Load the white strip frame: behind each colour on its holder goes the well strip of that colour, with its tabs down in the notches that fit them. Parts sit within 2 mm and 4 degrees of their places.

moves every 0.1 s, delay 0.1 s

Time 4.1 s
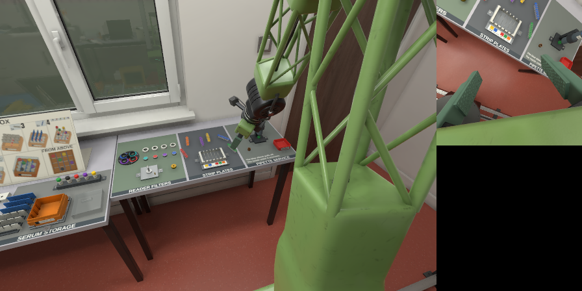C539 R522617409483586548550465580104e538470309

hold
B500502498
B500508494
B500516489
B500524483
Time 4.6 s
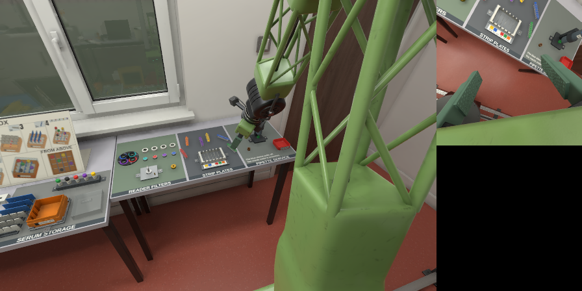C539 R522617409483586548550465580104e538470309

B499531477
B499538471
B498544467
B496550463
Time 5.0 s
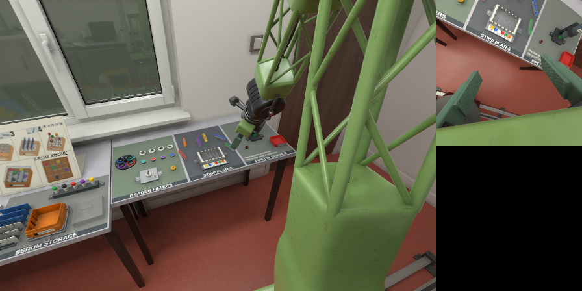C539 R522617409483586548549465580104e538470309

B495555459
B492560456
B489563454
B487566452
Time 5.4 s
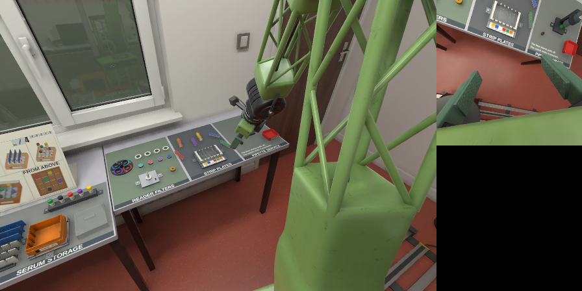C539 R522617409483586548550465580104e538470309

B484567450
B481567450
B479565451
B477563451
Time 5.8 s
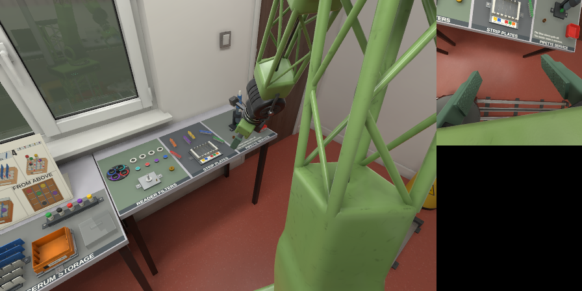C539 R522617409483586548549465580104e540470311

B475560453
B474556455
B475551459
B476545462
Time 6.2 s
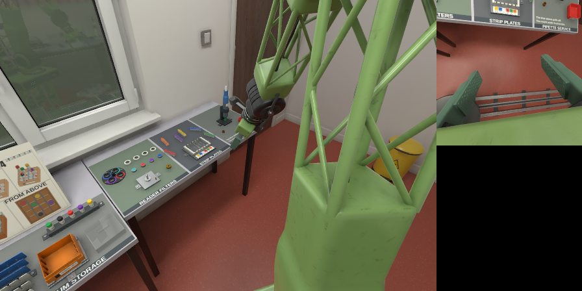C539 R522617409483586548549465580104e538470309

B477539466
B479534470
B482528476
B485521481
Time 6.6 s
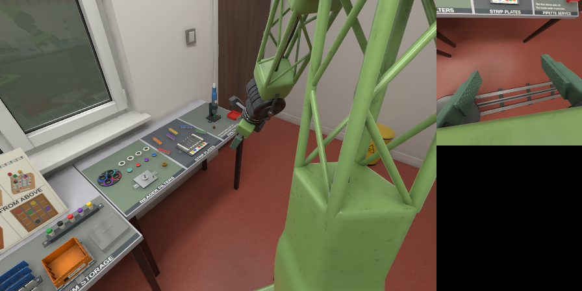C539 R522617409483586548549465580104e538470309

B490514487
B495508493
hold
hold
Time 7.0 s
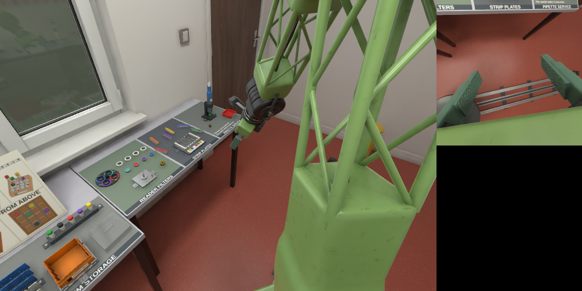C539 R522617409483586548549465580104e538470309

hold
hold
hold
R496502504499496499500
R492504509498492498500
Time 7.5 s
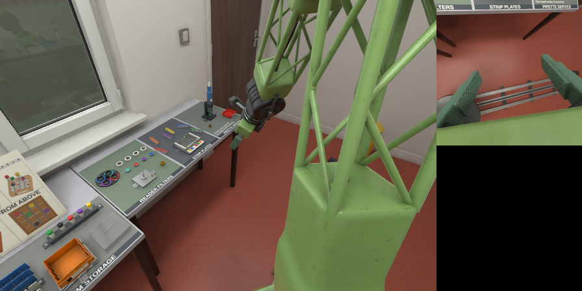C539 R522617409483586548549465580104e538470310

R488506514497489498500
R486506516496487497500
R485506517495486497500
R482508521495482496500
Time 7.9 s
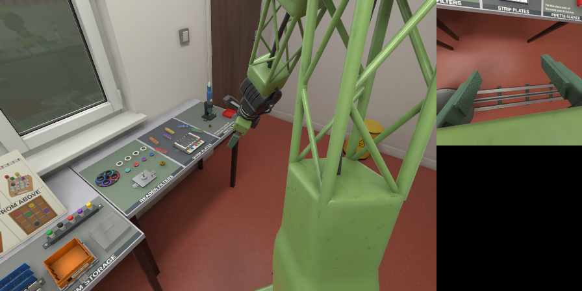C539 R516620415478589540532468589104e536473320

R476511529494475495500
R471515534492470494500
R470516536491468493500
R471515536492467493500
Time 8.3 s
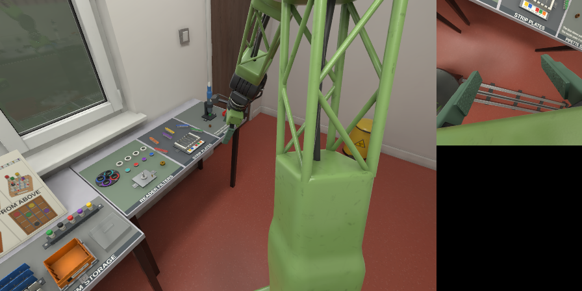C539 R505625428474595520492477597104e531481341

R471515536493467492500
R473514535494467491500
R474514535496467491500
R476515535498467492500
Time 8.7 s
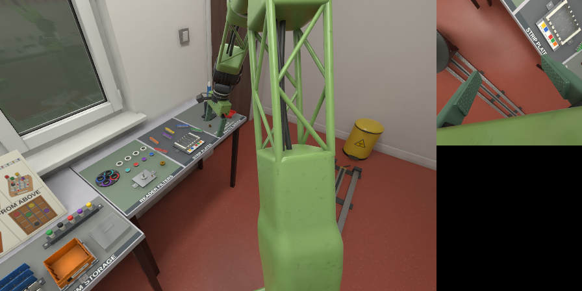C539 R493631444483599498443492582104e520494363

R477515534499467492500
R477514533500466492500
R478514532502466493500
R479514532503467495500
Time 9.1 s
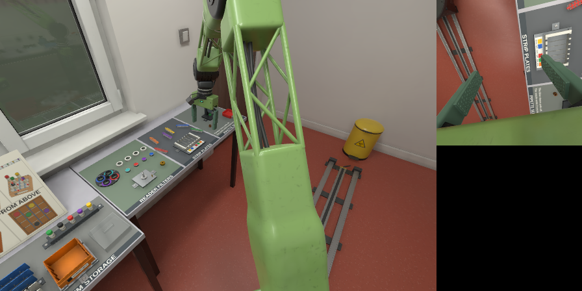C539 R483638459499600492409502542104e508506377

R480514534503466497500
R481515535503466499500
R481515534504466500500
R480514533503465501500
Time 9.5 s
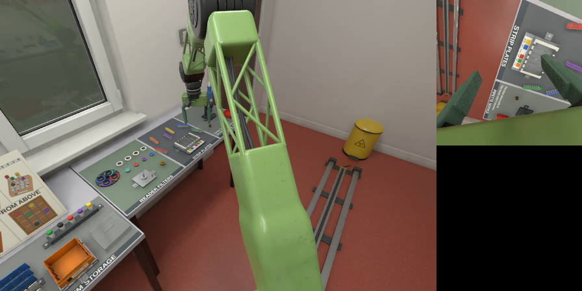C539 R474644474505600497401505491104e500517386

R480514530502465502500
R483514526501467503500
R486511520500470503500
R490510515499475503500
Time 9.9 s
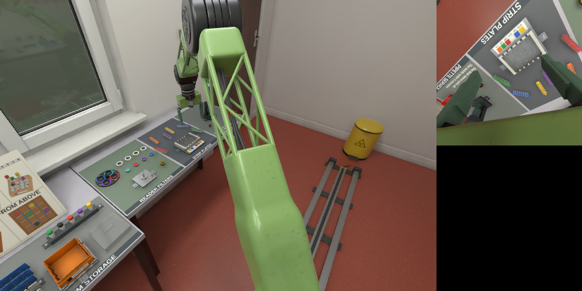C539 R467650485503600501415503447104e497524392

R494507508499483502500
R497504503500491501500
R498501501
hold
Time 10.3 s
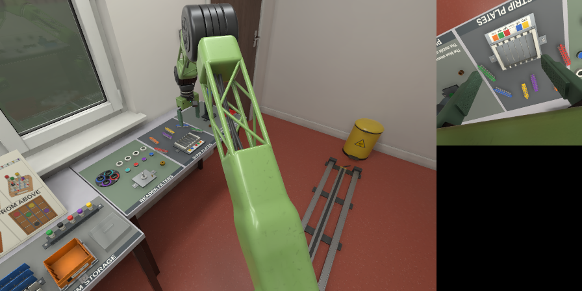C539 R463653489500600500433500426104e496529396

R501500500500500500500
hold
R499500501500500500460
R495502504500500500460
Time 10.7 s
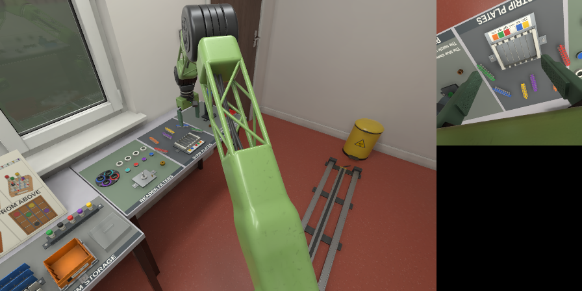C539 R463653489500600500433500426104e496529396

R489505508499500500460
R481510515499500500460
R473516520500499500460
R467522524500499500461
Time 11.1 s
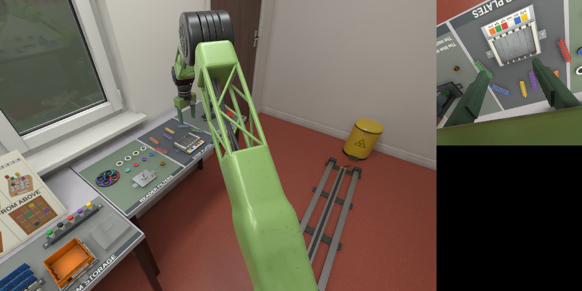C539 R459655493500600499433500426067e493534400

R465525526
R465530528
R465532527501499501500
R465534527
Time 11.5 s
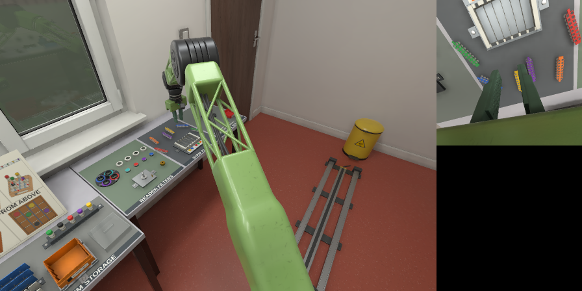C539 R444666504500600499434500425028e483552409

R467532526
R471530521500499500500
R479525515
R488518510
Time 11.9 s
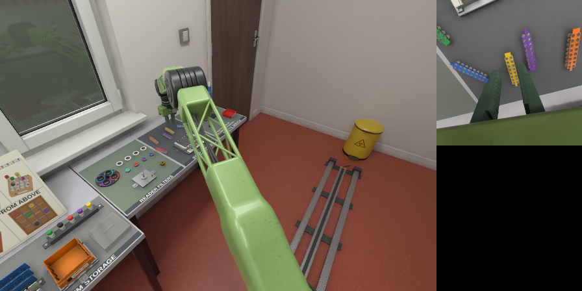C539 R428681516500600499435499424028e473580418

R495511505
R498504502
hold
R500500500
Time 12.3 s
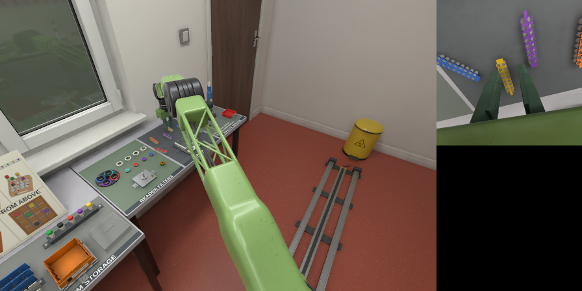C539 R426685518500600499435499424028e472584419

hold
R499499501
R498497505501499500500
R496496510501498500500
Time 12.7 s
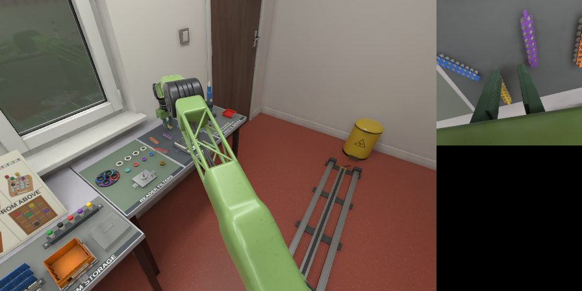C539 R425685518500600499435500424028e471585419

R493494518500497500500
R491495523500497500500
R491499522500497500500
R492501519500497500500
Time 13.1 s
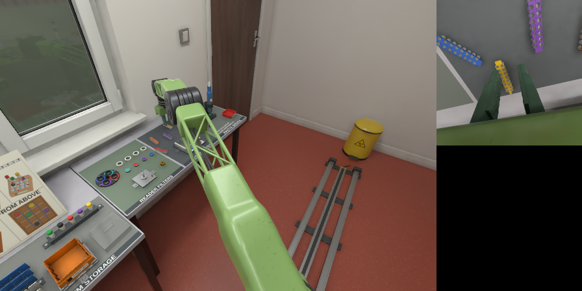C539 R422683526500600500439500421028e470602424

R494505514500498500500
R497507508
R499505503501499500500
R499504502
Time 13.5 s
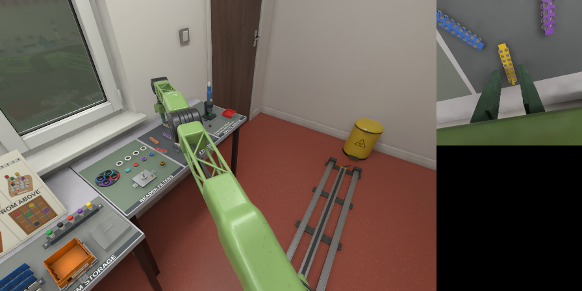C539 R420684531500600500441500420028e468619426

R500501501500500500500
R500504501
hold
hold
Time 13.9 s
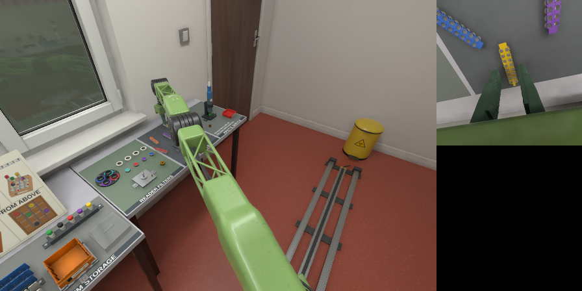C539 R420686532500600500441500419028e468622427

R499508500
R499513500
R500513501
R500509501
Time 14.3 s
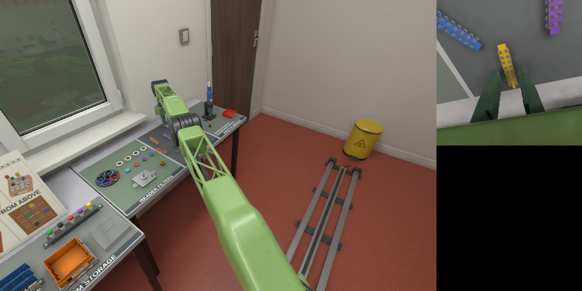C539 R420688532500600500441500419028e468623427

R500507500
R500505500
R500501500
R500502500500499500485
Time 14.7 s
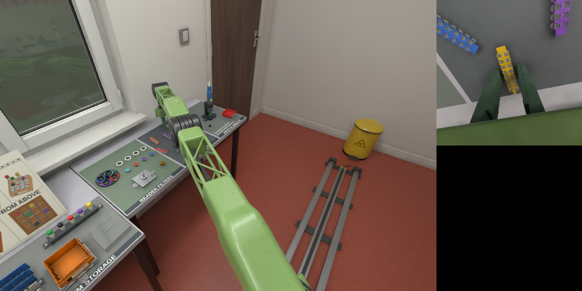C539 R420691532500600500441500419028e468625427

hold
R500499500
hold
R500500500
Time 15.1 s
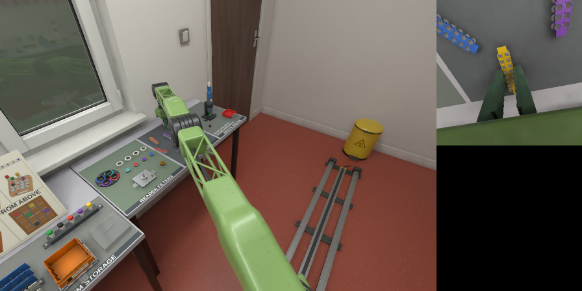C539 R420691532500600500442500419017e468624427

R500495500
R500489500
R500483500500501500500
R500480499500502500500
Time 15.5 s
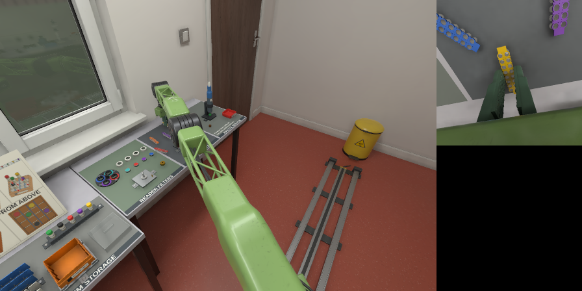C539 R420688532500600500442500419016e468623427

R502482496500506500500
R504485493500512500500
R507492489500519500500
R509498486500524500500
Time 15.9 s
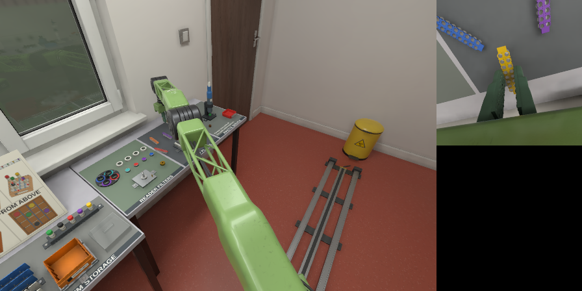C539 R421681530500600500431500428016e469605424

R510498483500528500500
R511500480500533500500
R513500479500536500500
R513497478500537500500
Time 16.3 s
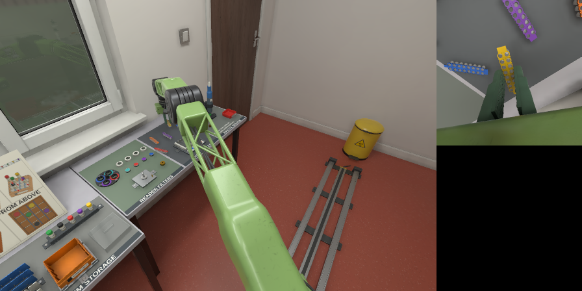C539 R426681522500600501406500467016e472584420

R513500478499537500500
R513500478499537500500
R513499479500537500500
R512499479500537500500
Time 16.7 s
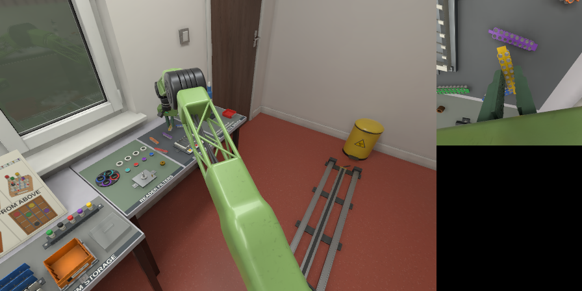C539 R431681513500600500401500516016e475573416

R512499478500537500500
R512500478500537500500
R512499479500537500500
R513500479499537500500
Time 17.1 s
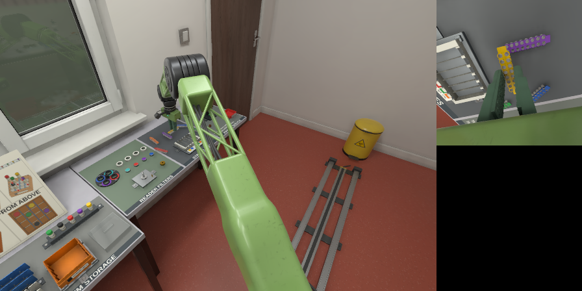C539 R437681502500600501430500572016e478558410

R513500478499537500500
R512500478500537500500
R512499478500537500500
R513500479500538500500
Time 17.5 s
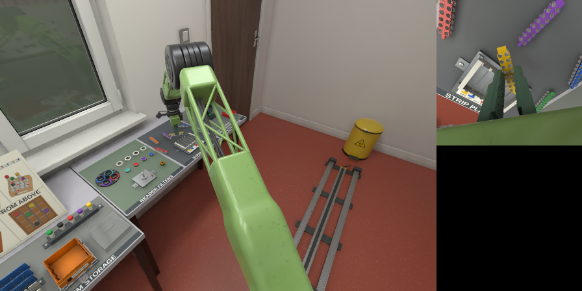C539 R442681494500600500473500596016e480552407

R513501479500537500500
R512503478499536500500
R511504481499533500500
R509506484500528500500
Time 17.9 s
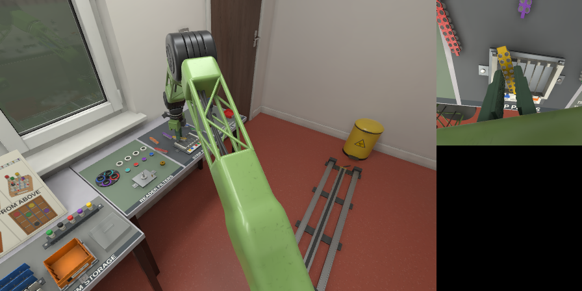C539 R448682483500600500536500593016e484543403

R506506489500519500500
R504504494500511500500
R502503497
R501502499500501500500
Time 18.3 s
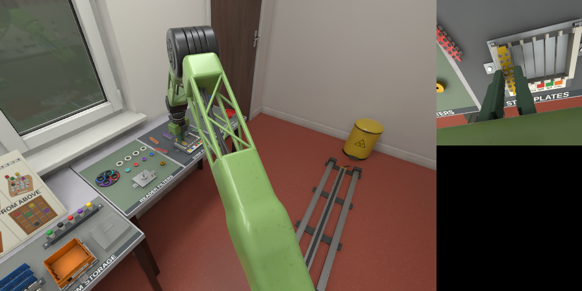C539 R451684479500600500558500581016e484541402

hold
R500500501
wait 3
R499501500500501500500
R499504500
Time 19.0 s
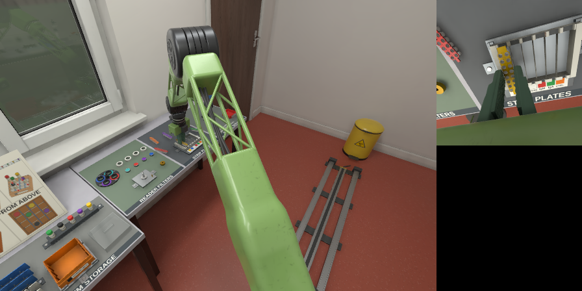C539 R451685479500600500559500581016e484542402

R500506500
R500506500
R500505500
R500504500
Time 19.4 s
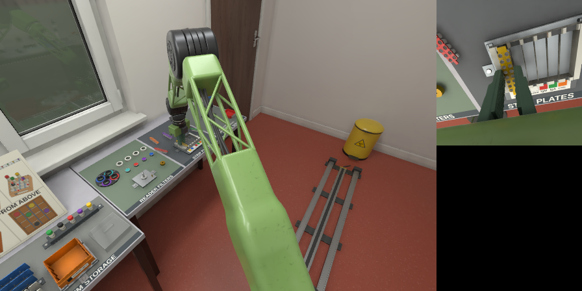C539 R451687479500600500559500581016e484543403

hold
hold
hold
R500500500500500500510
R500500500500500500504
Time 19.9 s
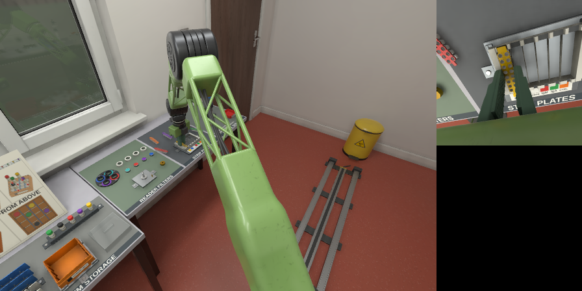C539 R451688479500600500559500581017e484543403

hold
hold
R500498500
R500494500
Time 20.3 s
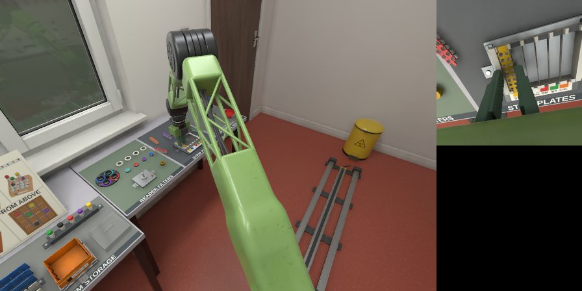C539 R451687479500600500559500581021e484543403

R499491502501499501500
R498489506501498502500
R495489514503496505507
R491492525507492509500
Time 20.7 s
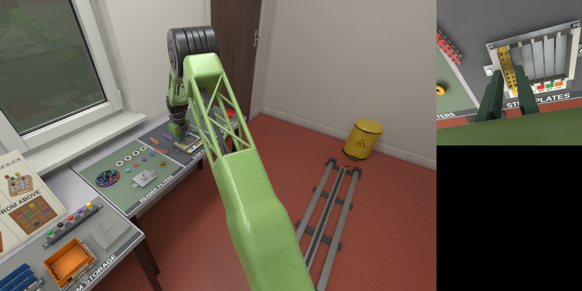C539 R449683482496600503556500583024e485541402

R490496531508490513500
R491498531508489515500
R493498530508489515500
R494498529507489515500
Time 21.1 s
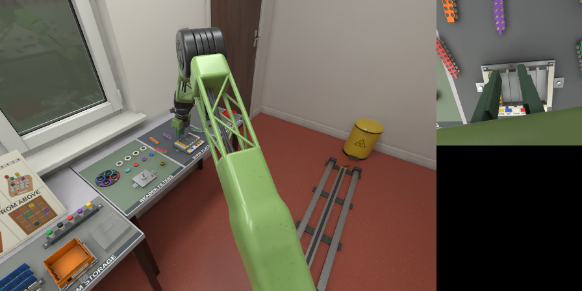C539 R446681496474596512542500591028e491544407

R494499530506489516500
R495498531506488518500
R494497532506488519500
R494499535505487520500
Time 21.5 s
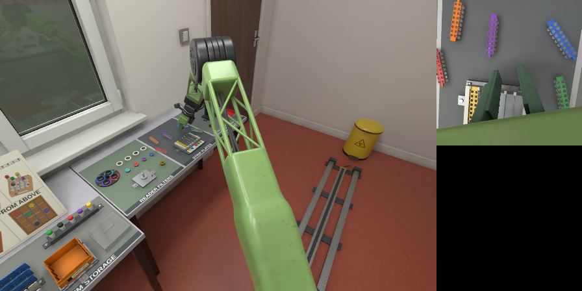C539 R443680509449585513525501597028e499553415

R493499538504485523500
R494500540504485524500
R495502536503486522500
R495503530501488520500
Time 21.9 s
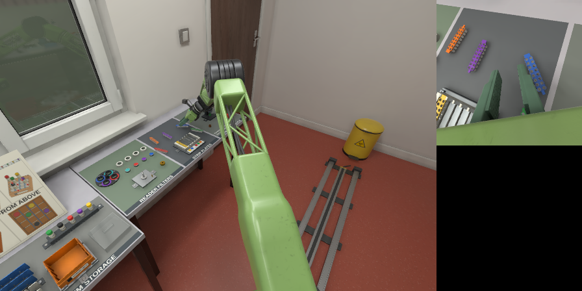C539 R441680523426567504506500600028e506570425

R497504522500491515500
R498504512500495509500
R499501504500498505500
hold
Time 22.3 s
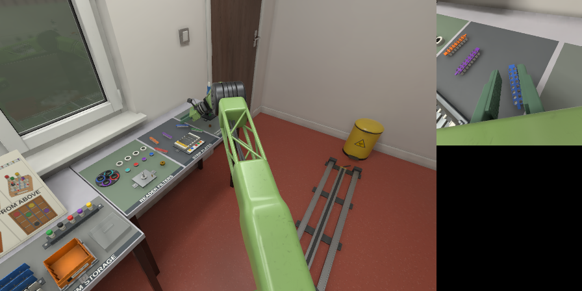C539 R439681531415552495494500600028e511593435

hold
hold
R500507501
R500513502
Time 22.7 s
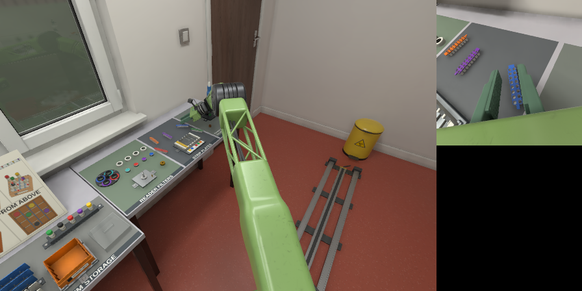C539 R439681532414551495494500600028e511593435

R500515501
R500510500
R500506500
R500504500
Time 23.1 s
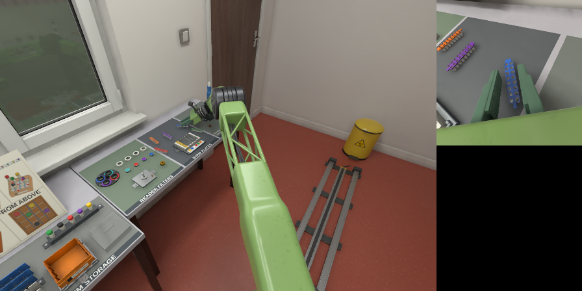C539 R439687532414551495494500600028e511598436

hold
R500501500500500500485
hold
hold
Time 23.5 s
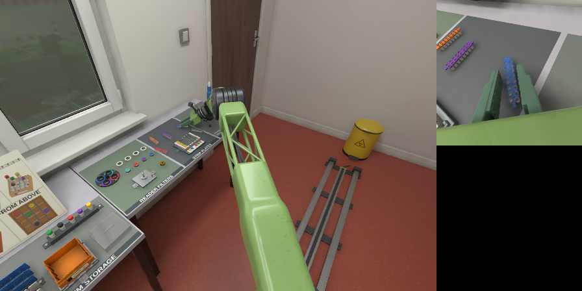C539 R439688532414551495494500600017e511598436

hold
R500499500
R500495500
R500489500
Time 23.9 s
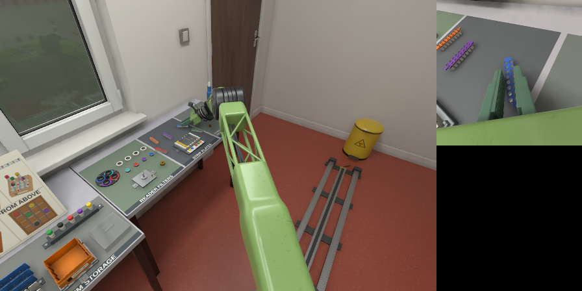C539 R439687532414551495494500600016e511598436

R500483499
R501479498
R502481493500503500500
R503487487500506500500
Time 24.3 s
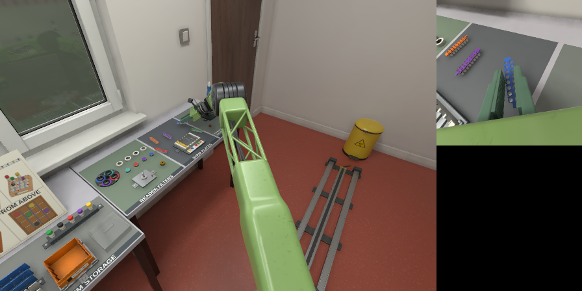C539 R440679530414551496496500600016e512590434

R504492478500510499500
R505498470500513499500
R507499464500514500500
R508500462500516500500
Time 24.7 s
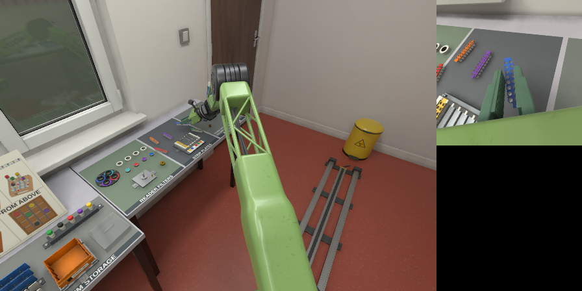C539 R442677520415551510512500599016e512573428

R509500460500517499500
R509500458500517499500
R508502458499517499500
R508503459499517500500
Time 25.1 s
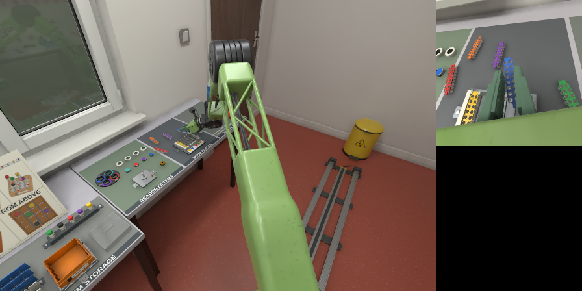C539 R446677502420551532537500593016e510553417

R508505464500515500500
R508507470500513499500
R505507480499509499500
R502505489500505500500
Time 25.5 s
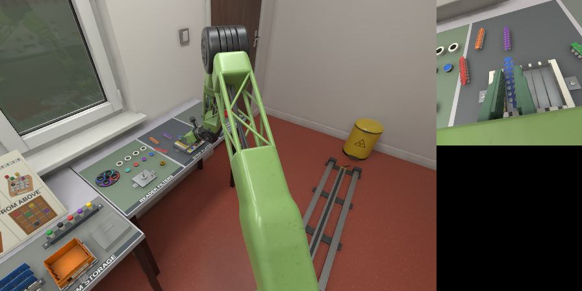C539 R450680487430552549558500582016e506542409

R500503496
hold
hold
hold
R500501500
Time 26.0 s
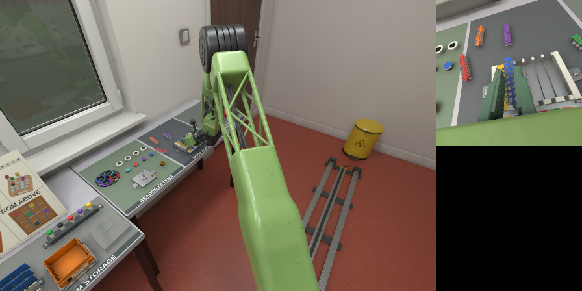C539 R450680486431552551559500581016e505542409

R500503501
R500505501
R500506500
R500506500
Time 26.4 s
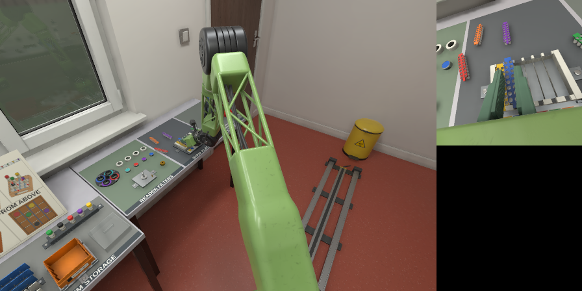C539 R450682486431551551559500581016e505543410

R500505500
R500503500
hold
hold
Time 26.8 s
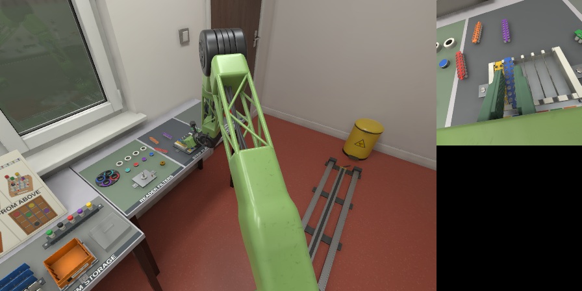C539 R450684486431551551559500581016e504544411

hold
R500500500500500500510
R500500500500500500505
hold
hold
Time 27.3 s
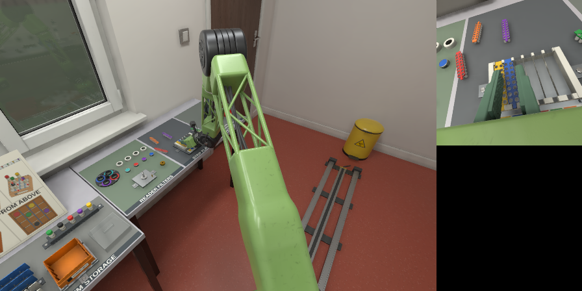C539 R450684486431551551559500581021e504544411

R500498500
R500495500
R499491499499500500500
R496488498499499500500
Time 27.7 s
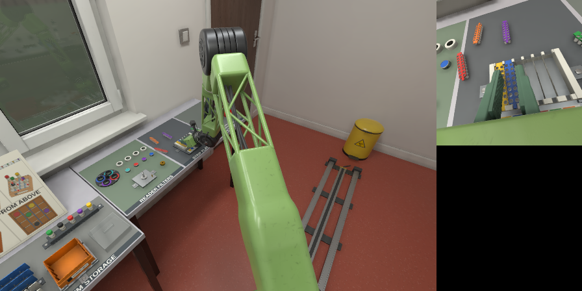C539 R450682486431552550559500581021e505543410

R490488496500497500507
R482493492500495499500
R473498488499493499500
R465500485499492498500
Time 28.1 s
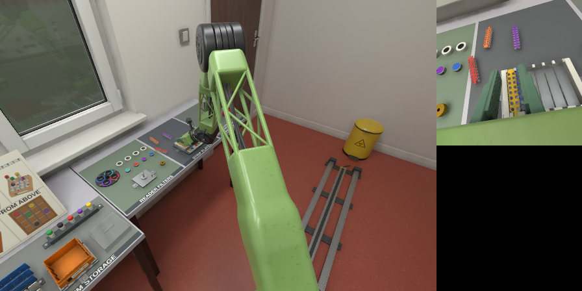C539 R442678482428553545553500585028e501540407

R461501484499491498500
R460502483499490498500
R465505485499491498500
R470506487499492499500
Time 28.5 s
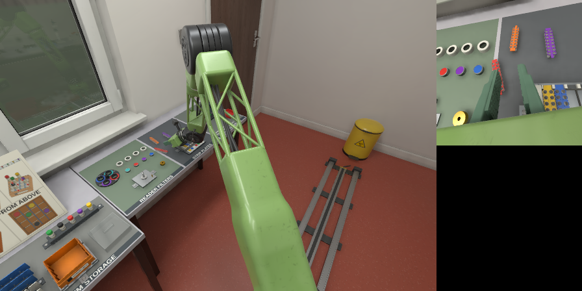C539 R427679476425555535542500591028e493540405

R478506491499494499500
R488505495
R495502497500499500500
hold
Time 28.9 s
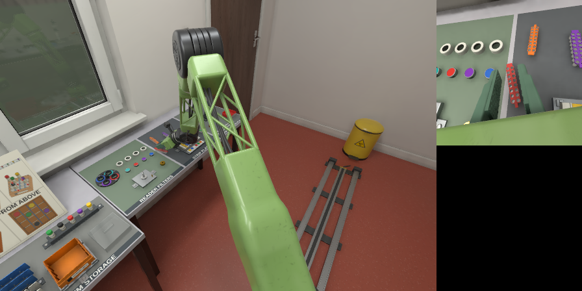C539 R419682472423557529536500593028e487543404

hold
hold
R500507501
R500514501
R500515501
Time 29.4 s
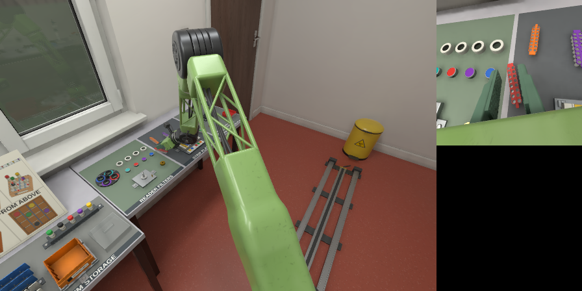C539 R419684472423557529535500594028e487545406

R500510500
R500506500
R500504500
hold
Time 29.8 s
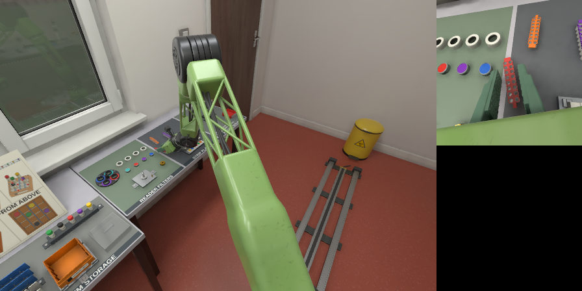C539 R419688472423557529535500594028e486548407

hold
R500500500500500500485
hold
hold
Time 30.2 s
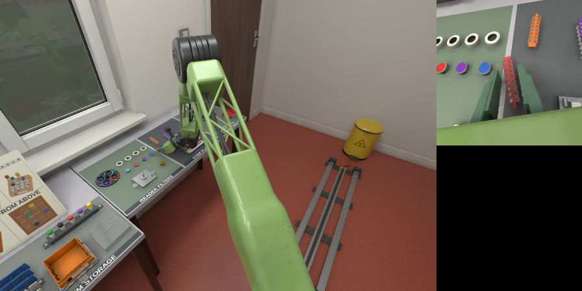C539 R419688472423557529535500594020e486548407

hold
R500499500
R500495500
R500489500500500500496
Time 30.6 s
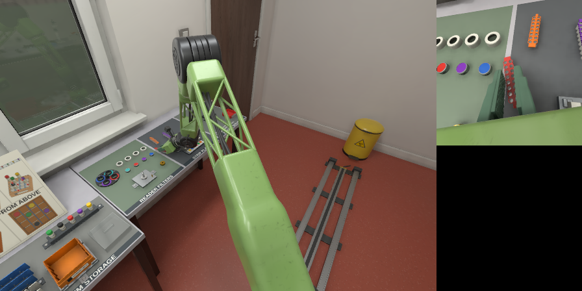C539 R419687472423557529535500593016e486547407

R500483500
R502479500
R507482504500501500500
R514487508500503500500
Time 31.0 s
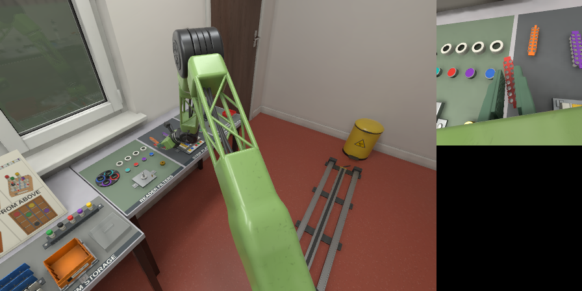C539 R420679473423557530536500593016e488541404

R524493514500505500500
R533497518500507500500
R538501521500508500500
R540501522500508500500
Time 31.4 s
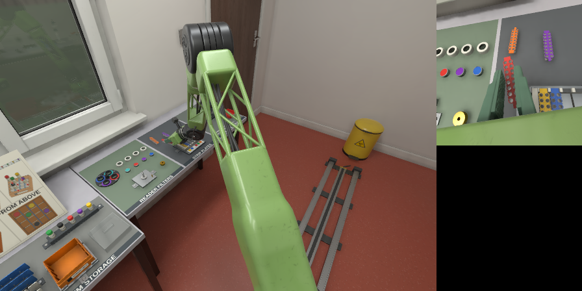C539 R433677481426557537545500589016e497540405

R540502523500509500500
R539504523500509500500
R534506519500507500500
R527506515500506500500
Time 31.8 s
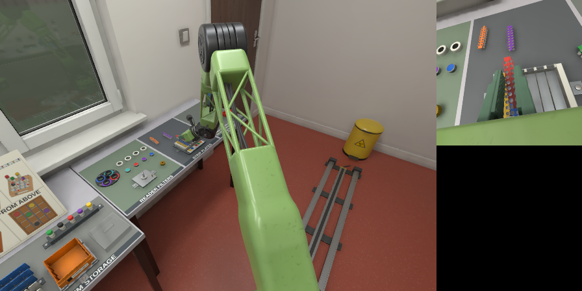C539 R450679490431557545555501583016e506541409

R517506510
R509504505500502500500
R503502502
hold
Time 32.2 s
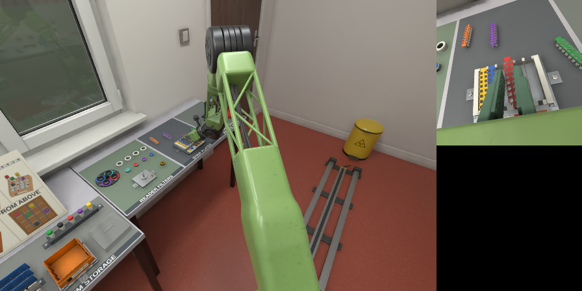C539 R455681493433557548559501581016e509542411

hold
R500501500
R500502500500501500500
R500505500
R500506500
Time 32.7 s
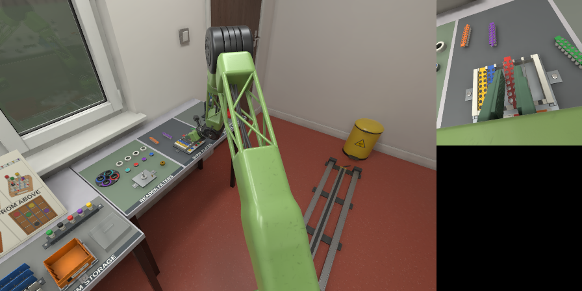C539 R455682493433557549559501581016e509543411

R500507500
R500506499
hold
R500501500
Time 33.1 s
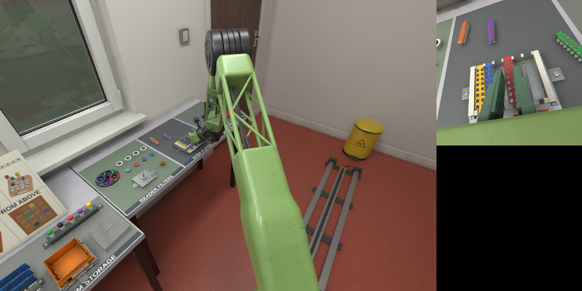C539 R455684493433557549559501581016e509545412

hold
hold
R500500500500500500510
R500500500500500500505
hold
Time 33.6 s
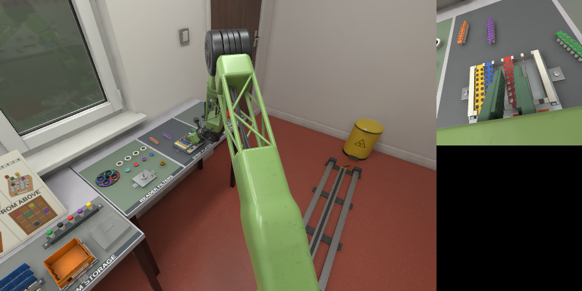C539 R455684493433557549559501581018e508545412

hold
hold
hold
R500498500
R500494500
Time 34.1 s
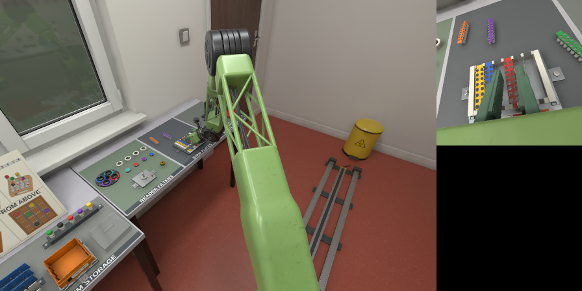C539 R455684493433557549559501581021e509545412

R500490501501499499500
R501487503
R502488509500497501507
R505492517500495501500
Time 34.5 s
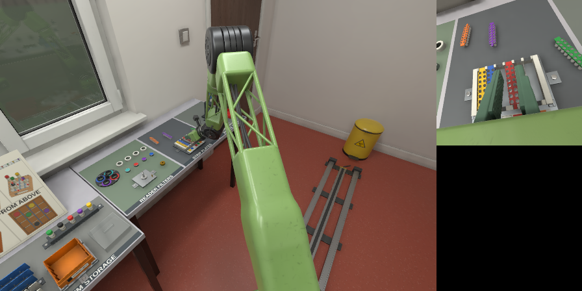C539 R455680494433557548558500581021e510542411

R508498525501492501500
R510498532502490502500
R511501535501489502500
R511502536501488502500
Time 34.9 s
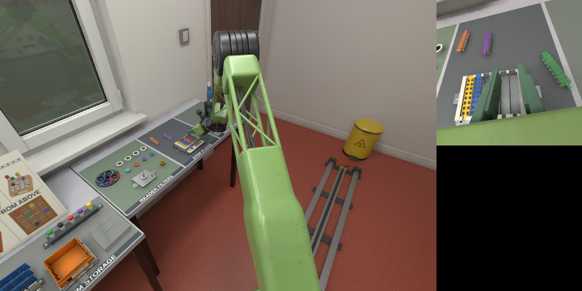C539 R459678506426555540547500588028e517550417

R511504532501489502500
R510506527501492502500
R506505519501494502500
R503505511
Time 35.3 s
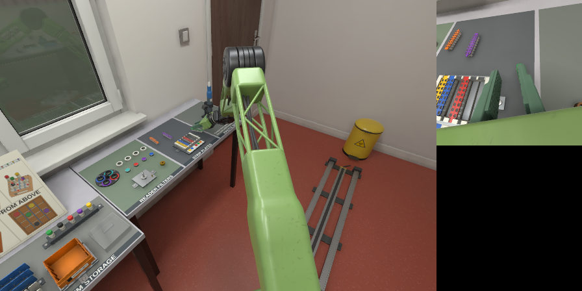C539 R463680518420553529534500594028e522560423

R502503506500499501500
hold
hold
hold
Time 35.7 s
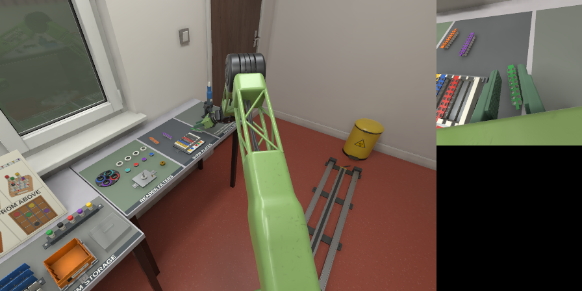C539 R464682521418551527531500595028e524564426

hold
R500507500
R500513500
R500514501500499500500
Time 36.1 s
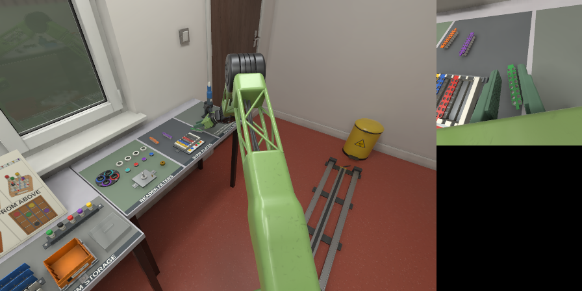C539 R464682521418551527531500595028e524565426

R501509500
R501507500
R500504500
R499502500
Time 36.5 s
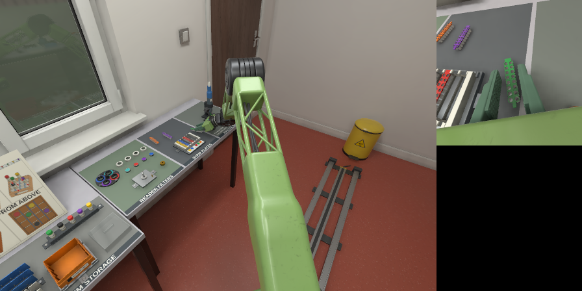C539 R464687521418551526530500595028e524569428

R500500500500500500485
R500500500
hold
hold
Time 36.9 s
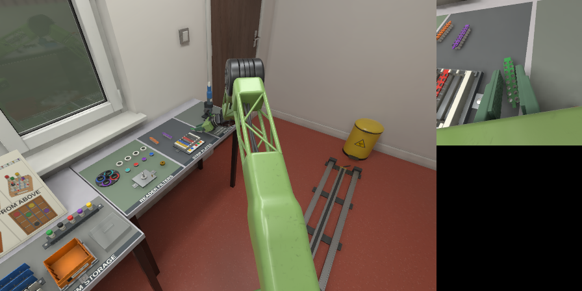C539 R464687521418551526530500595017e524569428

R500499500
R500495500500500500496
R500490500
R500483499
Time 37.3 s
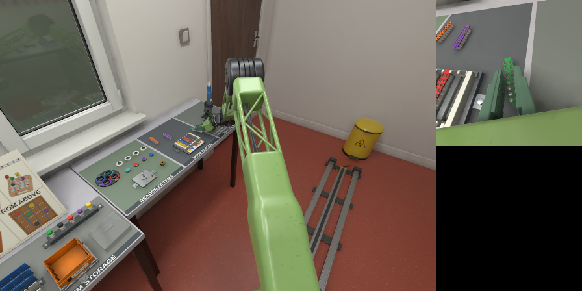C539 R464686521418551526530500595016e524567427

R500480498500501500500
R498481493500503500500
R496486488500505500500
R494493479500507500500
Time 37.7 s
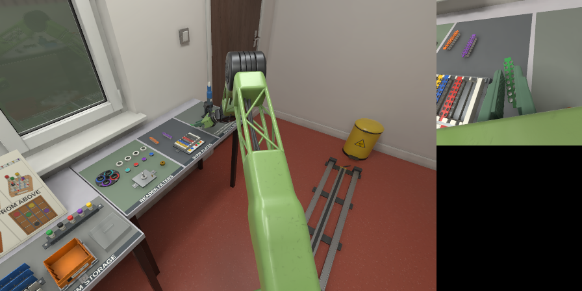C539 R463678519419551529533500594016e523559423

R493498471500510500500
R491502466500512499500
R490504465500513499500
R492506469500511500500
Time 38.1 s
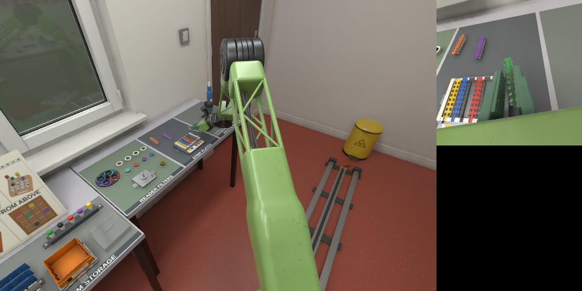C539 R460677506425551542548499588016e516548416

R495507475499509500500
R497506485499506500500
R498504492500503500500
hold
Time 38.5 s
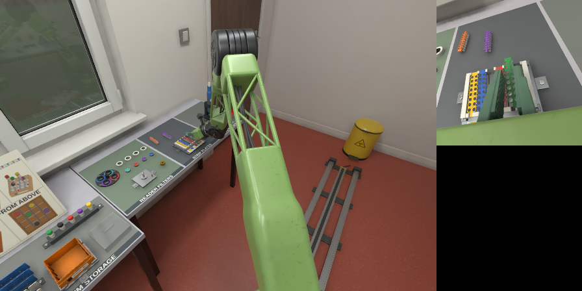C539 R458680497430551550558500581016e513545413

R499501499
hold
hold
hold
R500502500
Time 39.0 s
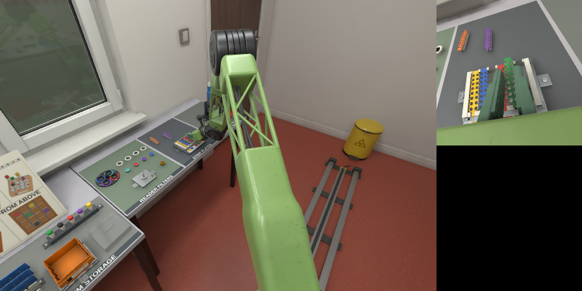C539 R458681496431551550559500581016e512545413

R500505500
R500506500
R500506500
R500505500
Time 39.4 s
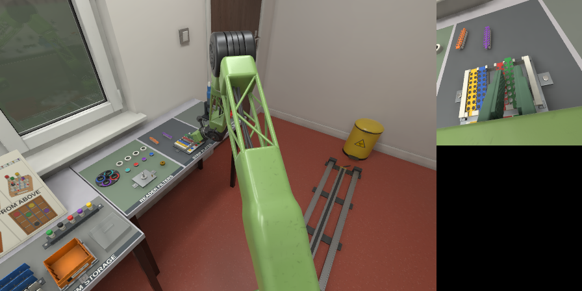C539 R458683496431551550559500581016e512547414

R500503501
R500501500
hold
hold
R500500500500500500510
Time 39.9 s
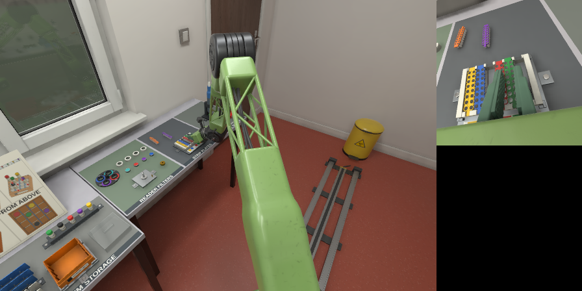C539 R458684496431551550559500581016e512547414

R500500500500500500505
hold
hold
hold
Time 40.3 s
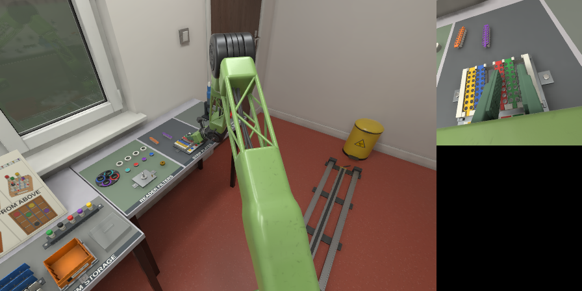C539 R458684496431551550559500581026e512547414

hold
hold
hold
R500499500
R500496500
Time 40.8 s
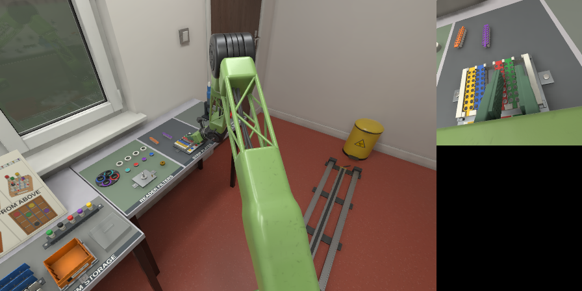C539 R458684496431551550559500581021e512547414

R499492500
R496489500499500498500
R491488500497500496507
R480493500493501491500
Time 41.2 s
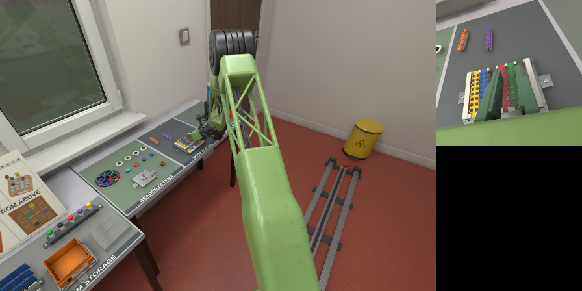C539 R456680496432553550559500581021e511545413

R471499500490502487500
R470501500490502487500
R475502500491502488500
R478503499492501489500
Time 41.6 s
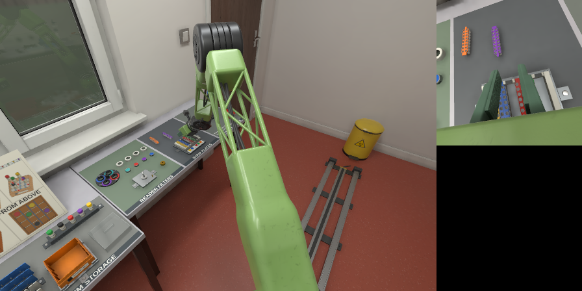C539 R443680496445573542561500579028e498540406

R481501499494501491500
R486501500495501493500
R487501500495501494500
R487502500495501495500
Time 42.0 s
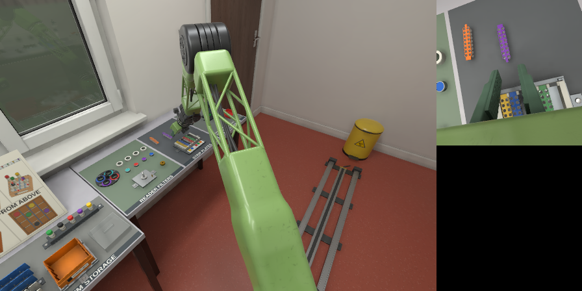C539 R437680496454581536562500579028e492540404

R487501499496501495500
R488501499496501494500
R488500499496501494500
R488502500495501495500
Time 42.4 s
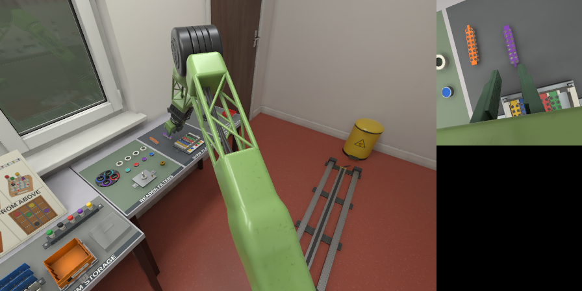C539 R431680496462587531563499578028e485542403

R487502499494501494500
R485501500494501493500
R481502499494501492500
R477504499492501490500
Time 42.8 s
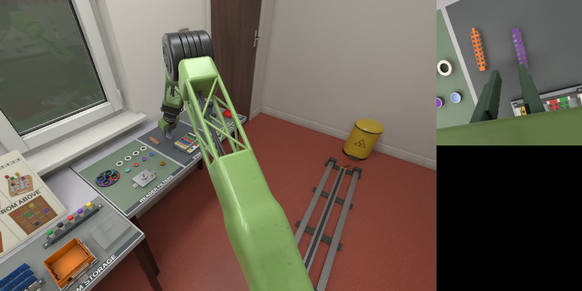C539 R424681496472593523564500577028e478546402

R473505499490501488500
R472505498489502487500
R473507495488502486500
R477508493489502487500
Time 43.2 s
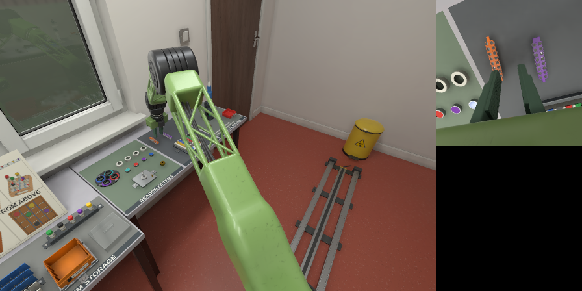C539 R412683494491599507566500575028e465559404

R485507495493502491500
R494504498496501495500
R498501499
hold
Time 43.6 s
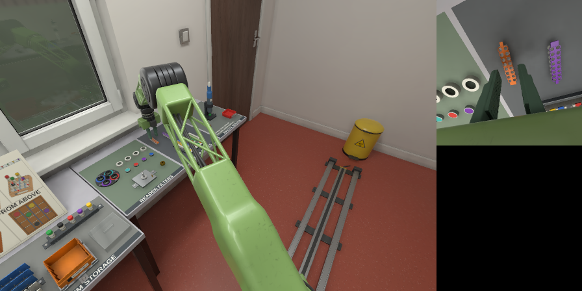C539 R408686493501600500567500574028e460567405

hold
hold
hold
R499507500
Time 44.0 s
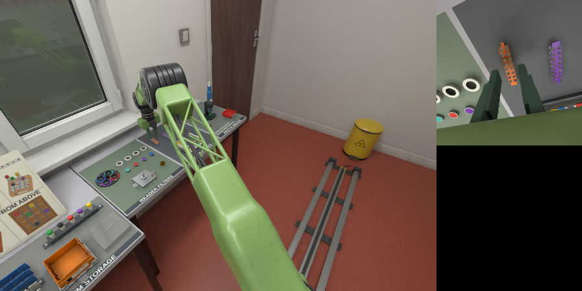C539 R408685493501600500567500574028e460567406

R499514500
R500515500
R500510500
R500506500
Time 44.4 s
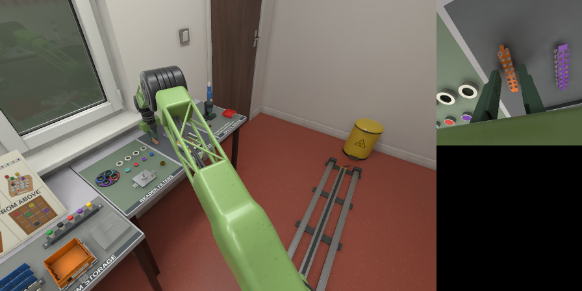C539 R407691493501600500567500574028e459570407

R500504500
hold
R500500500500500501485
hold
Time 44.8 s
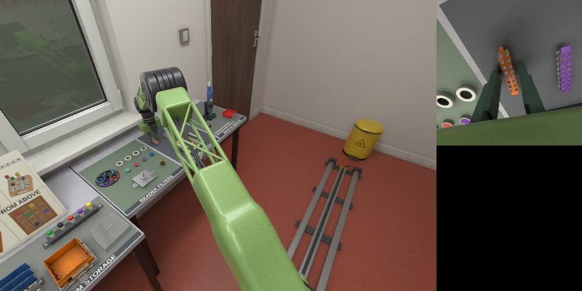C539 R408692493500600500567500574026e459571407

R500499500500500500500
hold
R500499500
R500495500500500500496
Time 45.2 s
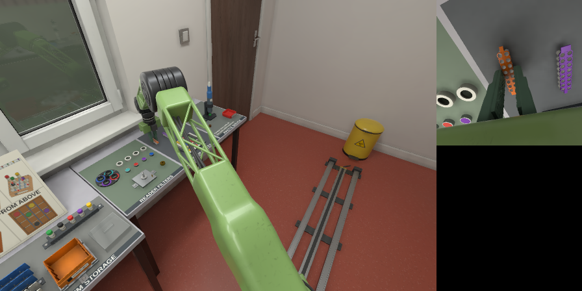C539 R408692493500600500567500574016e459571407

R500489500
R500483500
R501480500500499500500
R504482500500494500500
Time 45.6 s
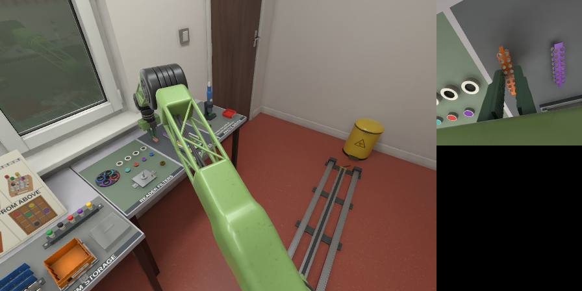C539 R408686493500600500567500574016e460568406

R508487501500487500500
R513493502500478500500
R518498502500470500500
R522500501500465500500
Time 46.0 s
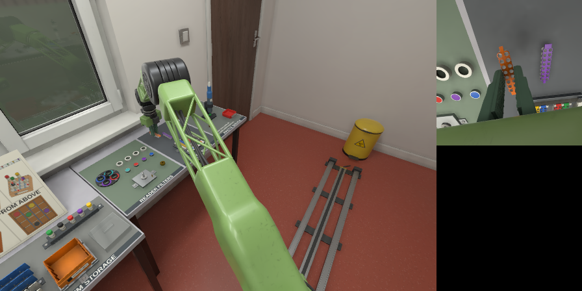C539 R413681494500600500539500592016e464562405

R523500501500463500500
R523500502500462500500
R523500502500462499500
R524500502500462499500
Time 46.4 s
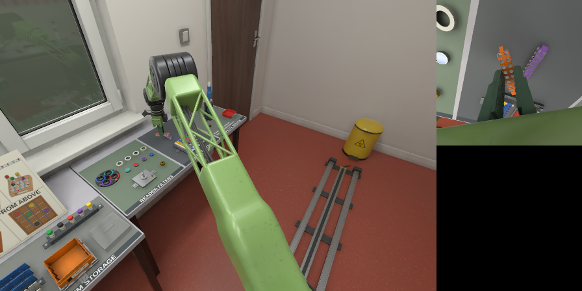C539 R423681494500600500483500598016e469559406

R523500502500462500500
R523500501499462500500
R523500501499462500500
R523500502500462500500
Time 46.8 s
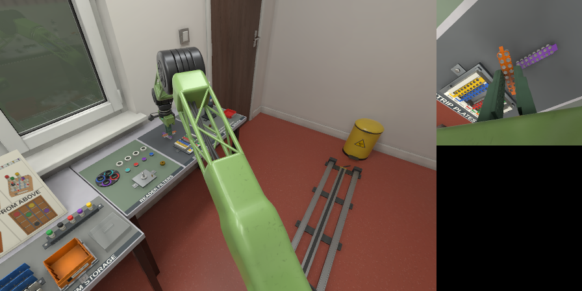C539 R432681495500600500437500577016e474556407

R522500502500463500500
R522499502500463500500
R522500502500463500500
R522500501500464500500
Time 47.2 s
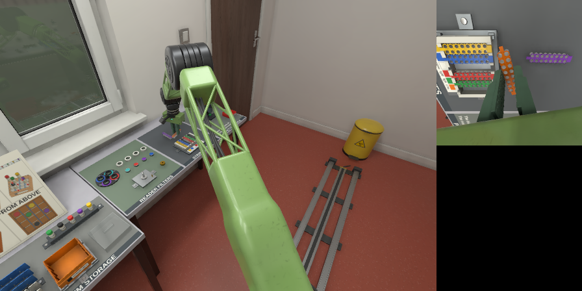C539 R443681496500600500403500524016e481553408

R522500501500464499500
R523500502500463499500
R522500502500463500500
R522501502500463500500
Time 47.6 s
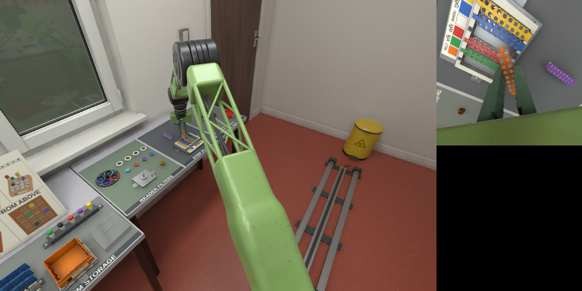C539 R452681496500600500403500475016e486551409

R522502502500463500500
R520505502500467500500
R517506501500472500500
R512506500500480500500
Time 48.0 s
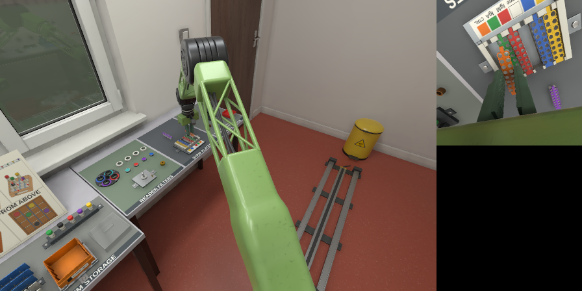C539 R462683497500600500433500426016e492550410

R507505500500489500500
R503503500500495500500
hold
hold
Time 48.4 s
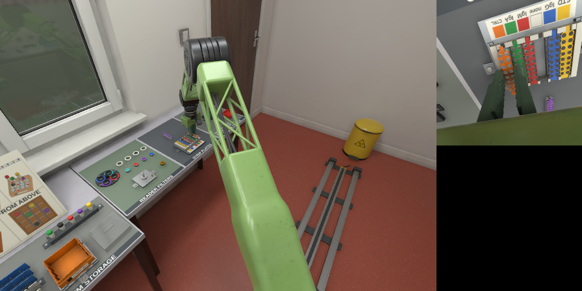C539 R464685497500600500441500419016e493550411

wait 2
R499501501500499500500
R499503501
R500505500
R500506500
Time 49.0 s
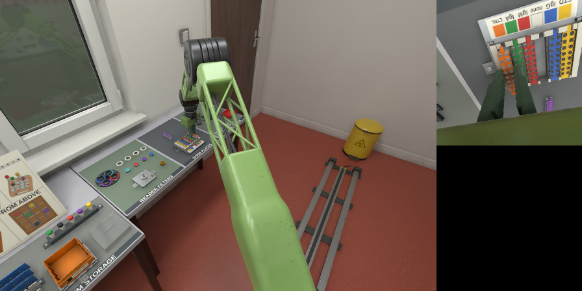C539 R464686498500600500442500419016e493551412

R500506500
R500504500
R500501500
hold
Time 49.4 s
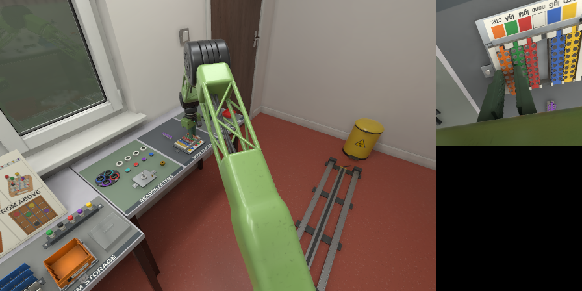C539 R464688498500600500442500419016e493552412

hold
R500500500500500500510
R500500500500500500504
hold
hold
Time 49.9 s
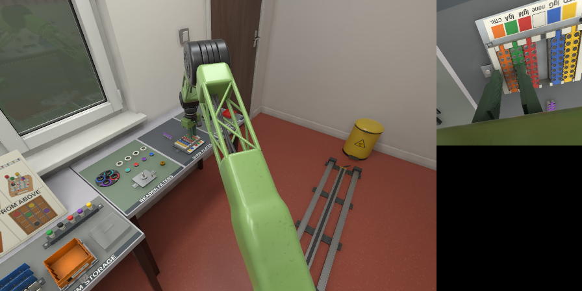C539 R464687498500600500442500419022e493552412

hold
hold
R500498500
R500495500
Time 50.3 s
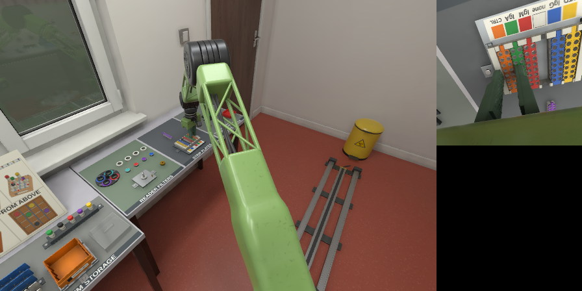C539 R464688497500600500442500419020e493552412

R499487499500500500529
R497478497
R494471492500500500540
R491469486500500500540
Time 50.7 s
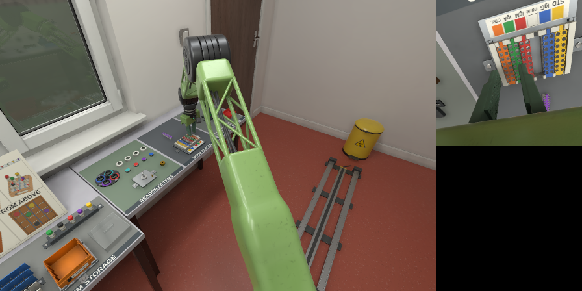C539 R463680497500600500442500419036e493548410

R489470484500500500540
R489476484500500500540
R491484488500500500532
R494490492
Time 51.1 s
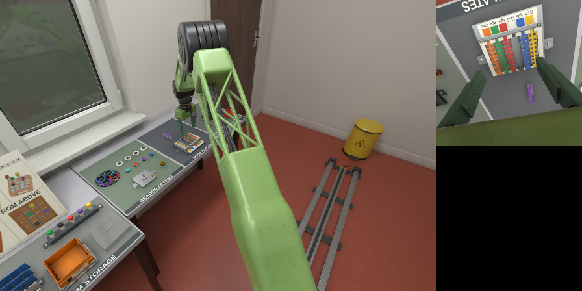C539 R458669490500600501442500419093e492538402

R498495496
hold
hold
hold
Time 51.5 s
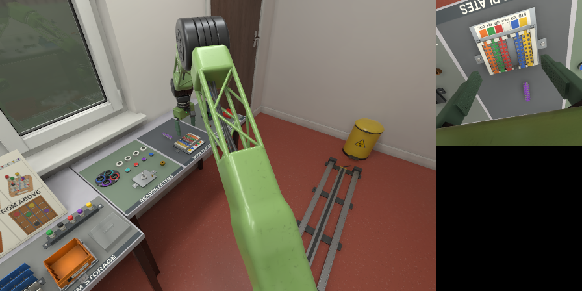C539 R458667488500600500442500419104e491536400

hold
hold
hold
hold
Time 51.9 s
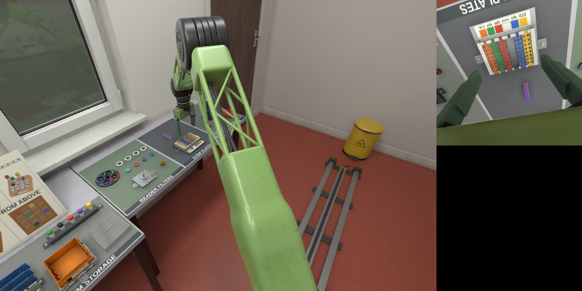C539 R458667488500600500442500419104e491536400

hold
hold
hold
hold
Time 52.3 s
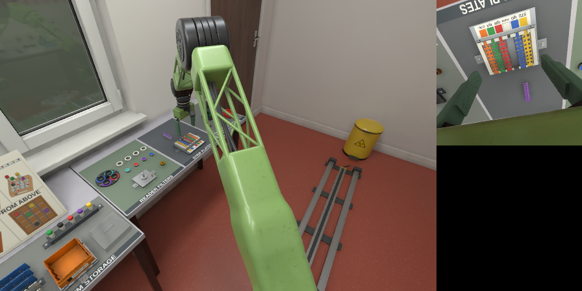C539 R458667488500600500442500419104e491536400

done
